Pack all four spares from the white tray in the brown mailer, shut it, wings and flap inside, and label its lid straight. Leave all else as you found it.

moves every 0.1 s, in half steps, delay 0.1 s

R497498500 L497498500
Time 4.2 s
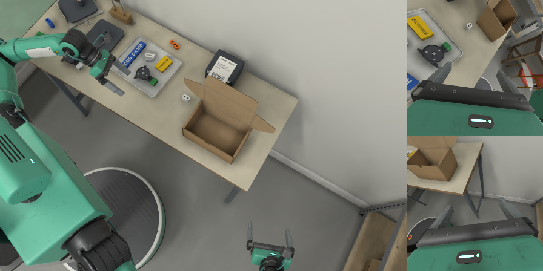C572 R559767260513559579599501483110e486765158 L435766387566567466496459409110e313766417

R497494500 L497496500
R499486499e501488501 L499488499e503490500
R499476499e500476500 L499478499e501478499
R497468500e500466500 L497468500e500468500
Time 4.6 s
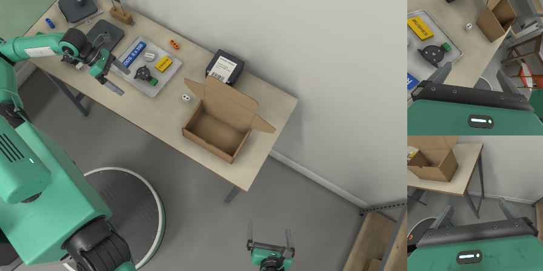C572 R559765260513559579599501483110e486765158 L435764387566567466496458409110e314765417

R497460500e503460500 L497458500e501464501
R499448499e504456502 L499448501e506460503
R499446499e504454502 L497448500e506458503
R497454500e503456500 L499456499e501460501
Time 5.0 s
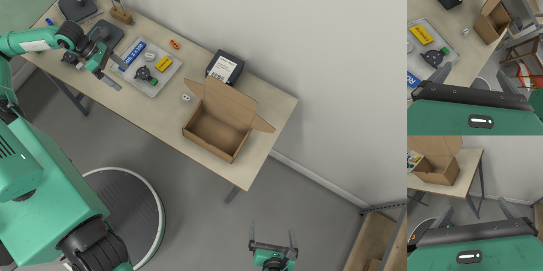C572 R559755260513559579599501483110e486756159 L435755387566567466496459409110e314757417

R497460500e500458500 L499460499e500462500
R497456500e503456500 L497454500e501458501
R497456500e503458500 L497458500e501460501
R497460500e501462501 L499462499e501464499
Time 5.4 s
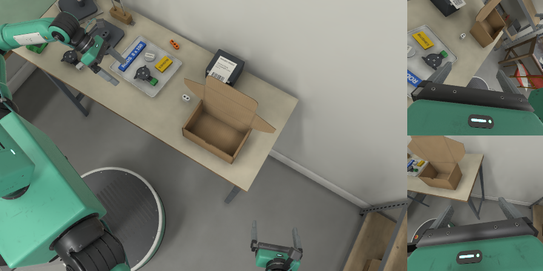C572 R558746260513559579599501483110e486747158 L434745387566567466496459409110e314748417

R499458499e501458501 L499460499e501462499
R499458499e500456500 L497458500e500460500
R497460500e500456500 L497460500e500460500
R497458500e500458500 L497460500e500460500
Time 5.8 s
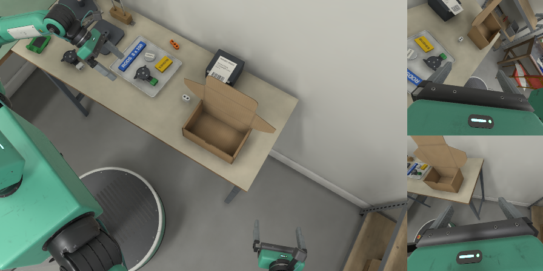C572 R559737260513559579599501483110e486738158 L435736387566567466496459409110e314739417

R497454500e503456500 L497454500e503458500
R499454499e503456500 L497454500e503460500
R497458500e501458501 L499460499e500460500
R497458500e501456501 L499458499e500460500
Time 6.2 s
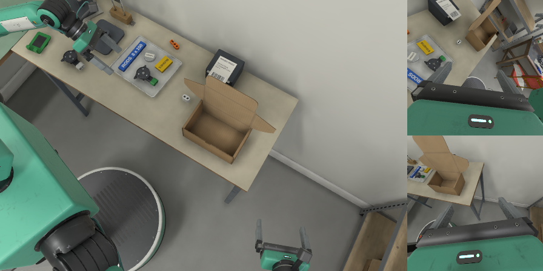C572 R559728260513559579599501483110e486729158 L435727387566567466496459409110e314730417

R497454500e503454500 L497454500e501458501
R499456499e503458500 L497458500e501460501
R499460499e501462501 L497462500e500464500
R497466500e500462500 L497466500e499464499
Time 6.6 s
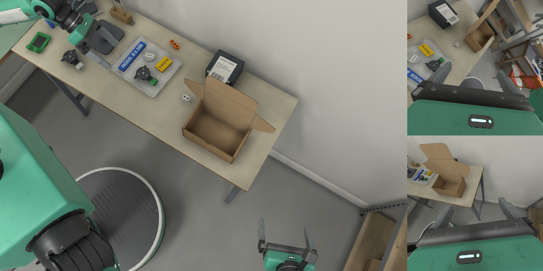C572 R559719260513559579599501483110e486720158 L435718387566567466496459409110e314720417

R497476500e497466500 L499476499e496468496
R497488500e499478499 L497488497
Re500496500
hold
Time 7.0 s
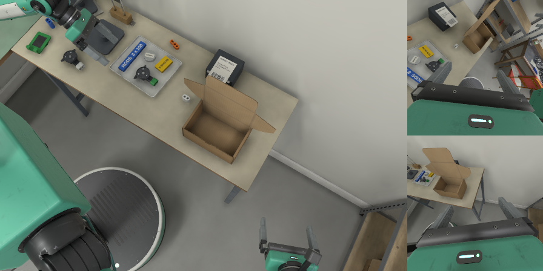C572 R559715260513559579599501483110e486713158 L434714386566567466496458409110e313714416

L499496501
hold
hold
B499496503
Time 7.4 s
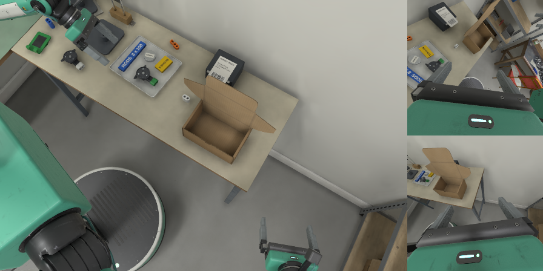C572 R559715261513559579599501483110e486714159 L435714387566567466496458409110e313714417

B495487511
B491474521
B487462530
B485452537
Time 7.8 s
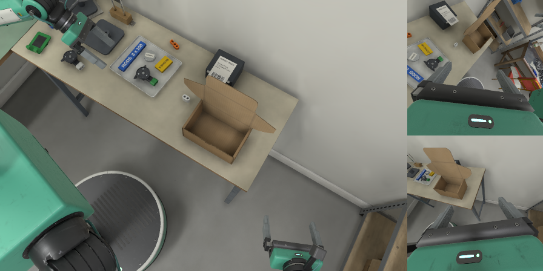C572 R561714262510560580599501488110e492714157 L432714382568567469500458409110e311714409

B483446542
B482442545
B482442546
B483446544
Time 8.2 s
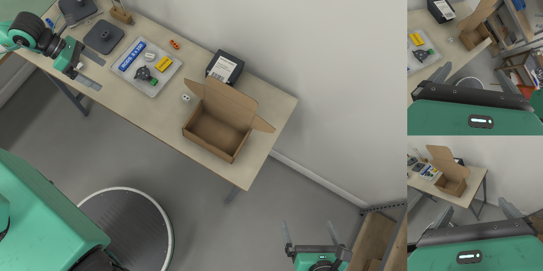C572 R573715261499559580600501501110e516714149 L429714364571567478512459410110e305714377

B484452539
B487461531
B491471523
B495484513
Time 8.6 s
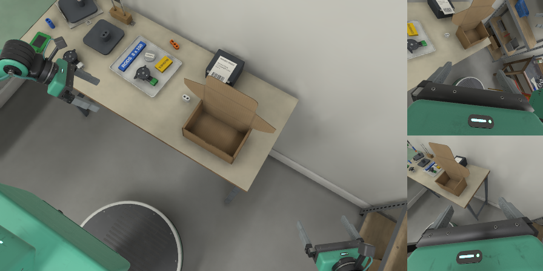C572 R583715263490559580599501512110e539713146 L428714349573567487522459411110e303714346

hold
hold
hold
hold
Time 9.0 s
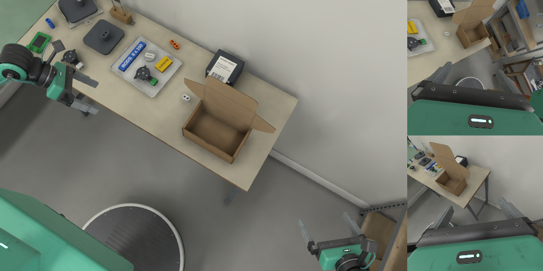C572 R583715265489560580599501513110e544713145 L427714349573567487523458412110e303714341

hold
hold
hold
hold
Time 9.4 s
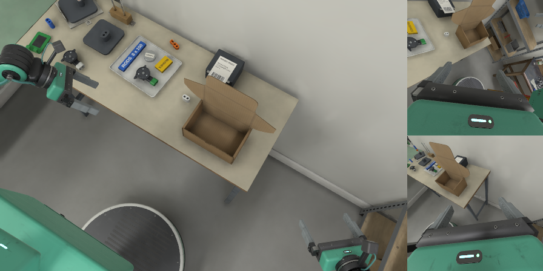C572 R584715264489559580599501513110e544714145 L428714348573567487523459412110e303714341

L505512514503496500496
L516524532504492502487
L526538552508488503500
L533552568511484503491
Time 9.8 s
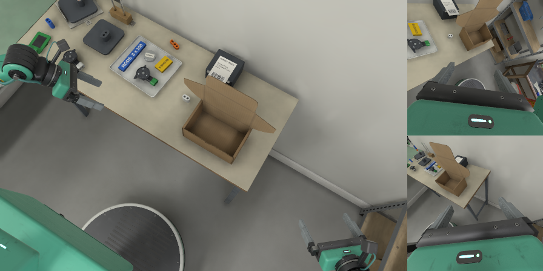C572 R583715264489559580599501513110e544714145 L430718353573568492527461412097e305716342

L537558578511482503500
L536560581513480505490
L539560581514480503500
L539560581514480503491
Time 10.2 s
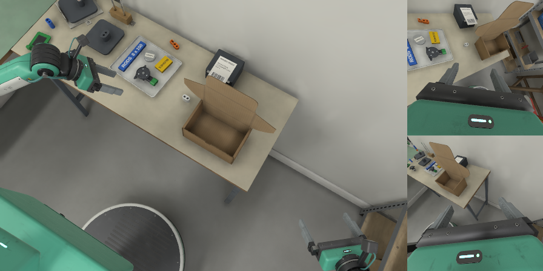C572 R583715264489559580599501513110e544714145 L439731370571570508539470413078e314724344

L536560581514480503500
L536560581513480505493
L536562581513480505500
L535564579513480505495
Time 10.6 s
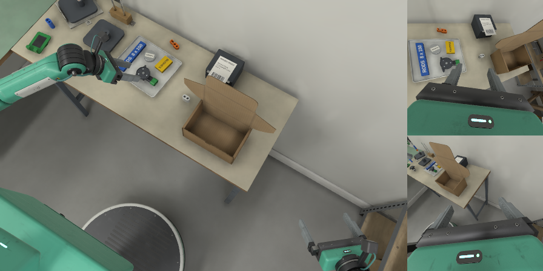C572 R583715264489559580599501513110e544714145 L448745388566571524552479417062e325732346

L534566578513480505500
L534568575511480506500
L531572572510480507500
L530572571510480507500
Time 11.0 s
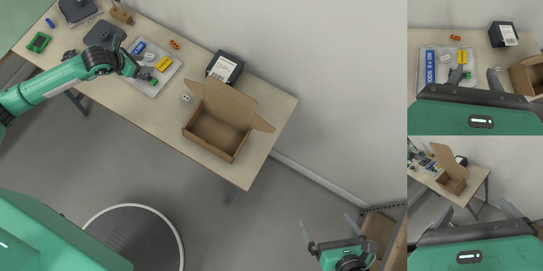C572 R583715264489559580599501513110e544714145 L456760405558572538564488424057e338739347

L529574566511480509500
L525570559510482507500
L517554547508486506500
L510536534504490504500
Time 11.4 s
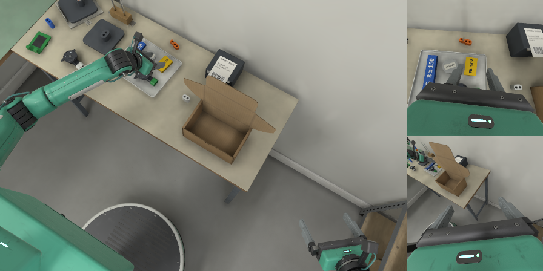C572 R584715264489559580599501513110e544714145 L462776418548572550574497433057e353744346

L505518517503494503500
hold
hold
hold
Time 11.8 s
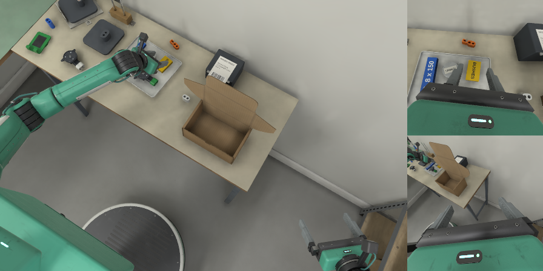C572 R583715264489559580599501513110e544714145 L464779422545572553577500436057e358745346

L497500500
hold
L500508503
L504526507
L507542510
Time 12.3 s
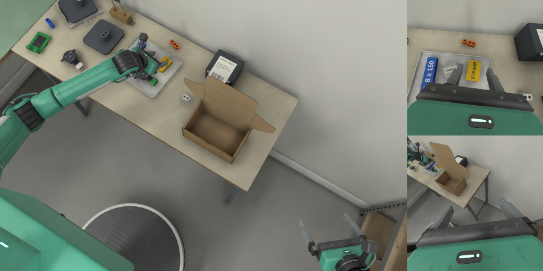C572 R583715264489559580599501513110e544714145 L464780422544572553577500436057e358746346

L508550512499498499500
L507546513
L505538509
L503524506
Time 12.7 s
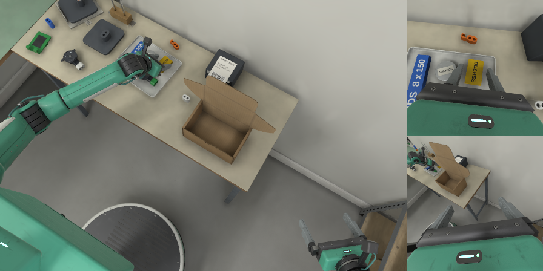C572 R584715264489559580599501513110e544714145 L466791425544572553577499436057e363748345

hold
L497500500
L497498500501500499482
hold
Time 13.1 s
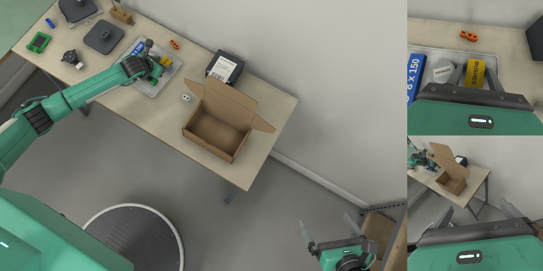C572 R583715264489559580599501513110e544714145 L467794425544572553577499436057e365748344

L499498499500500500500
hold
L499494499
L499478499500504500497
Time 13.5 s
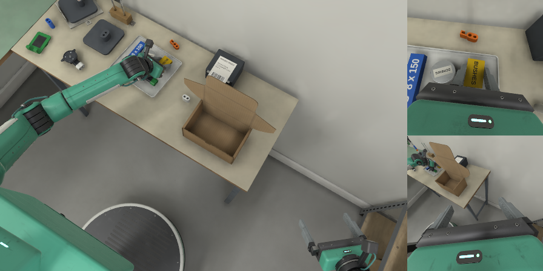C572 R583715264489559580599501513110e544714145 L467794425544572553577500436041e365748344

L497458497500508500500
L498440491500510500500
L499428484500516500500
L504428461500524500500
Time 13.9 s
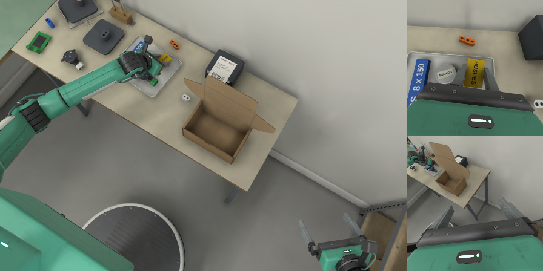C572 R584715264489559580599501513110e544714145 L467786425547572551574500433041e362746346

L505436435500530500500
L506446418500534500500
L506454410500536500500
L507462407499536499500
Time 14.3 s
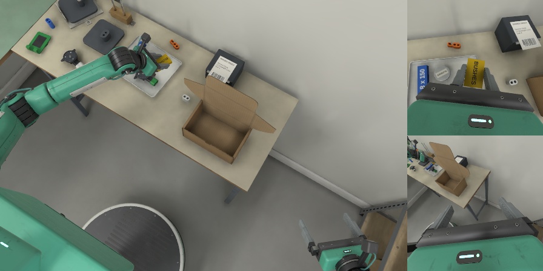C572 R583715264489559580599501513110e544714145 L468772412556572540558500419041e354741349

L505472405499536499500
L505482408500534500500
L506488415500532500500
L513492417500530500500
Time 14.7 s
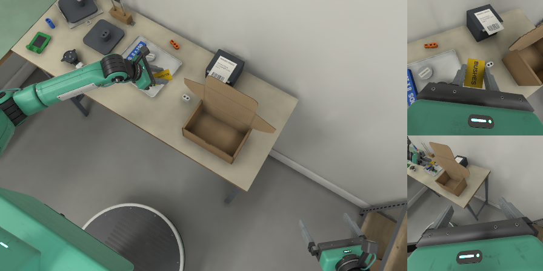C572 R583715264489559580599501513110e544714145 L470766392565572524535500406041e346740349

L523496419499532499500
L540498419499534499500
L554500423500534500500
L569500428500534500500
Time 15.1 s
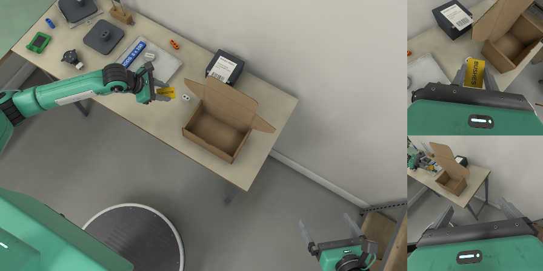C572 R583715264489559580599501513110e544714145 L476765374569572508511500401041e348740349

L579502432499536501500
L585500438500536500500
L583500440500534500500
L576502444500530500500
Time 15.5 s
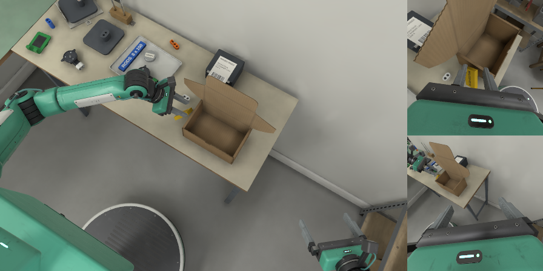C572 R584715264489559580599501513110e544714145 L493766359569572489484500401038e364740351

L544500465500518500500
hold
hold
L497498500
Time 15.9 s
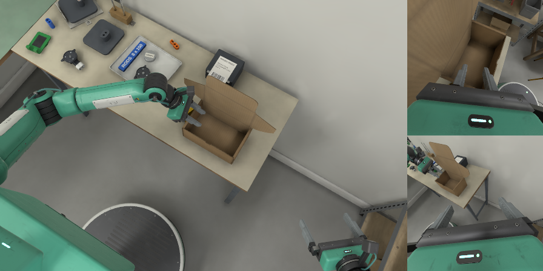C572 R584715264489559580599501513110e544714145 L504766352566572479470500405038e376740351

L499498499500500500500
L497498500500502500507
L481500509499506496500
L465504521496512493513
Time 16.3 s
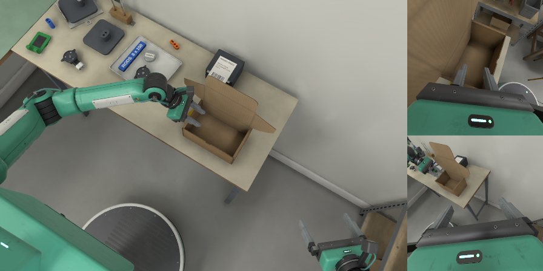C572 R584715264489559580599501513110e544714145 L504766352566572479470500405045e376740351

L446510533496520490500
L435516541493528487510
L440528547493532487500
L453540549493532487507
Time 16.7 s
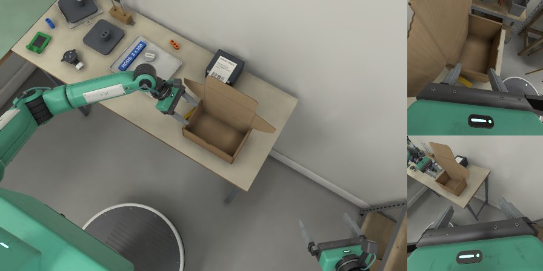C572 R583715264489559580599501513110e544714145 L493769358567567467456500410068e367740351

L471552546493532490500
L484562545495530491503
L494552538496524493500
L496540525497516497500
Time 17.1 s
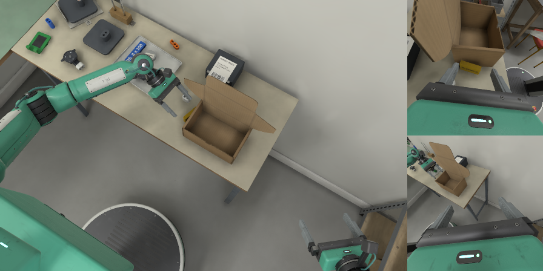C572 R584715264489559580599501513110e544714145 L487780369562559448436500423078e372741351

L497518511500508500500
hold
L497498500501500499500
hold
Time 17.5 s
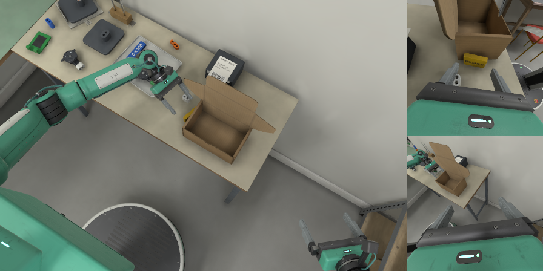C572 R584715264489559580599501513110e544714145 L486785373559557443430500428078e378740351

hold
hold
hold
L496496498
L493496498
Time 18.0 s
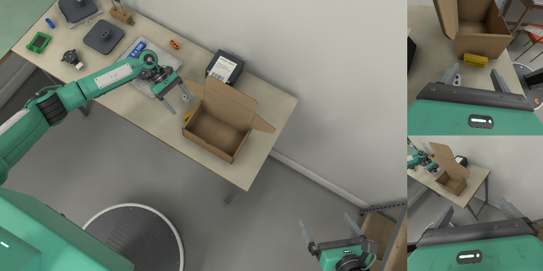C572 R584715264489559580599501513110e544714145 L487785373559557443430500428078e378740351

hold
hold
hold
L510508490
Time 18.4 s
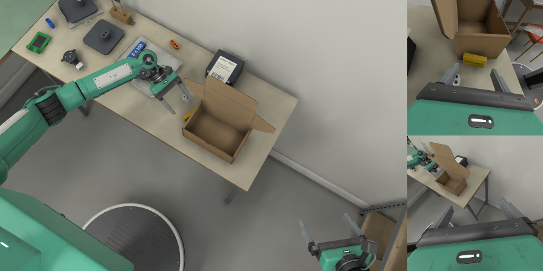C572 R583715264489559580599501513110e544714145 L486785373559557443431500428078e378740351

L519516482
L524520478
L524520478500500500497
L519518480
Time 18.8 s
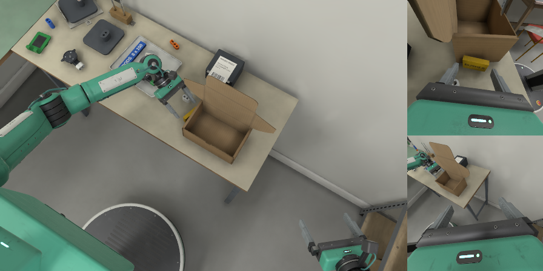C572 R584715264489559580599501513110e544714145 L491789369559557443430500428078e381741349

L515514484
L507508490
hold
hold
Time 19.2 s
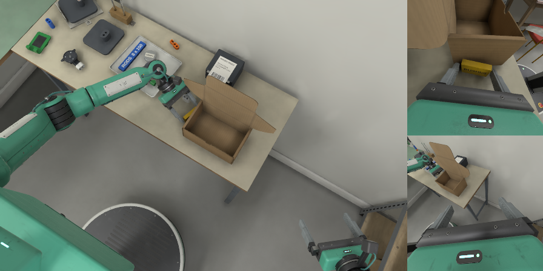C572 R584715264489559580599501513110e544714145 L494792366559557443430500428075e384742348

L497498500500500500487
hold
hold
hold
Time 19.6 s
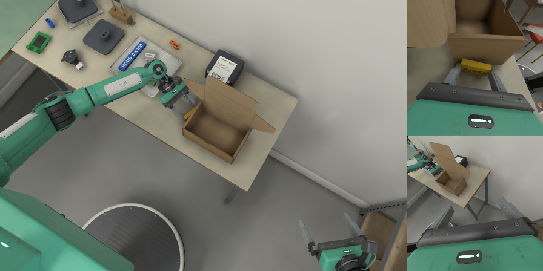C572 R584715264489559580599501513110e544714145 L494792366559557443430500428065e384742348

hold
L496496498500500500497
L494496500
L483490508
L471478513
L464456508501492499500
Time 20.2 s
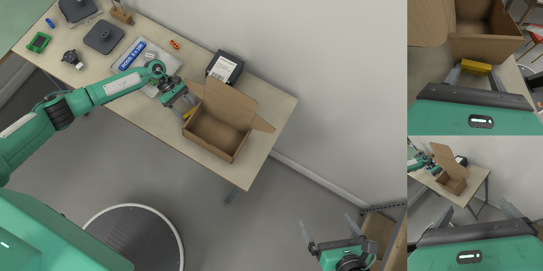C572 R584715264489559580599501513110e544714145 L492791367559557443430500428065e383742348

L465434497500486500500
L472416482500482500500e430502504
L487410471499480499500
L506422468499482499500
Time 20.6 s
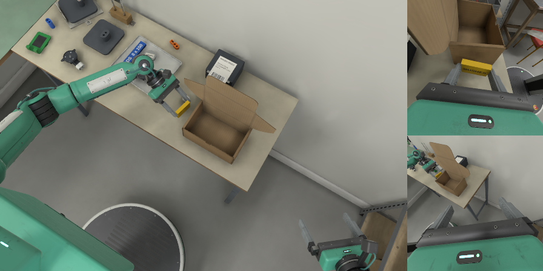C572 R583715264489559580599501513110e544714145 L486778367564558449437500422065e369742350

L524438470499486499500
L542454466500490500500
L557466461500492500500
L568480453
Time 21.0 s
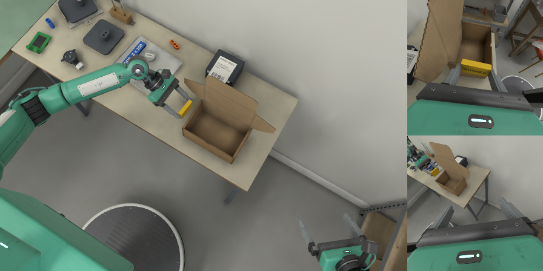C572 R584715264489559580599501513110e544714145 L491764360569558456447500415065e366741351

L577494448
L584500447
L584502447
L578504449
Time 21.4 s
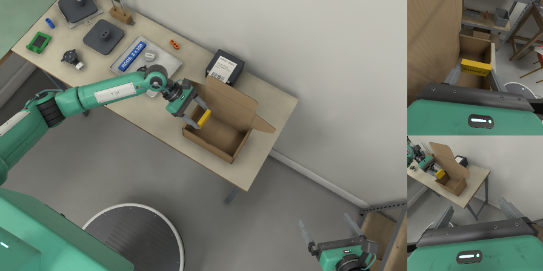C572 R584715264489559580599501513110e544714145 L508762349570557457448500414065e380741350

L573502452
L557500461
L538500473
L518500487
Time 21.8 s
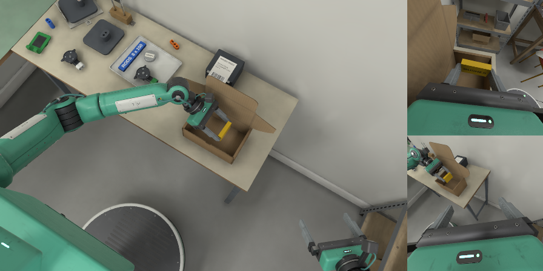C572 R584715264489559580599501513110e544714145 L525763339570557457448500415065e394741346

hold
hold
hold
L507512499
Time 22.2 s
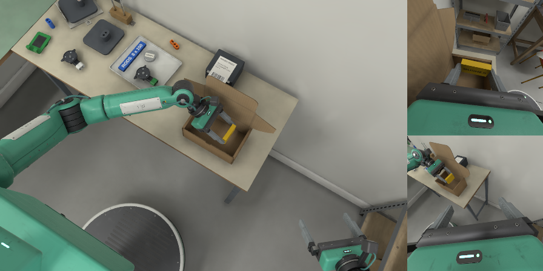C572 R583715264489559580599501513110e544714145 L527764337570558458448500414065e397741345

L517528498
L524544494
L527556494
L523562492
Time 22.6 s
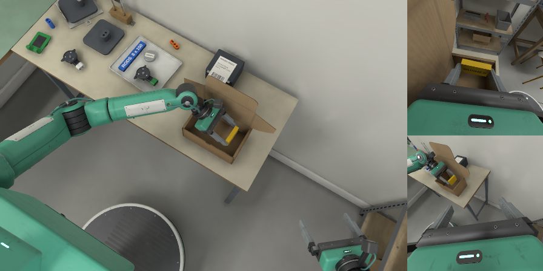C572 R584715264489559580599501513110e544714145 L531770337570557457448500415065e401742343

L514562495
L509560495
L506554495
L502544496
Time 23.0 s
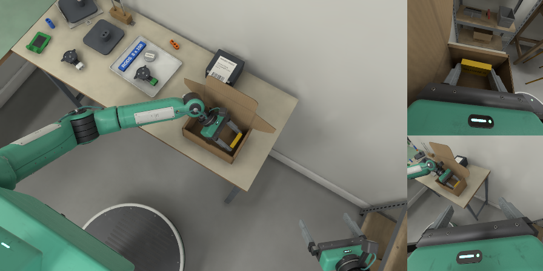C572 R584715264489559580599501513110e544714145 L536784335570557457448500415065e406744337

L500528497500500500513
L497512500
hold
hold
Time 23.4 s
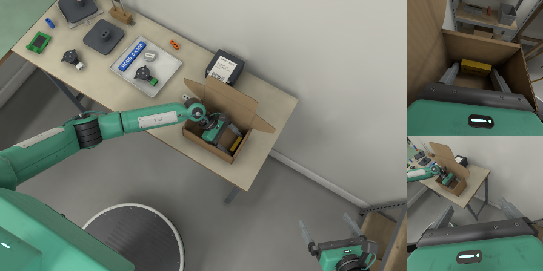C572 R584715264489559580599501513110e544714145 L536791335570557457448500415078e408746334

L497494500
L496478501
L493456504e493496510
L488434505e484490518
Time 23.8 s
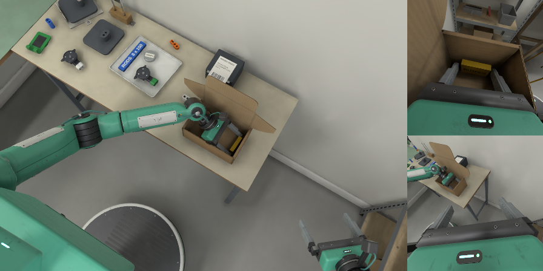C572 R584715264489559580599501513110e544714145 L536789335570557457448500414078e408746335

L483420505
L470414509
L453418514500500500500
L434426523500496500500
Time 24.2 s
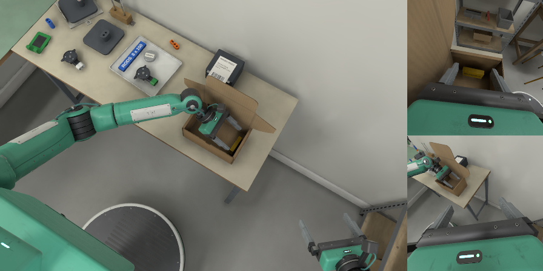C572 R584715264489559580599501513110e544714145 L532774337570558458448500414078e402743341

L422442531500494500497
L413464542500492500500
L410482550500490500497
L410492553501486501500
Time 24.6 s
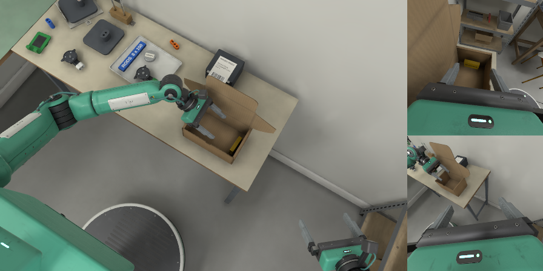C572 R583715264489559580599501513110e544714145 L516761344572558461452500412075e385741349

L409494554500486503500
L409496554500486503500e418498505
L410496556501486501495
L410498556501484501500
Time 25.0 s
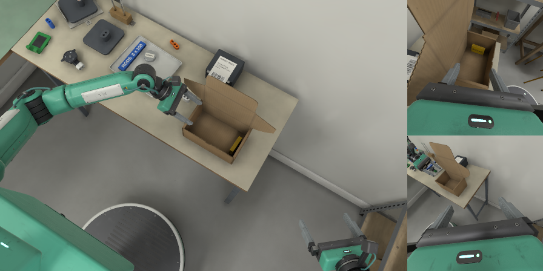C572 R583715264489559580599501513110e544714145 L497760356574559470462500407072e366740351

L411498557500484503500
L417502563501482504500
L424504573501478504500
L434510585500474506500
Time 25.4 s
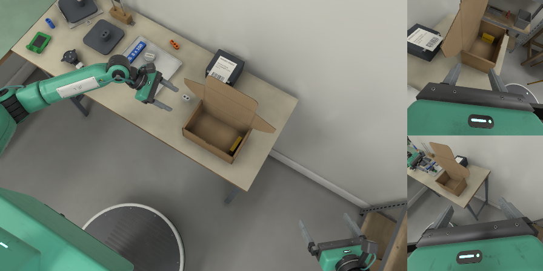C572 R583715264489559580599501513110e544714145 L478760369576561480475500403067e348737351

L445514594500470506500
L454516597500466506500
L456518600500466506500
L458522602501466507500
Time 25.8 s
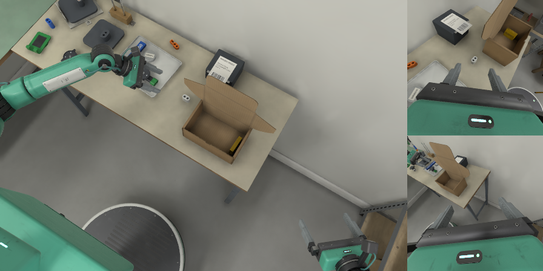C572 R583715264489559580599501513110e544714145 L465763389576565497497499400067e339734351

L459524600501464507500
L459530597500464506500
L459536595500464506500
L460542589500466506500
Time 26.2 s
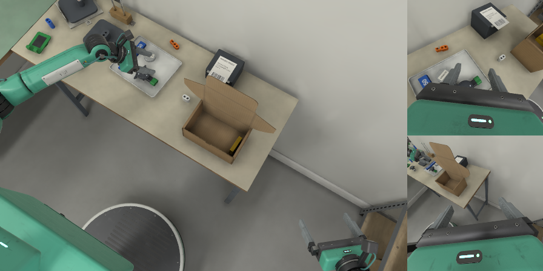C572 R583715264489559580599501513110e544714145 L456769411571568516523499403067e339733352

L463544581500468506500
L472536561498474504500
L481526542500482503500
L488512522
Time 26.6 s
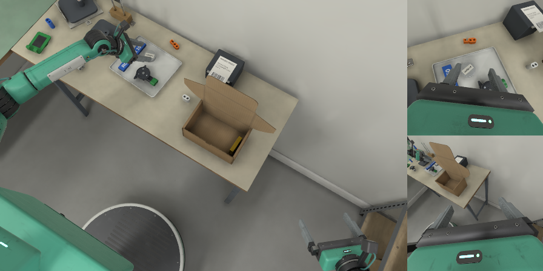C572 R583715264489559580599501513110e544714145 L449779429563571531545499411067e343734352

hold
hold
hold
L504516502
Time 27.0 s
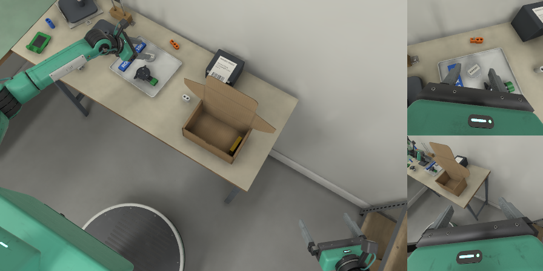C572 R583715264489559580599501513110e544714145 L448780432561572534548500412067e344734353

L511534506
L517546506
L515546508
L513540505
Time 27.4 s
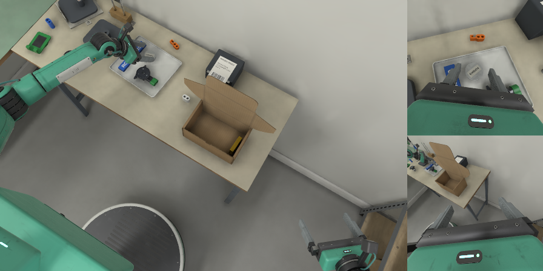C572 R583715264489559580599501513110e544714145 L451788433561572533548500412067e348736352

L507530505
L501516501
hold
L499498499
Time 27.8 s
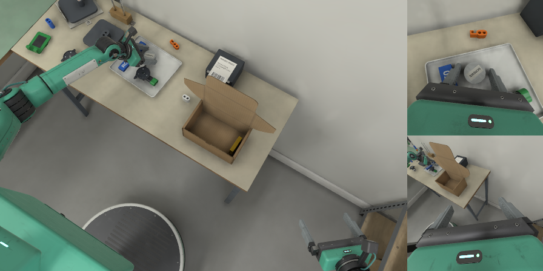C572 R583715264489559580599501513110e544714145 L452794434561572534548500412067e353738352

L499498499500500500480
hold
hold
hold
L499488499
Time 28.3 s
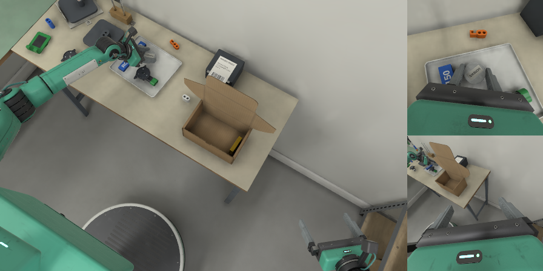C572 R583715264489559580599501513110e544714145 L452794434561572533548500412050e353738352

L499468499500502500497
L499446496500506500500
L500430489500510500500
L507428466500516500500
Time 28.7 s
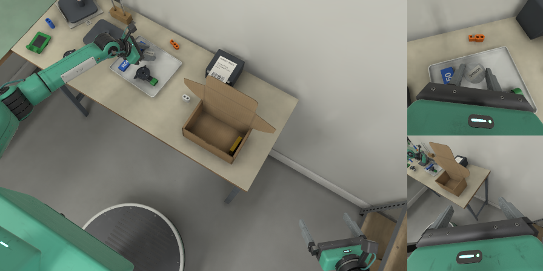C572 R583715264489559580599501513110e544714145 L453788434562572532546500411050e351736353

L518434437499522499500
L524446417500524500500
L528454406500526500500
L529460402500528500500
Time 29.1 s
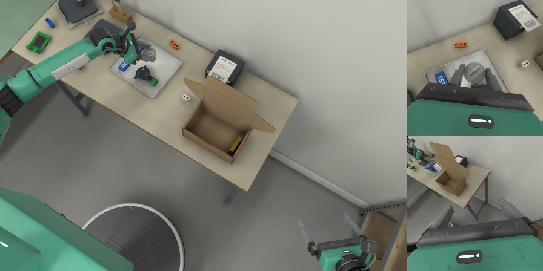C572 R583715264489559580599501513110e544714145 L456774422566572523533500406050e345732354

L531466398499528499500
L531474395499528499500
L530482394500528500500
L533488394500528500500
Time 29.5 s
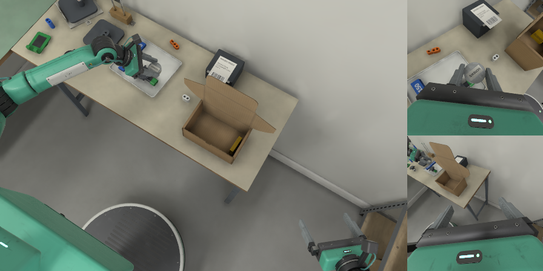C572 R583715264489559580599501513110e544714145 L463766400569572509513500401050e342732353

L537494395499528499500
L545496401499526499500
L555498409500526500500
L567498416500526500500
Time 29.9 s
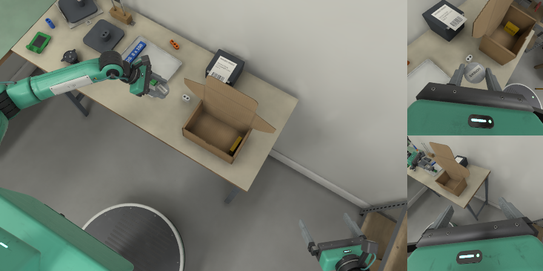C572 R583715264489559580599501513110e544714145 L472765377570572495492500400050e345734353

L576502427500524500500e578520499
L582500435500522500500
L585500438500522500500
L584500441500522500500
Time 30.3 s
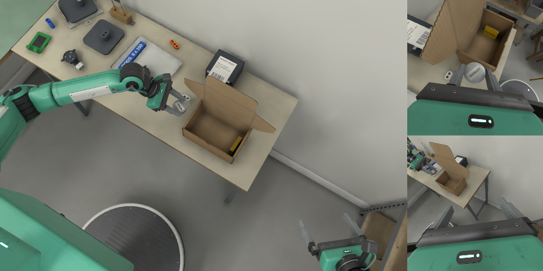C572 R584715264489559580599501513110e544714145 L489765361567572482474500403050e361738353

L586502440499522499500
L582502441499522499500
L579500444500520500500
L568498450500518500500
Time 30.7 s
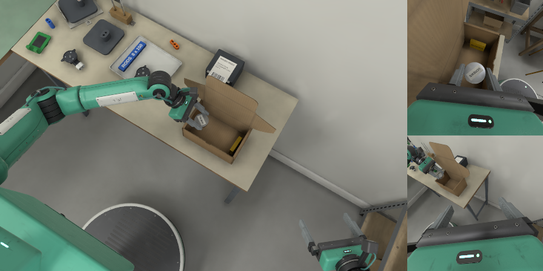C572 R584715264489559580599501513110e544714145 L508766348563572470458500409050e381738352

L551500464500514500500
L529498479
L510496490501502499500
hold
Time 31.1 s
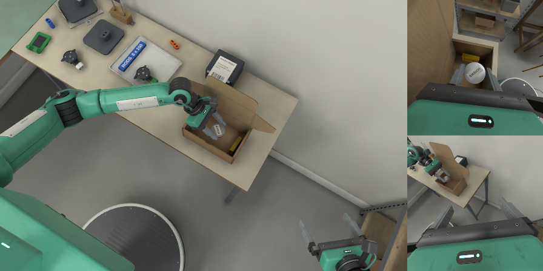C572 R584715264489559580599501513110e544714145 L521766340560572464449500414050e395736349

hold
hold
hold
L507514499
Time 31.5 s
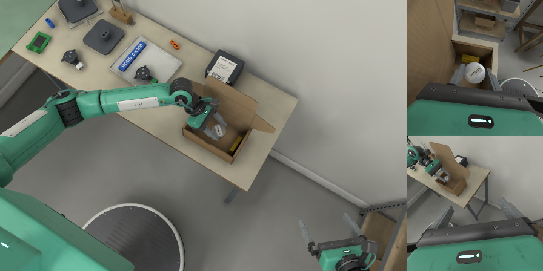C572 R583715264489559580599501513110e544714145 L521766339560572464448500414050e395736349

L517530501
L527544500
L531554498
L526562495
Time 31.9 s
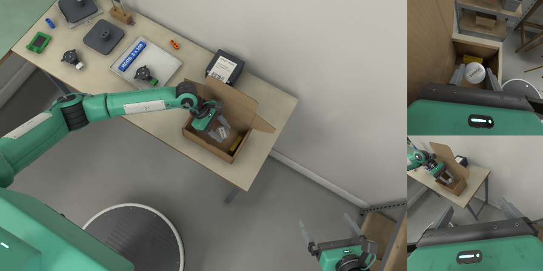C572 R584715264489559580599501513110e544714145 L526774340560572464448500414050e399738347

L519562496
L510560496
L506554495
L502542496500500500500
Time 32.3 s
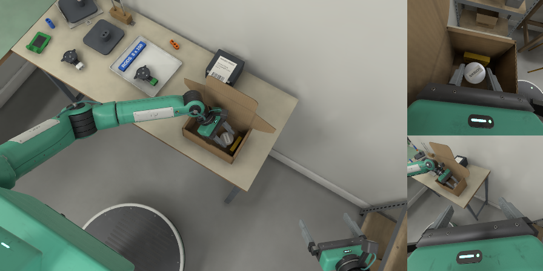C572 R584715264489559580599501513110e544714145 L530788339560572464448500414050e405741341

L500526497500500500513
L497512500
hold
hold
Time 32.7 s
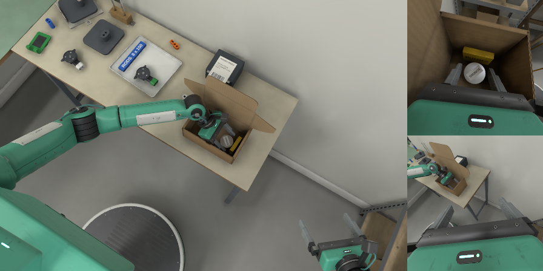C572 R584715264489559580599501513110e544714145 L530794338560572464448500414063e407742338

L497494500
L494478500
L491458502e494494508
L488436505
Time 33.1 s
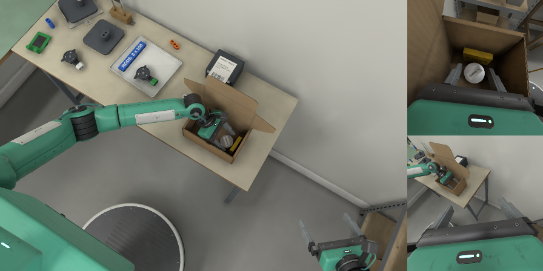C572 R584715264489559580599501513110e544714145 L530791339560572464449500414063e406742339

L483420505
L470412509
L456412514
L438422522
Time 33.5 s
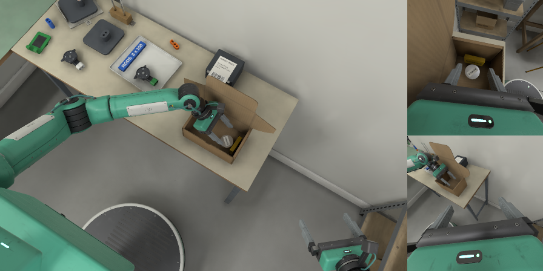C572 R584715264489559580599501513110e544714145 L525774340560572464449500414063e401739345

L424436530501502501503
L414460539503502506500
L409478546504502507500
L406490551504502507500
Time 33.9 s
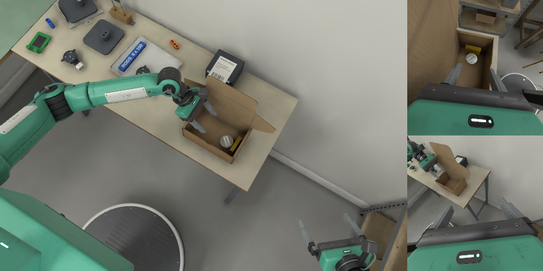C572 R583715264489559580599501513110e544714145 L508762348558574465448500414066e387734353

L405496553504502507500e431492517
L403498554505502509500
L406498554505502509504
L409498554504502510500
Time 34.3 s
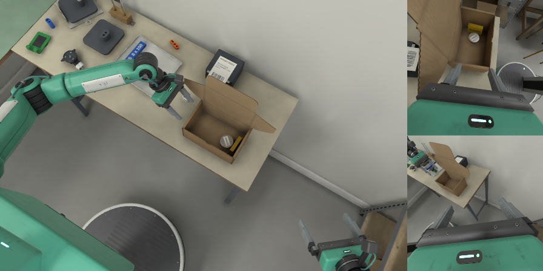C572 R583715264489559580599501513110e544714145 L488761360553579468447501415067e370732357

L410500559505502512500
L415502567508502512500
L423506576511502515500
L430512584511502517500
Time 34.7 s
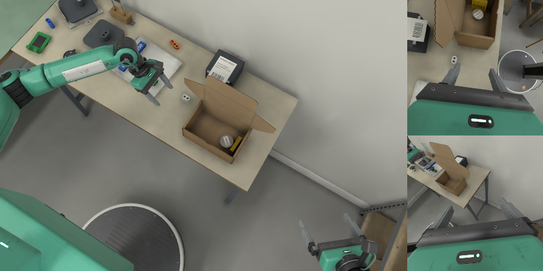C572 R583715264489559580599501513110e544714145 L469762374545584471446500416070e357726360

L436514589512502519500
L440520591513502520500
L443528591513504520500
L449538583513504520500
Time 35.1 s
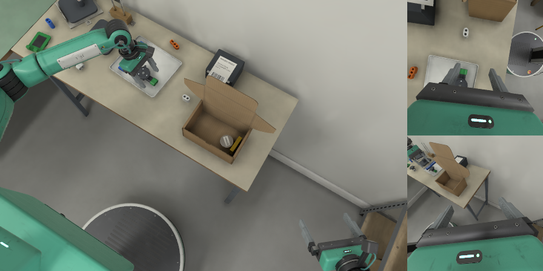C572 R584715264489559580599501513110e544714145 L455766394532592479444500417070e354720363

L452544575513502518500
L462536557512502513500
L470528538508502512500
L485514519
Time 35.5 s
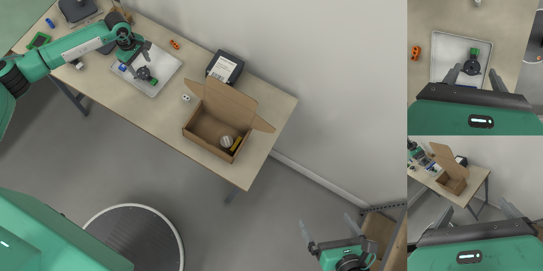C572 R583715264489559580599501513110e544714145 L446775409520597486442500418070e357717364

hold
L499498499
hold
L497502500
L500520500
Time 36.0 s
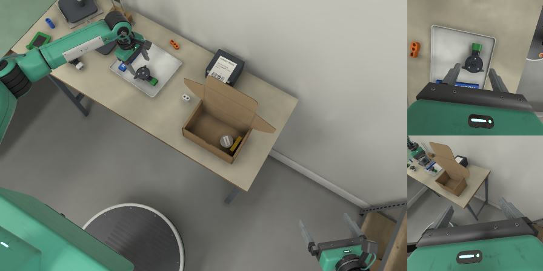C572 R583715264489559580599501513110e544714145 L445776410518597487442500418070e358717365

L503540497
L503550497
L501552499
L500546497
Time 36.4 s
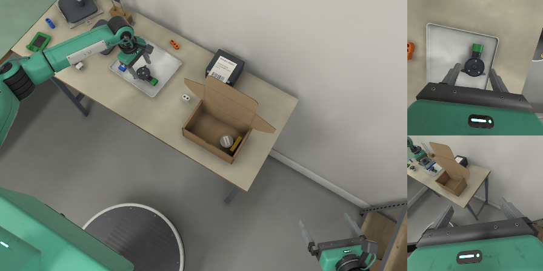C572 R583715264489559580599501513110e544714145 L446784410518597486442500418070e360720363

L502534496
L499518496
hold
L497500500
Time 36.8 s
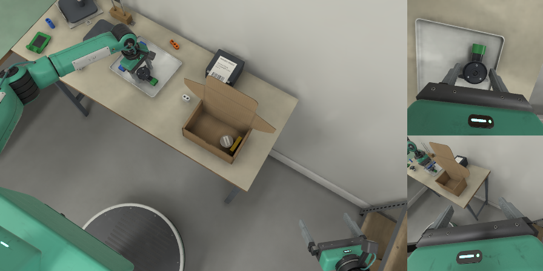C572 R584715264489559580599501513110e544714145 L446792410518597487442500418070e362723362

L497498500501500499481
hold
L497498500
hold
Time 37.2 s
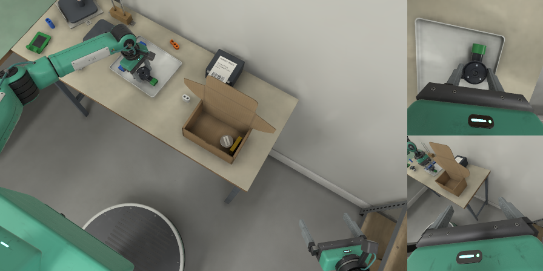C572 R583715264489559580599501513110e544714145 L446792410519597487442500418056e361723362

L499494499500500500493
L499478499
L497458500500498500504
L499440496
L503428486
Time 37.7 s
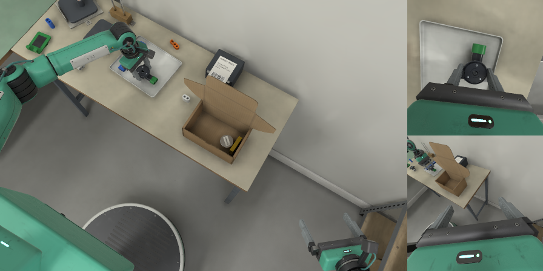C572 R584715264489559580599501513110e544714145 L446788410519597487443500418056e360721363

L515426467
L528432447500498500500
L537442431e507498502
L541450424499498499500
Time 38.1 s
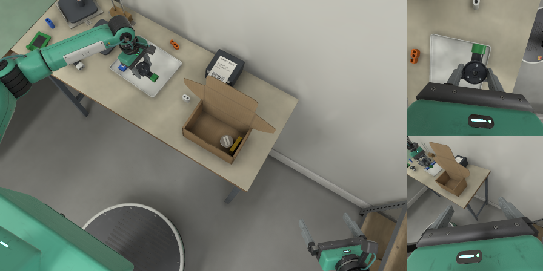C572 R583715264489559580599501513110e544714145 L450773403519597488443501418056e358717365

L543462420497498500500
L543470420499498501500
L538484429500498500500
L536492436
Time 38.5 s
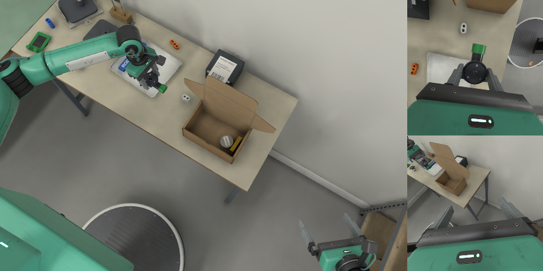C572 R583715264489559580599501513110e544714145 L460764386518598488445500417056e361717365

L546498435499498499500
L561498433
L573500432500498500500
L580500437
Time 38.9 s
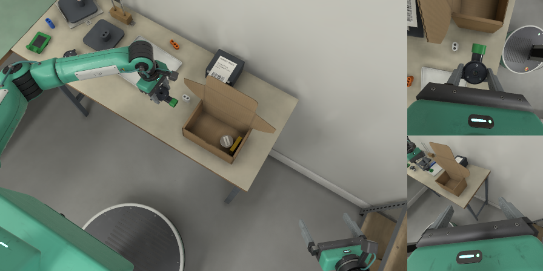C572 R583715264489559580599501513110e544714145 L471763372519597488446500416056e369720364

L583502442500498500500
L583502445
L580502448500498497500
L574502453e576510473
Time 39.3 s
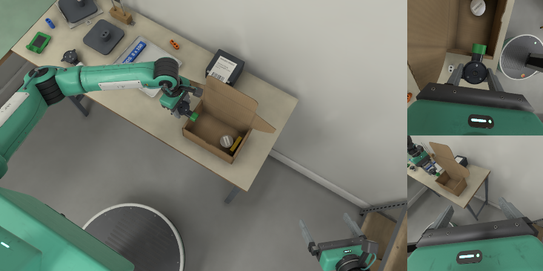C572 R584715264489559580599501513110e544714145 L490764358518598488447499415056e387721361

L560500461500498497500e565506476
L539500472500498500500
L519498485
hold
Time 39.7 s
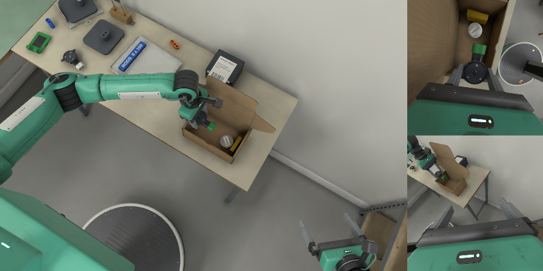C572 R584715264489559580599501513110e544714145 L503765350519597488448500414056e400722357

hold
hold
L506512500
L514528503
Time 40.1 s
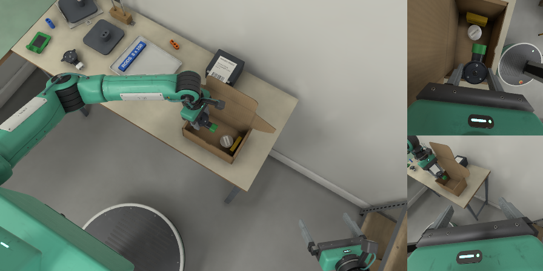C572 R583715264489559580599501513110e544714145 L504765350519597488448500414056e401721356

L520544504
L520554506
L514562503
L507562502
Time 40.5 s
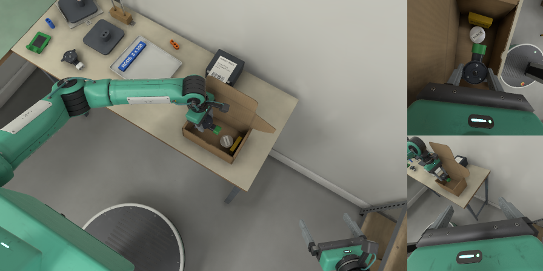C572 R584715264489559580599501513110e544714145 L509774351519597488448499414056e405724353

L500558500
L497552500
L497540500
L497526500501500499512
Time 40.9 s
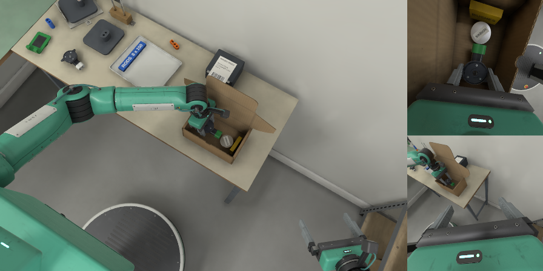C572 R583715264489559580599501513110e544714145 L510787351519597488448500414056e406728350

hold
L497502500
L497498500
hold
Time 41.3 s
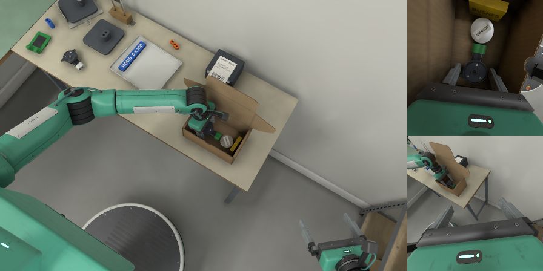C572 R583715264489559580599501513110e544714145 L510791351520597489448500414068e406730349

hold
L497478500
L497454500
L494430500e499480514
L486416502e494476520
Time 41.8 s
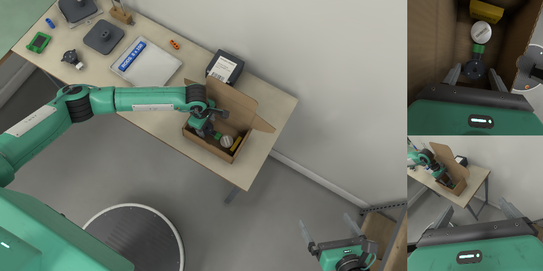C572 R584715264489559580599501513110e544714145 L510785351519597489448500414068e405728350

L463414510e472474529
L441422519499498499500
L431440523489492491500
L430454524480488481500
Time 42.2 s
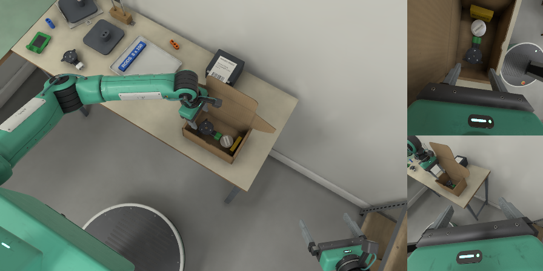C572 R584715264489559580599501513110e544714145 L501767354521597488449500414068e398723357

L440472523469482469500
L452486522462474462497
L460492521459470462500
L464492523458470463500
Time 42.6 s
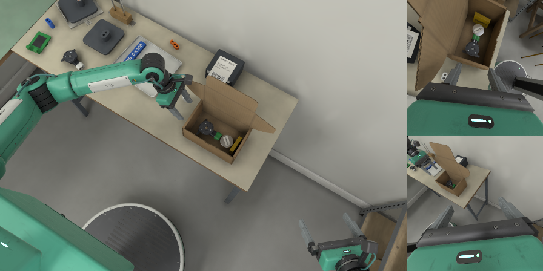C572 R583715264489559580599501513110e544714145 L489762359546584471463489408065e376729358

L468494527456468464500
L469494529456466467497
L471492530455466468500e447554451
L472490529455464468500
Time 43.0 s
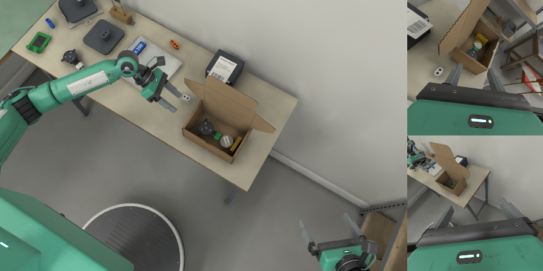C572 R583715264489559580599501513110e544714145 L482760365573557463481465408062e358740351

L473490530456464470500
L473488533456464470500
L473488536454464471500
L474488537456462473497
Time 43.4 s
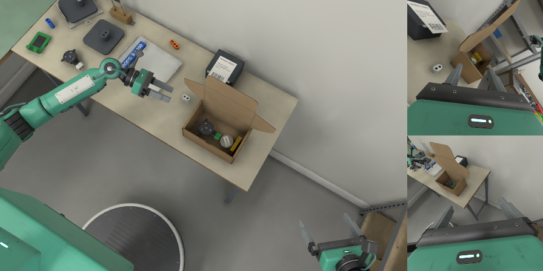C572 R583715264489559580599501513110e544714145 L477758372592526472494438422062e349751339

L474488537456460476500
L474490540456460476497
L474492543456460478500
L473494544454460480500
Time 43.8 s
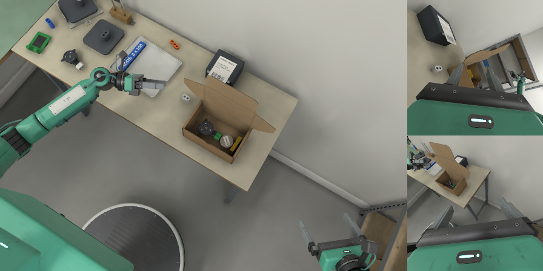C572 R583715264489559580599501513110e544714145 L471756381600503496500416446057e344759327

L471494546454460480500
L470496547454460480497
L468496548453462478500
L468498548453464478500
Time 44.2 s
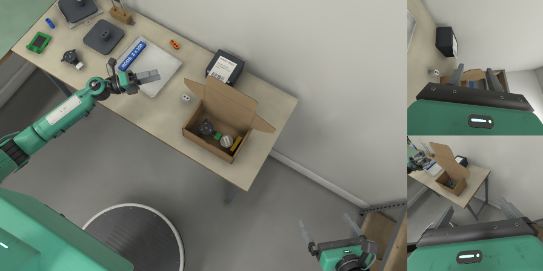C572 R583715264489559580599501513110e544714145 L465755392596492527498402479054e342764317

L468498548453464475500
L468498548453464475497
L467500547453466475500
L464500550453466475500
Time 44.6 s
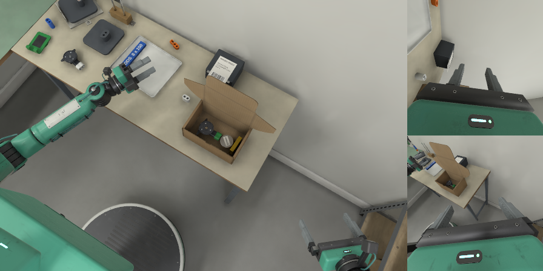C572 R584715264489559580599501513110e544714145 L458755403583491555481403513051e339764316

L463504551450468475500
L461510552450468478497
L463514551448468482500
L461518549445468485500
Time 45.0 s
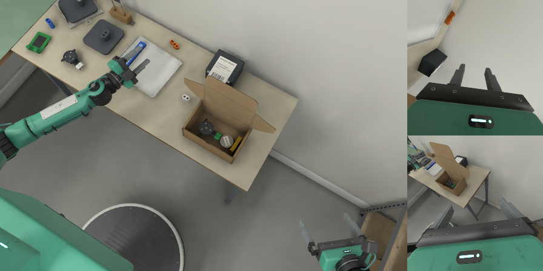C572 R583715264489559580599501513110e544714145 L451758414566503575458418540048e334758324

L461520544444470489500
L462522538442472491497
L465522533442472491500
L466522528442472493500
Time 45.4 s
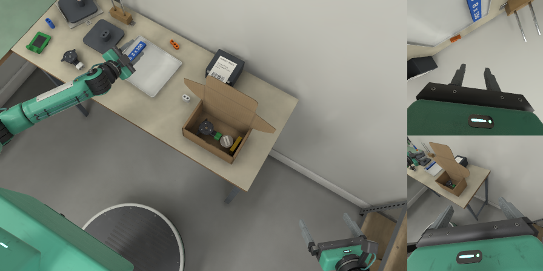C572 R583715264489559580599501513110e544714145 L443762423549532581441444558045e333749335

L469520523442474493500
L468520521441476492500
L468522521441476492500
L469520520441476492497
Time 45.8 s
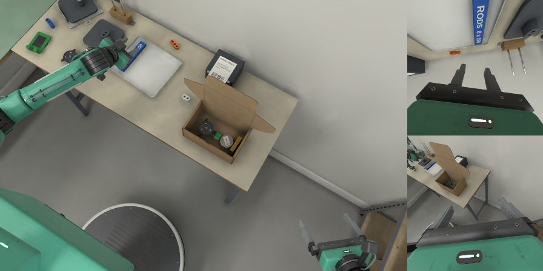C572 R583715264489559580599501513110e544714145 L436767429537563568426475563045e336743342

L474526516448478494500
L478536512461482496500
L486544505479490498500
L493544501
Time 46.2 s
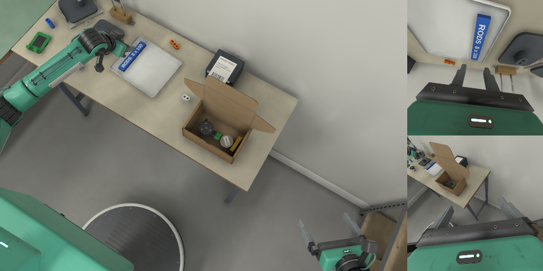C572 R583715264489559580599501513110e544714145 L431775432531582548417499555042e342740347

L497528497
L499508499500500500500
hold
L499498499
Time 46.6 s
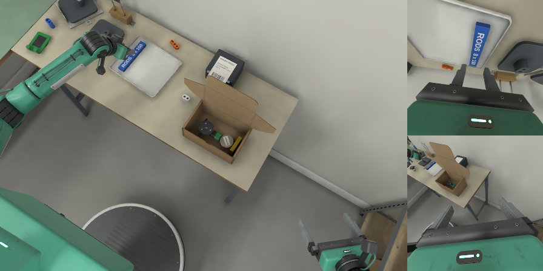C572 R583715264489559580599501513110e544714145 L431780432531583547416500555042e343742346

L499502499
L501518504
L505536509
L508548512
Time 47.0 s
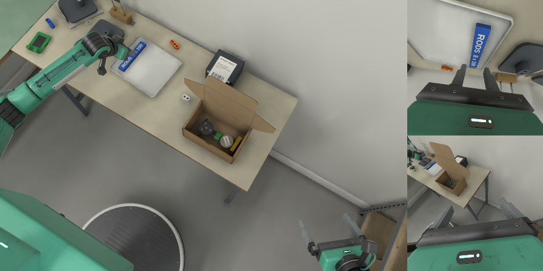C572 R583715264489559580599501513110e544714145 L431783433531583547416500555042e344742346

L508550512
L505544509
L503532506e514502501
L500516503
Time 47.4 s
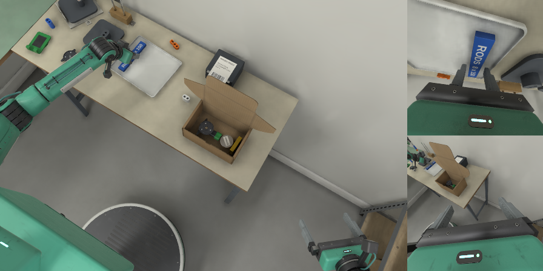C572 R584715264489559580599501513110e544714145 L433793435531583547416500555042e348745345

hold
hold
L499498499500500500482
hold
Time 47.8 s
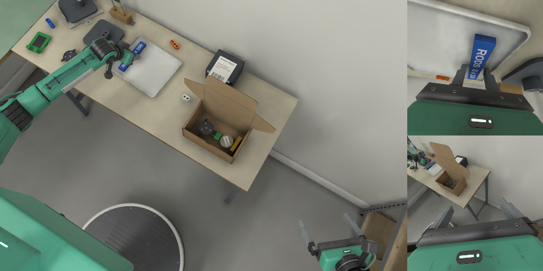C572 R583715264489559580599501513110e544714145 L433795435531583547416500555040e349745345

hold
hold
R497498503501500501500 L499496499
R496496520505500509500 L499478499500504500496
R496494537509498519494 L500454497500508500500
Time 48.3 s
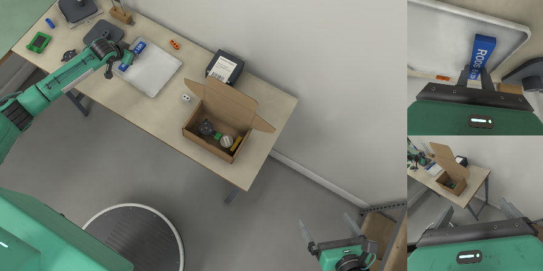C572 R583715264489559580599502513110e544714145 L433795435531583547416500555027e349745345

R495492548513500523500 L503434492500514500500
R495494551516502526495 L511426479500520500500
R494494549519506526500 L524432456500528500500
R494494546520510525500 L540444431499534499500
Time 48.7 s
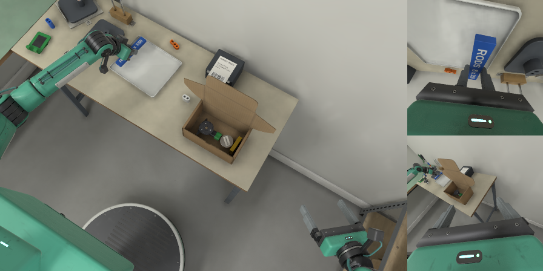C572 R583714275479549585598517514101e549711150 L435782433535583543422500563027e346741348

R494496544519512523500 L547454418499536499500
R496496542520514522495 L550460416500538500500
R496498542520516522500 L552466414500538500500
R494500541519518521500e499522514 L552470411500538500500
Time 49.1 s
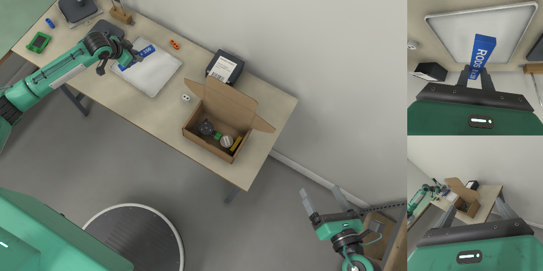C572 R582714285479532593594533510096e550714153 L445772417545583532442500582027e343739348

R496500539519518521500 L552476409500538500500
R497502535518520522495 L552482409499538499500
R497502532516520520500 L550490410499538499500
R497504532515520519497 L552492409500538500500
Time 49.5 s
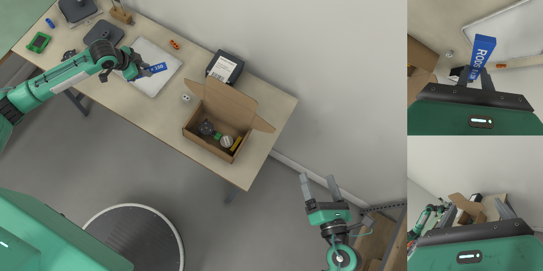C572 R582714294489516598588548503091e549720156 L457766398553583518468500595027e345740349

R497506530515522522500 L555494409500538500500
R498506527515522522500 L560496412500538500500
R496508525515520522500 L568498415500538500500
R495508524515520522494 L575498419500536500500
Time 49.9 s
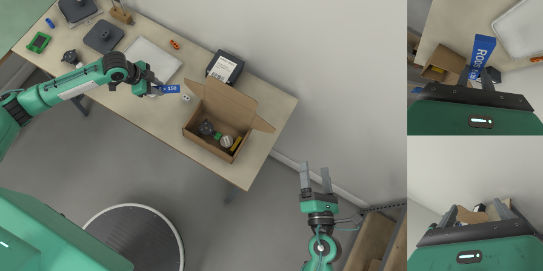C572 R582716301503504600579562496088e549724159 L469765378556583502496500600027e352741349

R493508525513518523500 L581500428499534499500
R492508524513518523497 L586500434499532499500
R489510521512518525500 L587500436500532500500
R488512522512518525496 L586502437500532500500
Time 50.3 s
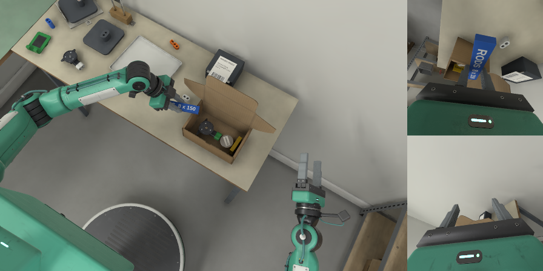C572 R581718307517495598565575493079e551724162 L488766362555583487523500597027e369742350

R488512522507518526500 L586502440501530499500
R488514522503518527497 L580500442501528499500
R491514519500516524500 L561498454500522500500
R489514518498512521500 L541498468500516500500
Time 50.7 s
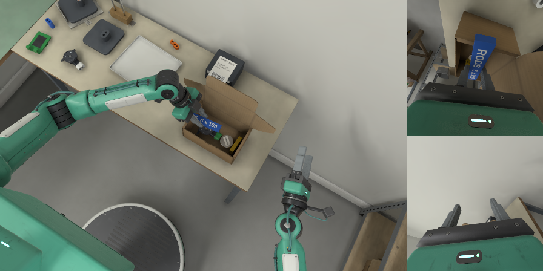C572 R579722312532494595548587490072e556719167 L507767348550583475545500589027e389740348

R491506511497508511500 L520498484
hold
hold
R499496499500498500500
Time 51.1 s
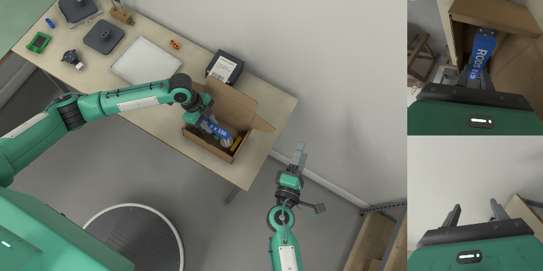C572 R578724315538498592538591486072e558718171 L514767344548583471552500586027e396739347

R499498499
hold
hold
hold
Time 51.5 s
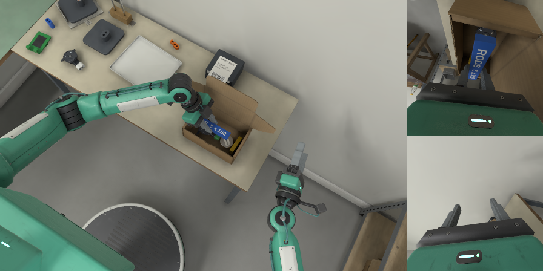C572 R579724315538498593538591486072e558718171 L513767344548583471551500586027e396739347

R496496498
R493494498
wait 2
R495502510497506511497 L507508499499500496500
R492506521492512521493 L521520499496500493500
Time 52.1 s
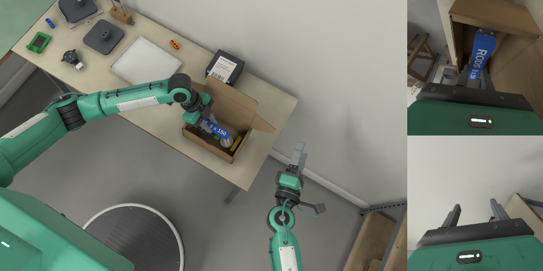C572 R578724315538498593538591486072e558717171 L513767344548583471551500586027e396739347

R489510526489512526500 L531536498495500491500
R489514526486512529497 L534546496495500491500
R489512526482510530500 L527552491496500493500
R486510526480508529497 L516550491
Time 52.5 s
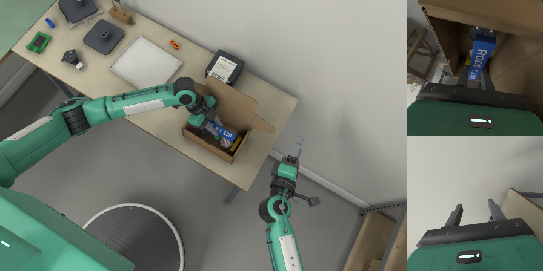C572 R577726320545513588518595476062e562716179 L520775344552579468552500586027e400742343

R486510524480508529500 L506540495
R486510521479506530497 L500526497500500500513
R486508521479504530500
R486506521478502529497 L497502500
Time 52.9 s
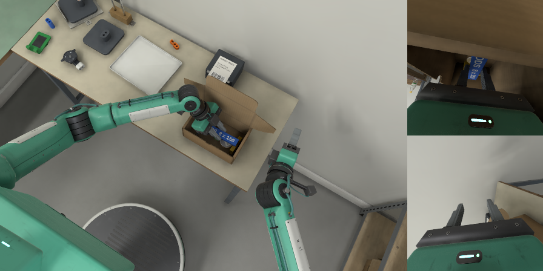C572 R575729326544537582495592462056e565714189 L523784343553578467552500586038e402745339

R486506521478502529500
R485504519478502529497 L497496500
R484504518476500530500 L493478501
R485504516478498529497 L488460505
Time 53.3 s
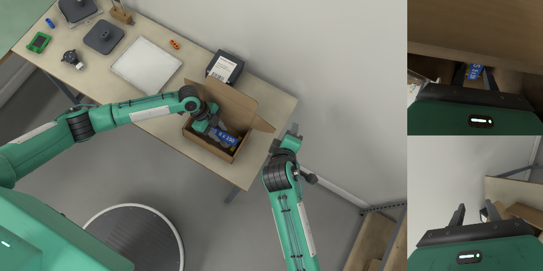C572 R572731330535558573475581447050e568713199 L523785343553578467552500586040e402745339

R484502515478498529500 L481438509503500500500
R484500515476498527497 L471424513503500503497e483472532
R485500514476496527500 L457420521503500506500e476468539
R484500512478496529500 L444422528504500507497e470468538
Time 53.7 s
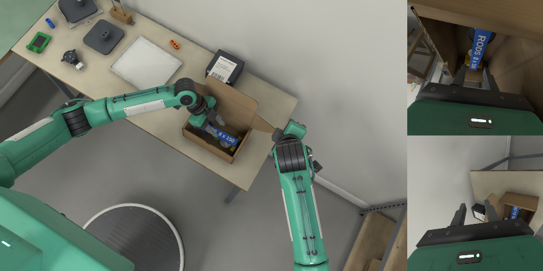C572 R570732334519577561460563434044e568711210 L519773345553579469551500586038e399741344

R483500511478496529500 L438422533504500507500e467466538
R483500511478496529495 L436422534505502509500
R484502509479496527500 L435428541505502509500
R484502509479496527500 L434436550504500510500
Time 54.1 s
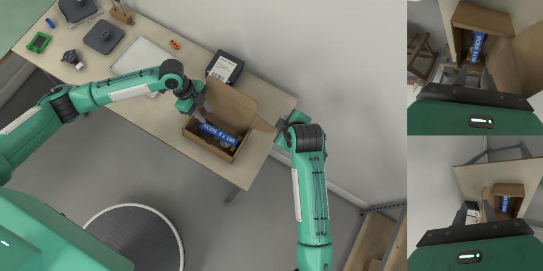C572 R567733337498588547450540423039e568710221 L506756352548583472551499586035e391734352

R484504509478494529500 L435446560504500510500
R483508511478494529495 L441456568505500509500
R483512511479496527500 L461470579507500510500
R483518508481496526500 L485482582507500510500
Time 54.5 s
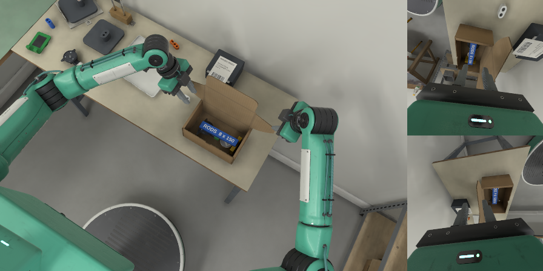C572 R563734339477592531448515416034e566709232 L493744365542587475551500586035e383726359

R484526506488496517500 L504494567504500507500
R484530506495498507500 L512500546503500506500
R487520504 L506500521
hold
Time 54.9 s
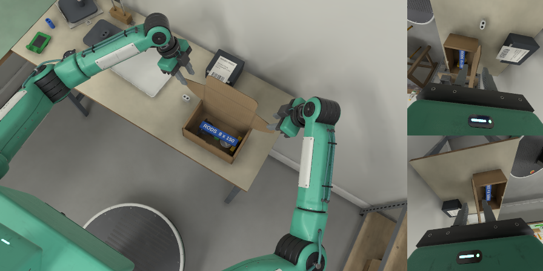C572 R560740341464591522449500414034e563711239 L493743380536590477551501586035e388719362

L496498498
hold
hold
hold
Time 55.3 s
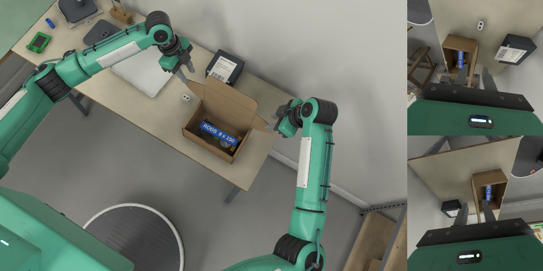C572 R560741342464591522449500414034e563711239 L493742381536591478551500586035e389718362

R499498499 L500498497
R499498499 L500498497
hold
R499498499
hold
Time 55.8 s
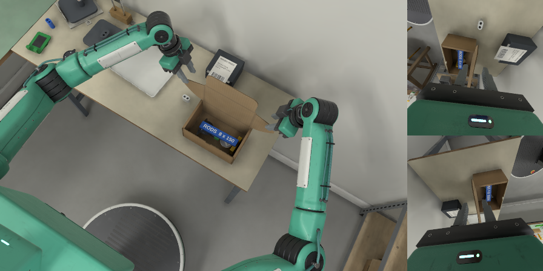C572 R560741342464591522449500414034e563711239 L493743381536591478551500586035e389718362

hold
R493512501500500500494 L503514494500500500493
R490528504500500500487 L510530490500500500486
R484542506 L516542488
R483546508500500500497 L516546488501500499497
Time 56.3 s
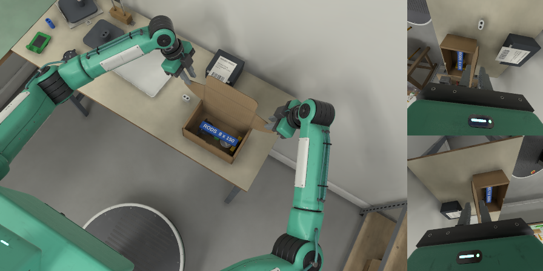C572 R559746342464591522449500414021e562713240 L495747379536591478551500586021e390720361

R483540508 L513542488
R484530506 L510532490
R490514504 L506516495
hold
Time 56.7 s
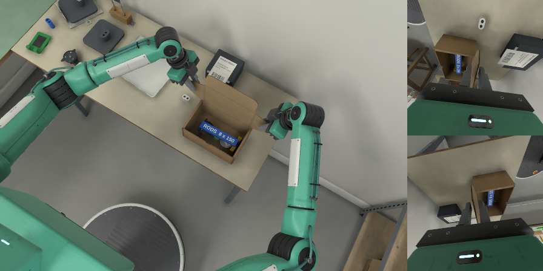C572 R556754344463591521449500414018e560717241 L499756377536591478552500586018e392723358

hold
R497498497500500500482 L496496498500500500482
hold
hold
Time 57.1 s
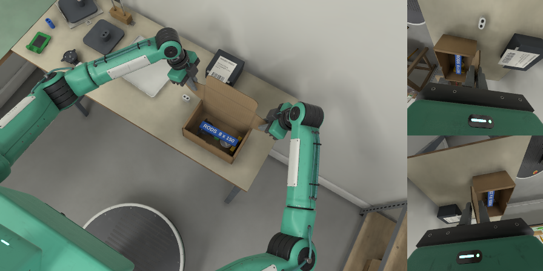C572 R556754344463591521449500414006e560717241 L499756377536591478552500586003e392724358

hold
hold
hold
R496496498500502500500 L497498500501498499500
R493496495500514500500 L496498496501488499500
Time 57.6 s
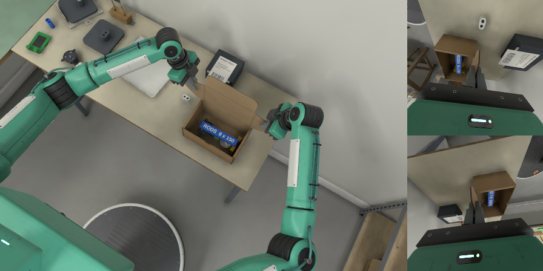C572 R556754344464591522449500414002e560717240 L499756377536591478552500586002e392724358

R490496493500524500500 L495498491501476499500
R489496491500530500500 L496498487501468499500
R486496491500536500500e507504478 L495498486501464499500
R486498491500536500500 L496498484501464499500
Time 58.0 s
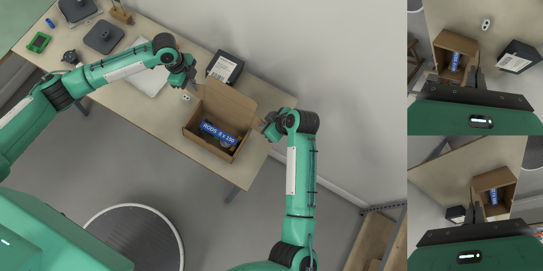C572 R555754343469590530433501426002e561719235 L498756376540591486534500594002e389726358

R486498491500536500500 L496498484500464497500
R485498492499538501500 L498498486500464497500
R485498492499538501500 L498498486500464497500
R485498492500536500500 L498498486500464497500e497510494
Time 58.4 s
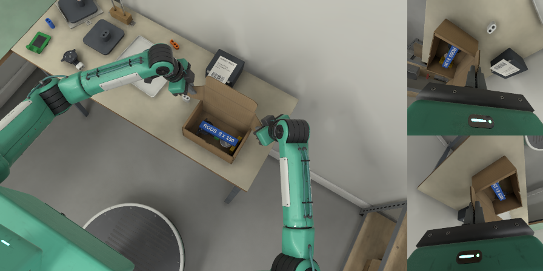C572 R553754341479590538415502448002e562720228 L497756373543590498507499600002e385730356

R485498495500536500500 L501498486500464497500
R485498498499536501500 L501498486500464497500
R483500497499536501500 L502500485500464497500
R483498497500536500500 L503498486500464497500
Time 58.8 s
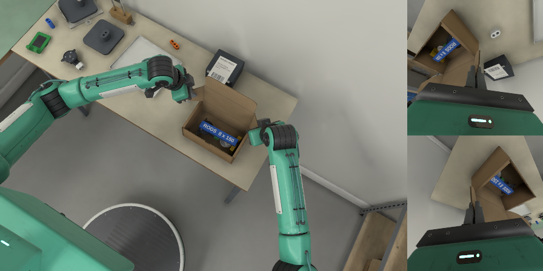C572 R550754340490590543404502473002e562722225 L497756371542590510479499598002e385733355

R483498497500536500500 L502498485503464497500
R483498497500536500500 L502498485502464496500
R485500498500536500500 L503500486502464496500
R484500501501536501500 L506500486502466496500
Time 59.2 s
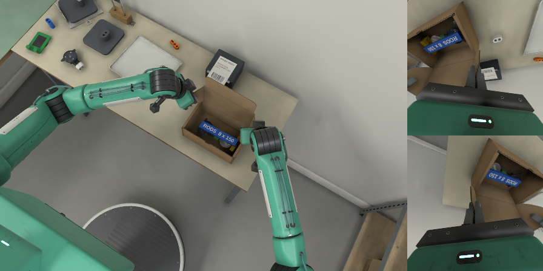C572 R547754339503589546400503501002e561724224 L498756368539589523452498588002e388736352

R484500501501536501500 L506500486502466496500
R483500499501536501500 L506500486503464494500
R482500501503536500500 L506500486503464494500
R482500501504534502500 L506500486505466493500
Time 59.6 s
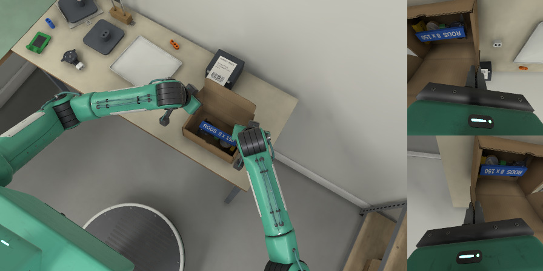C572 R545755339516587546404502529002e559728226 L499756366533588534429499571002e393739348

R482502501506534500500 L505500487506466492500
R480504496511532498500 L502504485510470488500
R480508494517528495500 L501506483516474485500e502520482
R482512489523520490500e487524480 L498510480522478482500e491522484
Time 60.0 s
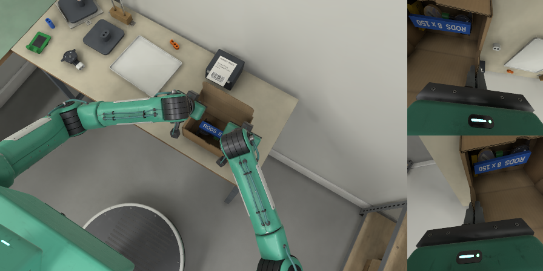C572 R542756339529583547415500553002e555733228 L500757363528584547414500551002e397743343

R482516487527514488500 L495514480525484480500
R484518485529506487500 L492516480528494480500
R486520485529502484500 L489518483532500481500
R486522485529498481500 L491520484532502481500
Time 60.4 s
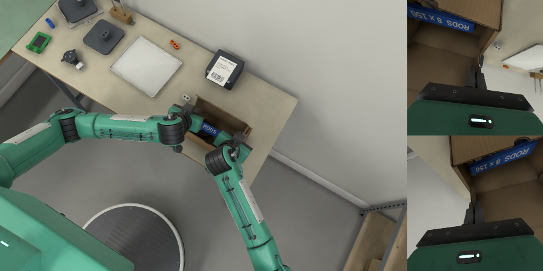C572 R539759336543567561420496560002e553739220 L499760359534568565410504543002e393748339

R488524487529496481500 L491520487533502483500
R491524487529496481500 L492522488532504484500e468514494
R492524488526494481500e483520458 L492522491532506487500e470510497
R490524490523494481500e483518464 L492522491530504488500e475512493
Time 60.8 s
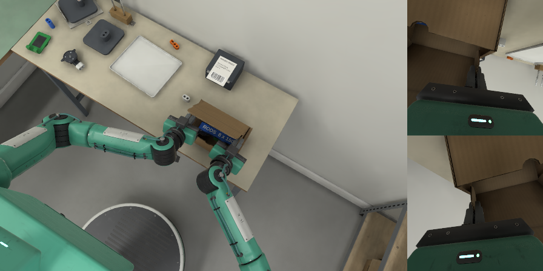C572 R538764334550544575418495558002e548745209 L497765357543545578411506546002e385753337

R490522490520496484500e481518471 L493518493526502490500
R490514493512496492500 L496510496516502494500
hold
R493502498499498501500 L499500499
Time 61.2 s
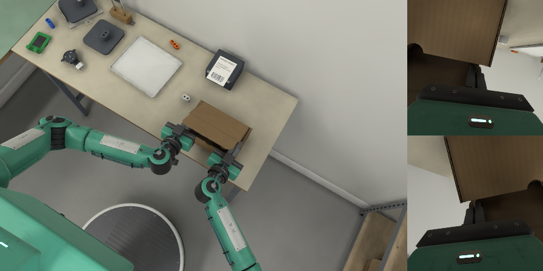C572 R537767332552528581417496555002e545748202 L496768356548529583413505549002e380755335

hold
L500500500499500501520
hold
hold
hold
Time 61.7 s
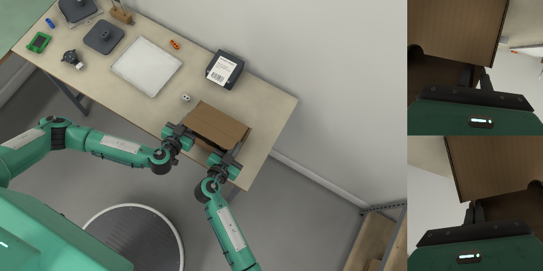C572 R537767332552529581416496555002e545748202 L497768356548530583413504549022e380755335

L494496497
L487492482
L479486468501500501503
L472480452504502507500
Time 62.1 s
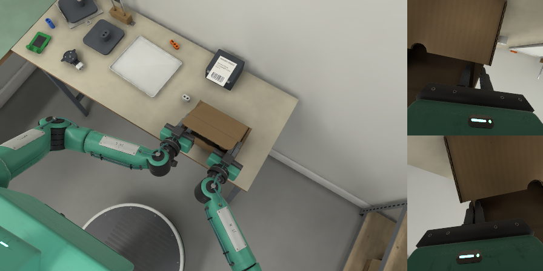C572 R537767332552529581416496555002e545748202 L495767353548530583413504549024e380756335

L471478445506506516506e496500501
L478478450509510524500e505492512
L485480460512512530505e511488515
L489482464511512533500e515486513
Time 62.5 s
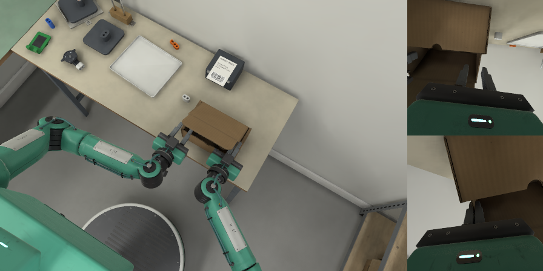C572 R537767332552529581416496555002e545748202 L490763342548532582416489554036e379756335

L489480464511512533505e519484512
L489482464510512532500e521486511
L491480467512512530503e525484512
L497478470513512532500
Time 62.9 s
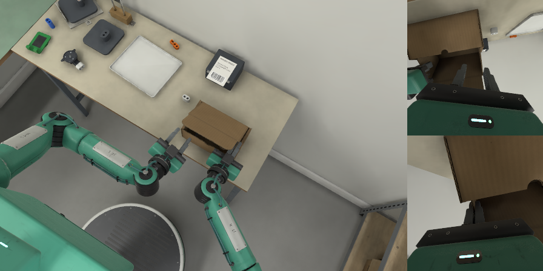C572 R537767332552529581416496555002e545748202 L488759335547537580428465559044e382753338

L502474473510514532500
L508472476510516532500
L512470481512516530500
L515470481512514530500
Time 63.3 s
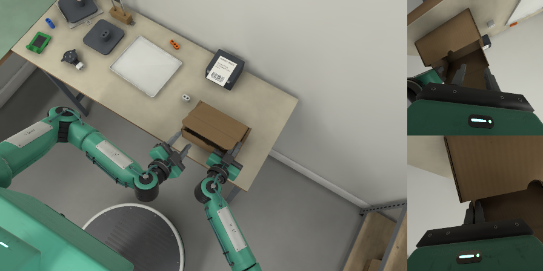C572 R537767332552529581416496555002e545748202 L490754329547541578446444563044e389749340

L515468481510514532500e545466516
L516466482509516530500e545462516
L515468484509516530500e542464513
L515470484512516530500
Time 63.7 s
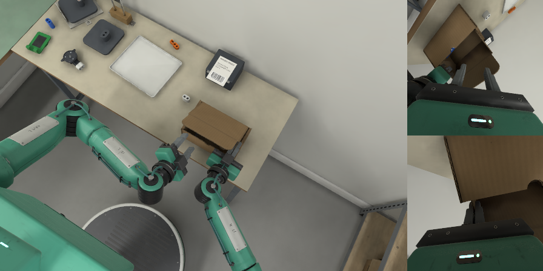C572 R537767332552529581416496555002e545748202 L494747325546546576469429563044e399741344

L519472485512518530500
L523476490510518529500
L527478494510518529500
L528480498510518529500
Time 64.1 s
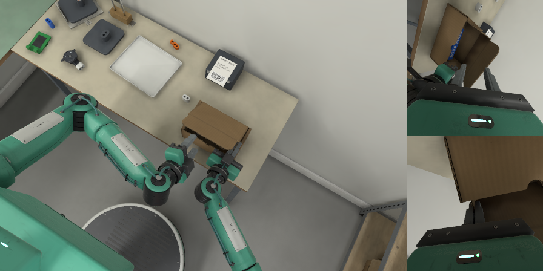C572 R537767332552529581416496555002e545748202 L499741323545551574495419559044e408734345

L531482501509518530500
L534486504507518529500
L535492508503518527492
L531506515491514525500
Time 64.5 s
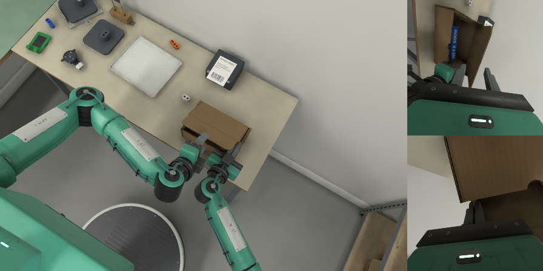C572 R537767332552529581416496555002e545748202 L506738323543556571521417552042e415726347

L526522525482508522486
L519528529487504512500
L514526527e494498505
L506516516
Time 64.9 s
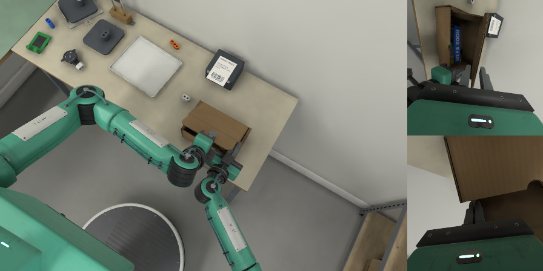C572 R537767332552529581416496555002e545749202 L512743329538568563535426558022e417723347

hold
hold
R499502499499500501520 L497498500500500500478
L497498500
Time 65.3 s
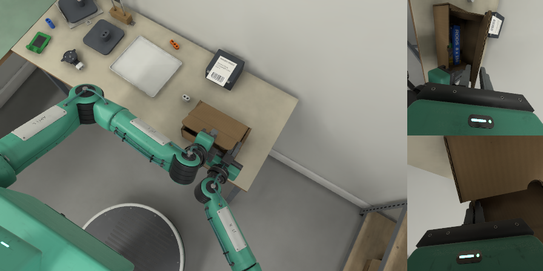C572 R537767332552529581416496555002e545749202 L513745330538567563535426558022e416723348

hold
hold
R497498497
R489492485
R481486471499498499500
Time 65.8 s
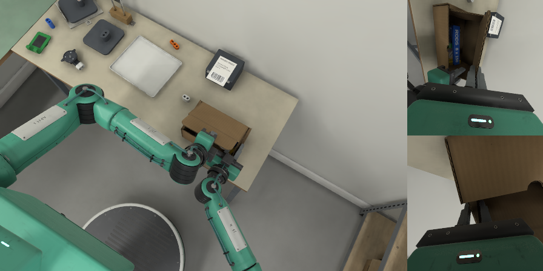C572 R537767332551529581416496555022e545748202 L513745330538567563535426558002e416723348

R481480455494494500497
R489478447490490504500
R510476452484484506495
R528478463479480506493e561410463
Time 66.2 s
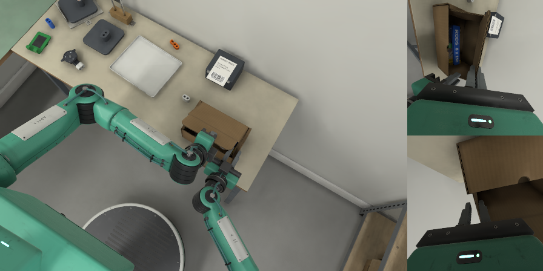C572 R534764323548533581414497551019e548744195 L513745330538567563535426558002e416723348

R535480470479480506500
R529484476483482505500
R513490485491490502500
hold
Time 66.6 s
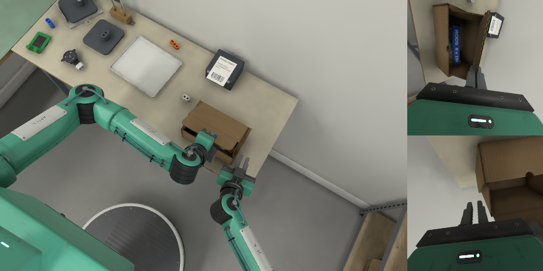C572 R541760316534547581408500539012e559726187 L513745330538567563535426558002e416723348

R497498500
hold
hold
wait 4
R504496507492490500503 L496498498503500497500
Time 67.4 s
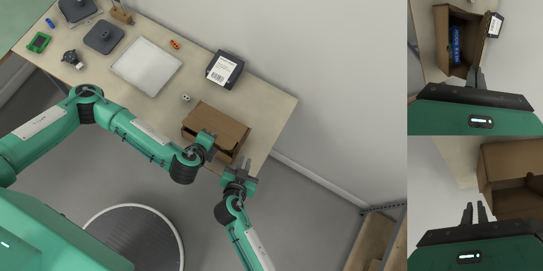C572 R542760316533548581407500538012e560724186 L513745330538567563535426558002e416723348

R511496515484478501496 L496500498509500495500
R519494523477466502500 L496500498510498493500
R524496526470458503500 L496500498509498495500
R527492529467454503500 L496500498509500495500
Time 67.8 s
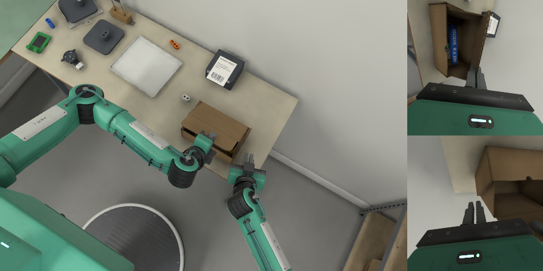C572 R545759320517559579402503519006e564717188 L513745330540562567532422553002e416723348

R527492532469452502494 L496502498510500493500
R521494538472448502500 L496502498512500492500
R514498544477446502500 L496502498512500492500
R505504553484442501500 L496500498512500492500
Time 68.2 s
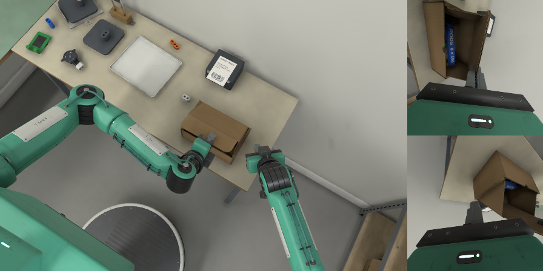C572 R552759328490576564402503481000e570704199 L512746330543555572528416547002e416724347

R496510558489440500500 L496500498512500492500
R489512565494438500500 L496500498513500491500
R485514569500440500500 L496500498514500492500
R479520569501440501500 L496500498514500492500
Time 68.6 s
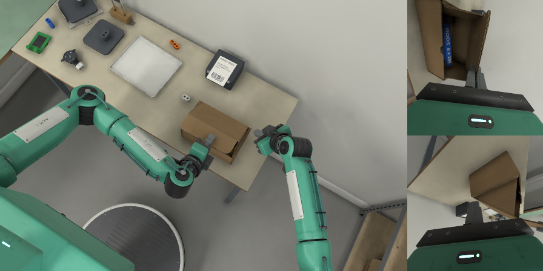C572 R551761341464580548420500440000e569707219 L512747329546546576523411539002e415724347

R472524567503440503500 L496500498512500492500
R458532563505442506500 L497500500512500492500
R448538559508444509500 L497500500513500491500
R440542547507450510500 L496500498514500492500
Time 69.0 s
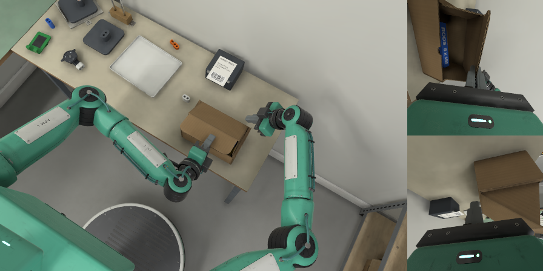C572 R544768356442577528455499411000e560713246 L512747329548536580518407531002e416725347

R441542533507458510500 L496502498514500492500
R450534514505472509500 L499502499513500491500
R463524496501486504500 L499502499513500491500e507496499
R481512491e491502508 L499502499520500487500
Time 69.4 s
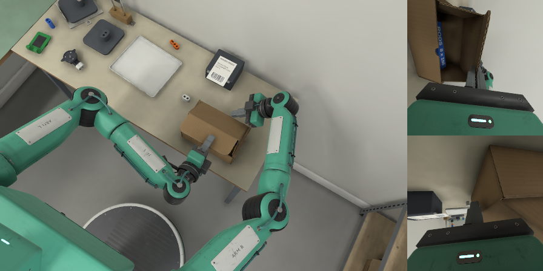C572 R533776362431571513481500402000e545718266 L512748329549526583513403522002e416725346

L499504499528500483500
L499508501532500481500
L498508504532500481500
L498508504530500483500
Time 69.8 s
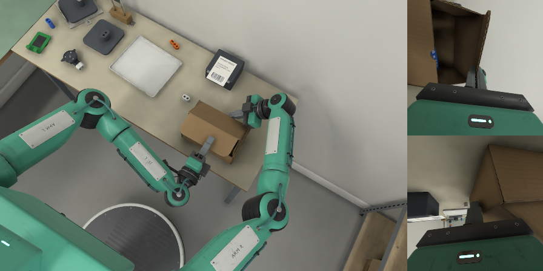C572 R531777362431571513482500402000e544718266 L512750329551502586501400502002e418726345

L498506504530500483500e505518485
L500508506529500481500e499530479
L500510506531498480500e495538474
L501508507532498481500e495540472
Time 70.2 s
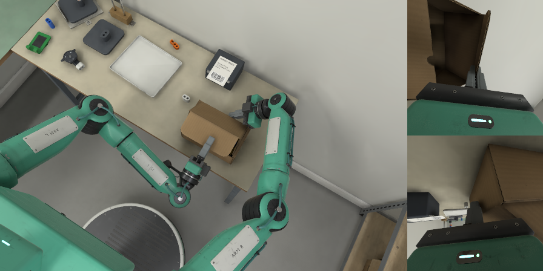C572 R531777362431571513481500402000e545718266 L513752331549475583487403479002e419729341

L501508507530498483500e495538472
L501510507529498481500e497536467
L500510506529500481500e499536466
L500510506526500484500e500532467
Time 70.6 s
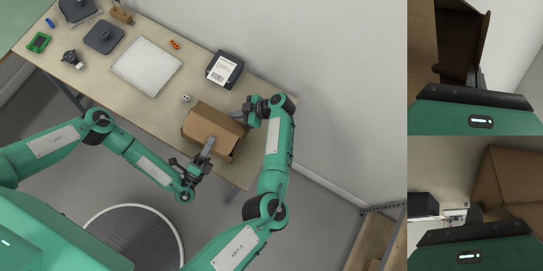C572 R531777362431571513481500402000e545718266 L514754332544449574474414456002e418738335

L500508506523500487512e500530467
L501510507e497524476
L500512508496498501500e492518486
hold
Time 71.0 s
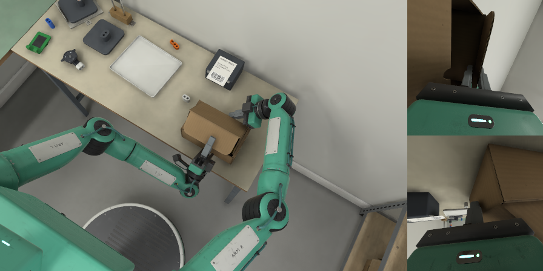C572 R531777362431571513482500402000e545718266 L514756333539436566467423445014e418744328

L497502503
hold
hold
L498502504487500507506
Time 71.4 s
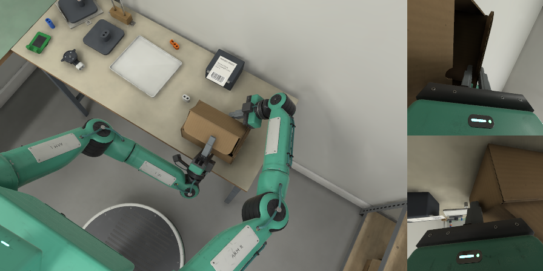C572 R531777362431571513481500402000e544718267 L514757333540438567468422446015e417745328

L498504504477498513512
L498504504471498519500
L497504503467498520503
L499504501465498518500
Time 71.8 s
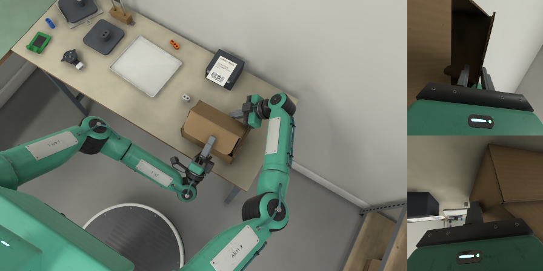C572 R531777362431571513481500402000e544718267 L515758334545454577477411460031e414745330

L497506500468500519504
L497506500467500520500e485498514
L496506498465500518500
L496506498465500518500
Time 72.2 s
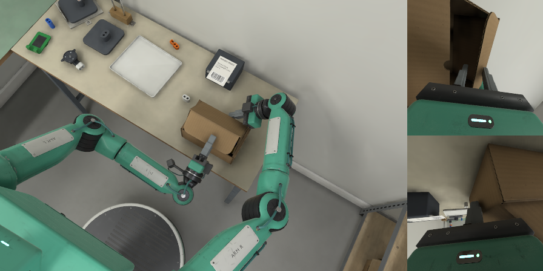C572 R531777362431571513481500402000e544718267 L514759333549481585490402484035e410746332

L494506497467500520507
L494506497467500520500
L494506497467500520505
L493506495464500520500e497498503
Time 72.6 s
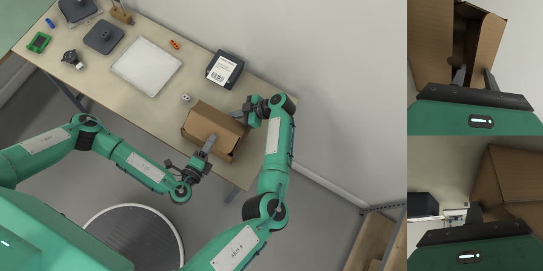C572 R531777362431571513481500402000e544718267 L514760333550509586504400508048e407747333

L493506493464500520510e500496503
L493508493467500520500
L493514493468500519519
L493522495477500513500
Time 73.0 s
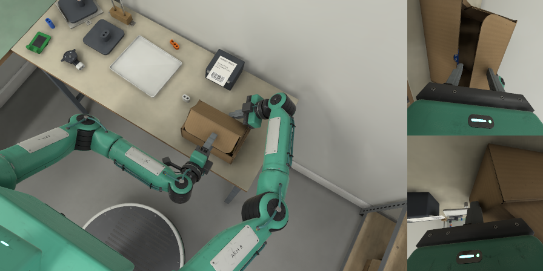C572 R531777362431571513481500402000e544718267 L513762331546537580518407532069e407747333

L496530498486500508509
L496538498
L496538498
L493536495
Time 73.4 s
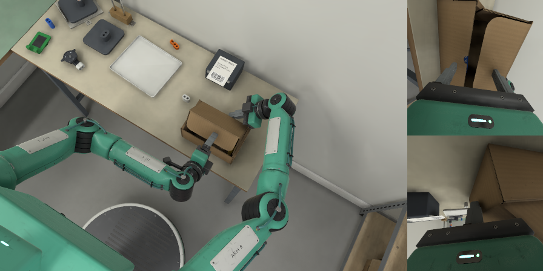C572 R531777362431571513481500402000e544718267 L513769330545546577522411540087e406749331

L492536491497500503500
L490536490
L490536490
L492536491e497506494
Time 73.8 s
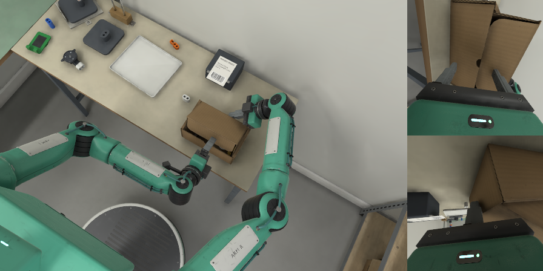C572 R531777362431571513481500402000e544718267 L511776328544546577523411540086e404752329

L492534491
L494520497
hold
hold
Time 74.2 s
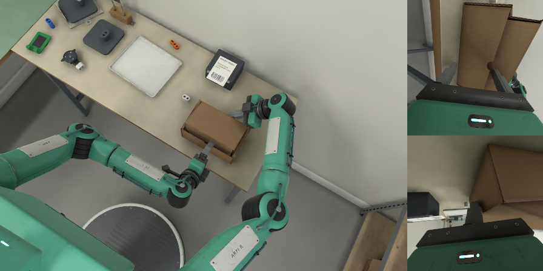C572 R531777362431571513481500402000e544718267 L510781327544546577523411540086e403754328

L488496487
R497494497 L474490475499500501486
R497480500500502500500 L451480488500506497500
R496460501500506500500 L427472510500512494470
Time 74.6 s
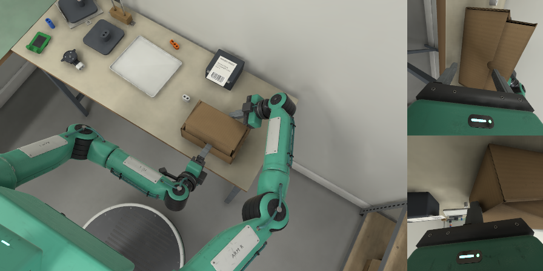C572 R531777362431571513481500402000e544718266 L507780324545546576523411540074e402754327

R486442494501516499500 L412470532500514492500e400484565
R475432482500524500500 L410470545500516492486e388470571
R463440463500530500500 L420470558502520490500e381458569
R450452451500534500500 L434470570500522489494e380446565
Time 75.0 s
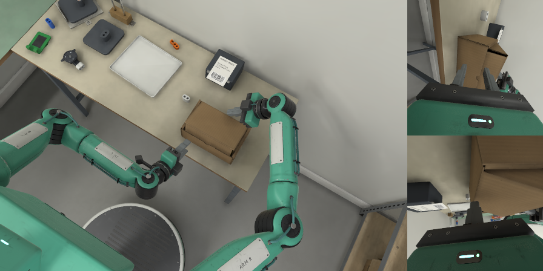C572 R528765360434571523468500405000e552716257 L489774331556543570522410537041e381751339

R443460447501534501500 L457472583499522487500e393438558
R441464445500532503500 L481474597499524487500e412432552
R451486447500522503500 L503482601500524489500e438438541
R462510453500512500500 L521488603499520490500e465446533
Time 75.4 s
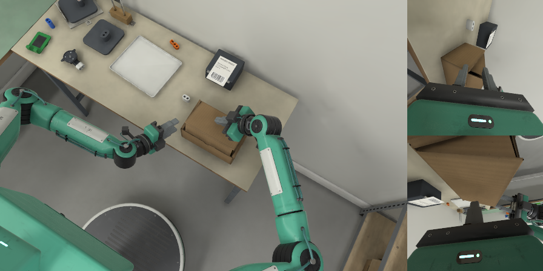C572 R516757348441571539446500416000e563715236 L481769351572537559520408534035e358738352

R477528467500506500500 L539496598498516491500e498462524
R487536480 L550502593499512493500e520474519
R492544486 L560510586499508496500
R493542490 L566514580
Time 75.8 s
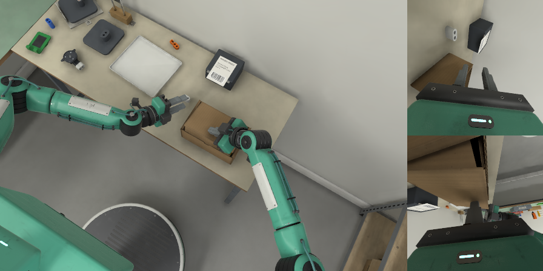C572 R512763342443571541442501418000e564716229 L490769373580533550518407533035e355729358

R496536493 L569516575
R497528497 L568516571
L555514553
L538510535
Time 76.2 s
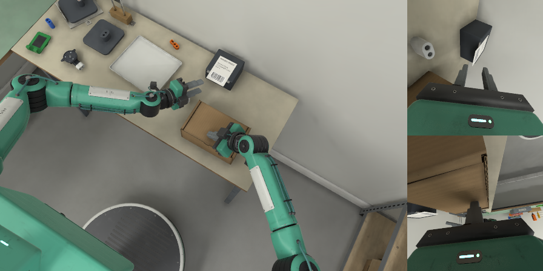C572 R511771341442571541442500418000e563720228 L505772389580533549518407533035e369729359

R504486499 L519506518
R511470500e507482505
R527456502
R547454503
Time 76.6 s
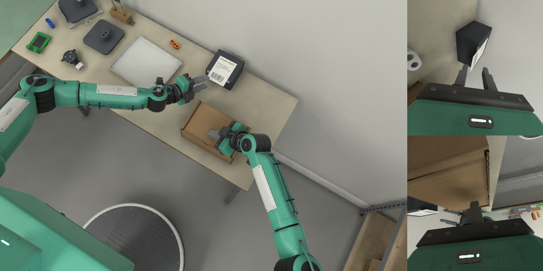C572 R513767341442571541442500418000e563718228 L509774393580533550518407533035e375729358

R568468506
R582484506 L500498497
R585490506
R576490506
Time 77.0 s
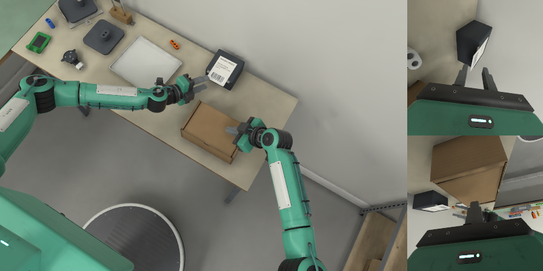C572 R530761342442571541442500418000e565715227 L509774393580533550518407533035e375729358

R559492502e501492513
R540494502e501492513
R520496501
hold
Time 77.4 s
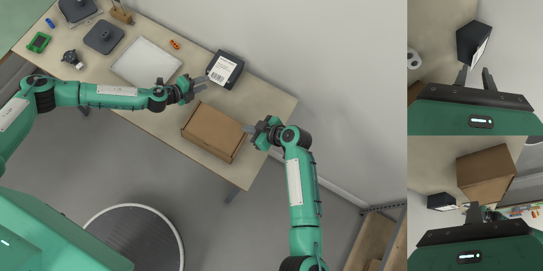C572 R542760343442571541442500418000e565713228 L509774393580533550518407533035e375729358

hold
hold
hold
L510504505500500500497e520496501
L521510511500500500495
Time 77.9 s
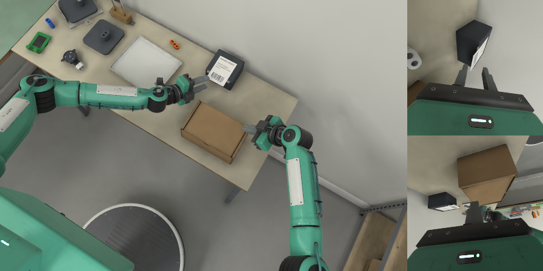C572 R542760343442571541442500418000e566713228 L509774393580533550518407533035e375729358

L529508514
L532504517
L528500518
L521500514
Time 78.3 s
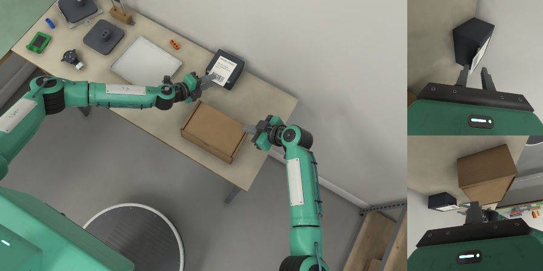C572 R542760343442571541442500418000e566713228 L516776397580533550518407533030e382729357

L511498506
L501498501500500500497
L497498500500500500497
L496498498500500500473
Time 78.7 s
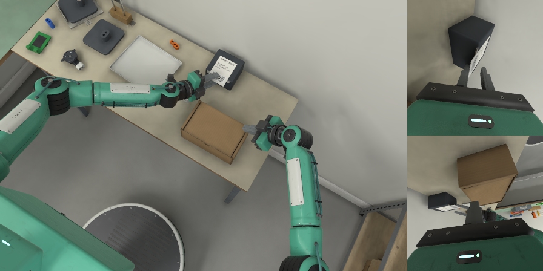C572 R542760343442571541442500418000e566713228 L519776398580533550518407533027e386729357

hold
hold
hold
hold
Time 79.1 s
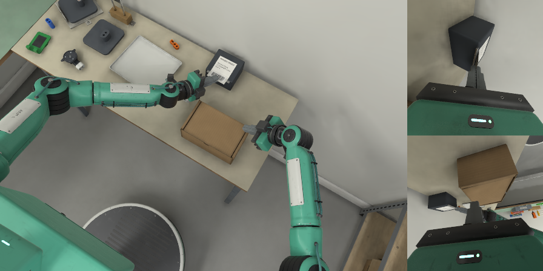C572 R542760343442571541442500418000e566713228 L519776398580534549519407533000e386729357

hold
hold
hold
L497494500
L499480501
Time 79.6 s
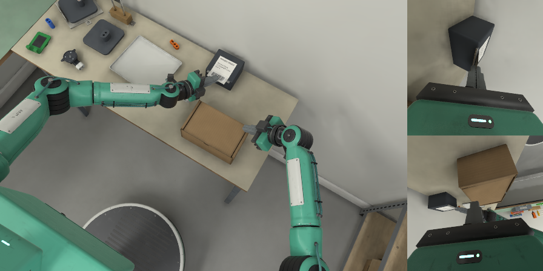C572 R542760343442571541442500418000e566713228 L519776398580534550519407533000e386729357

L499460501
L498440491
L495424477
L493424454
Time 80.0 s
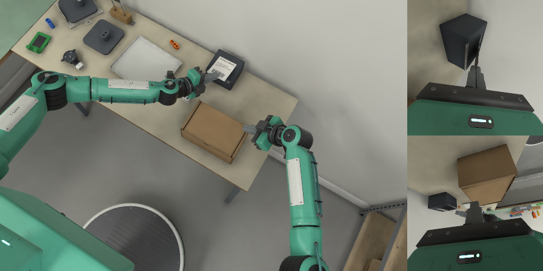C572 R542760343442571541442500418000e566713228 L519769398580534550518407533000e385724360

L491432435e488466517
L491454413500502500500e491484508
L490472406e497502500
L490486401e502516493
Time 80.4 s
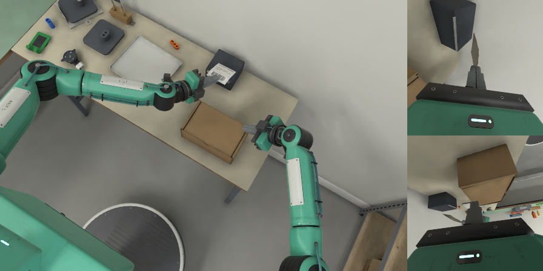C572 R542760343442571541442500418000e566713228 L517755384580534549519407533000e381717364

L490488398501502499500e507518490
L490492398e510522488
L490496398e515524486
L491502402
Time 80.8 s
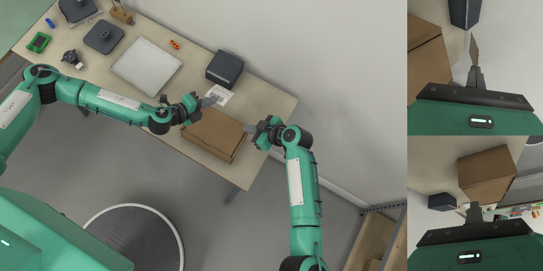C572 R542760343442571541442500418000e566713228 L515752362581533549519407532000e382721362

L491502410
L491502429
L493500452
L495500474
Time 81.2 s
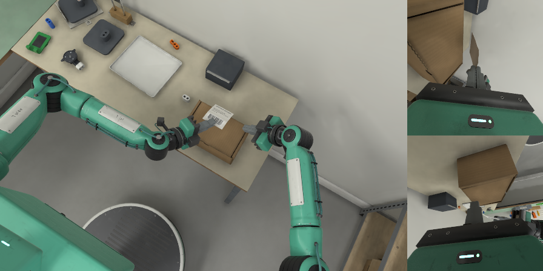C572 R542760343442571541442500418000e565713228 L514753343581533549519407532000e386727358

hold
L499498499
hold
L497500500
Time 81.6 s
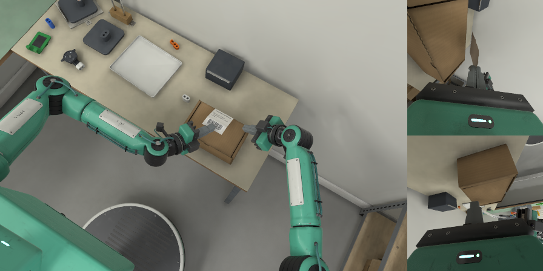C572 R542760343442571541442500418000e565713228 L514753340581533549519407532000e387728357

L497512500
L496524498
L494530497e497510494
R494500500 L493532495
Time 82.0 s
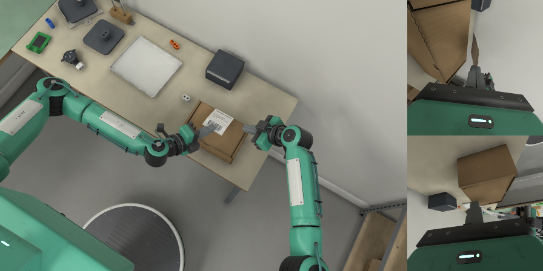C572 R542760343442571541442500418000e565713228 L514756340581533548519407532000e386730356

R481506509 L492530491
R462514521 L491530487
R441522536 L491530487
R427528545 L490530490
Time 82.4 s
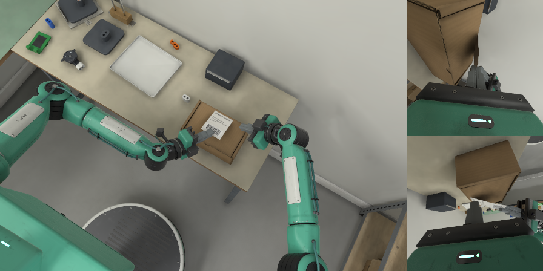C572 R538762346442571541442500418000e564714230 L512763338581533549519407532000e385733354

R426528544e477518551 L493528493
R438524536e478512544 L495526494
R457520524 L496514496
R473520512 L496502496500500500514
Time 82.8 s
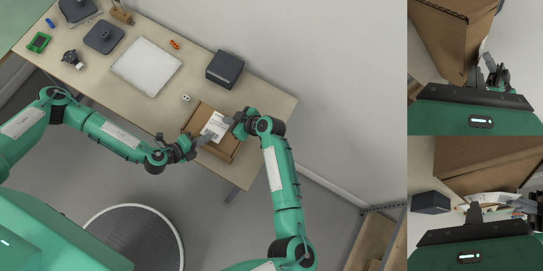C572 R524768355442571541442500418000e560718240 L511770337581533548519407532000e385737352

R489514502 L499492499
R496512498 L500486500
L500492500
L499494499
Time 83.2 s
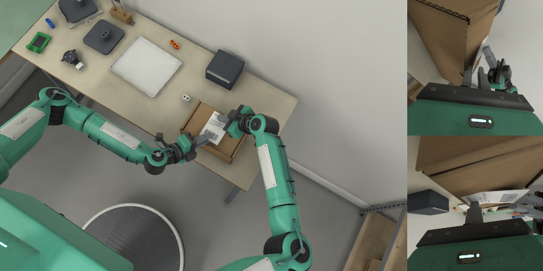C572 R521770357442570542442501418000e558720242 L511769336581533549519407532014e385737352

L489492485
R496508498 L479486471500500500508e494500503
R496496498 L459474459e484498506
R492486494 L439460455499500501521e473496509
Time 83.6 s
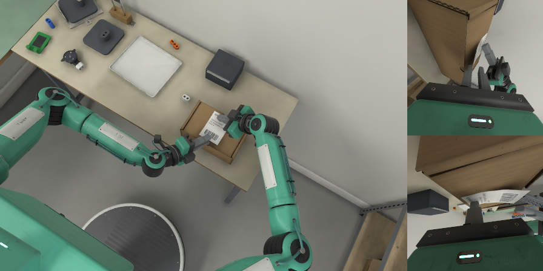C572 R521770357442570541442501418000e558720242 L509767333581533548519407532022e384737352

R477486467 L421454461497496508500e466490513
R465496442 L409454472495492515523e465484516
R475512455 L410462488493486522500e472480517
R491520484 L418470502490484528516e482478516
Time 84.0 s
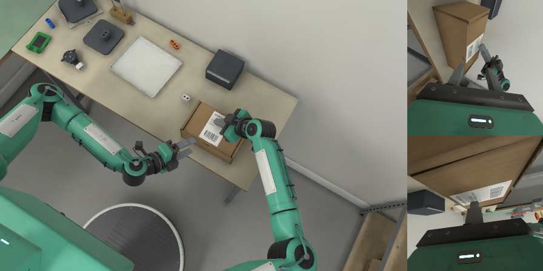C572 R516769351443571541442500418000e561719236 L493759325577539550524409535064e377735354

R497516500 L432478509491484525500e489480515
R499510501 L446486509492488521500
R499498501 L469492507495492513500
R496486496
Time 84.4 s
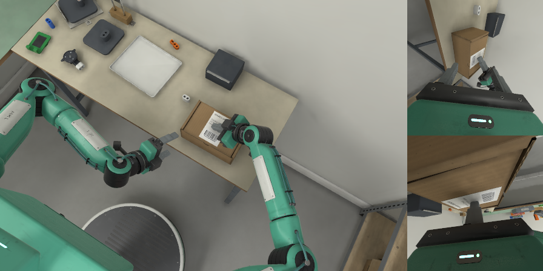C572 R515770348442570541442501418000e561720234 L478753326563556554535417544080e374731357

R480486469
R465496442 L497496497
R474512454500500500500e507500472
R491520484
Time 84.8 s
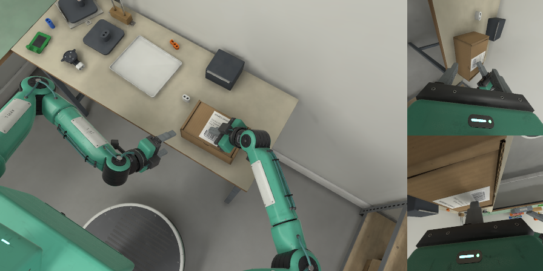C572 R512769343443571541442500418000e563719229 L477753326561557554536418545080e374731358

R497516500
R499510501
R503496497
R509480495499500499510
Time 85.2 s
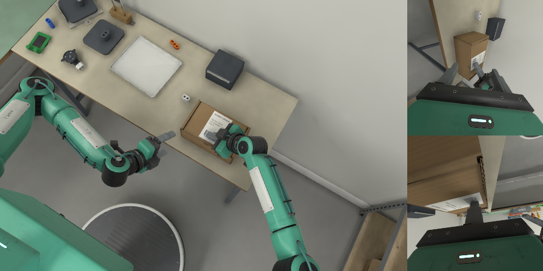C572 R511771340442570541442500418000e563719228 L477753326561557555536418545080e374731358

R520458484500500500509
R532444470500500500526
R548448458
R559460449500500500536
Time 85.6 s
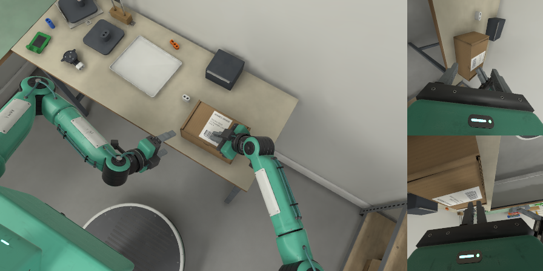C572 R515763337442571541442500418016e565716223 L477753326561557554536418545080e374731358

R564466446e516470444
R563466444500500500520e514470444
R559466449e510470449
R553470451500498500509
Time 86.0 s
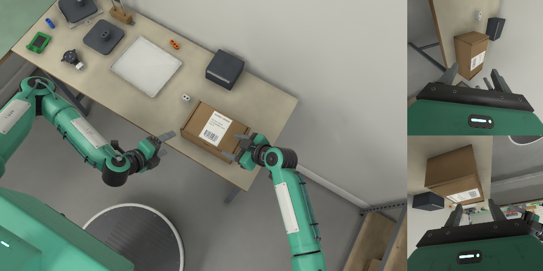C572 R529755326443571541442500419071e569709210 L477753326561557554536418545080e374731358

R541476462
R529482473
R513490488
R502496496
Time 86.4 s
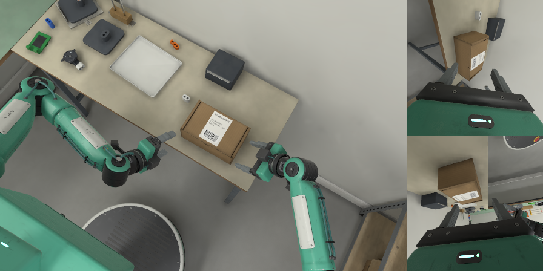C572 R539750317442571541443500418080e570704201 L477753326561557555536418545080e374731358

hold
R497498500
hold
hold
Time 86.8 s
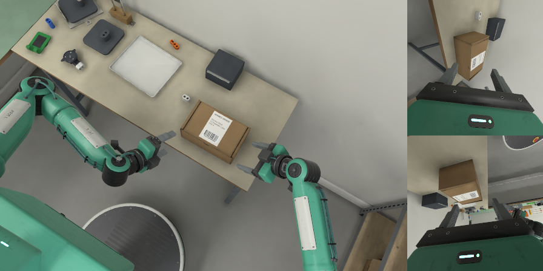C572 R540750317442571541443500418080e570704201 L477753326561557555536418545080e374731358

hold
hold
hold
hold
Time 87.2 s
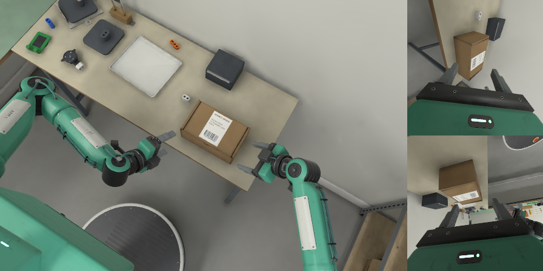C572 R540750317442571541443500418080e570704201 L477753326561557555536418545080e374731358

done
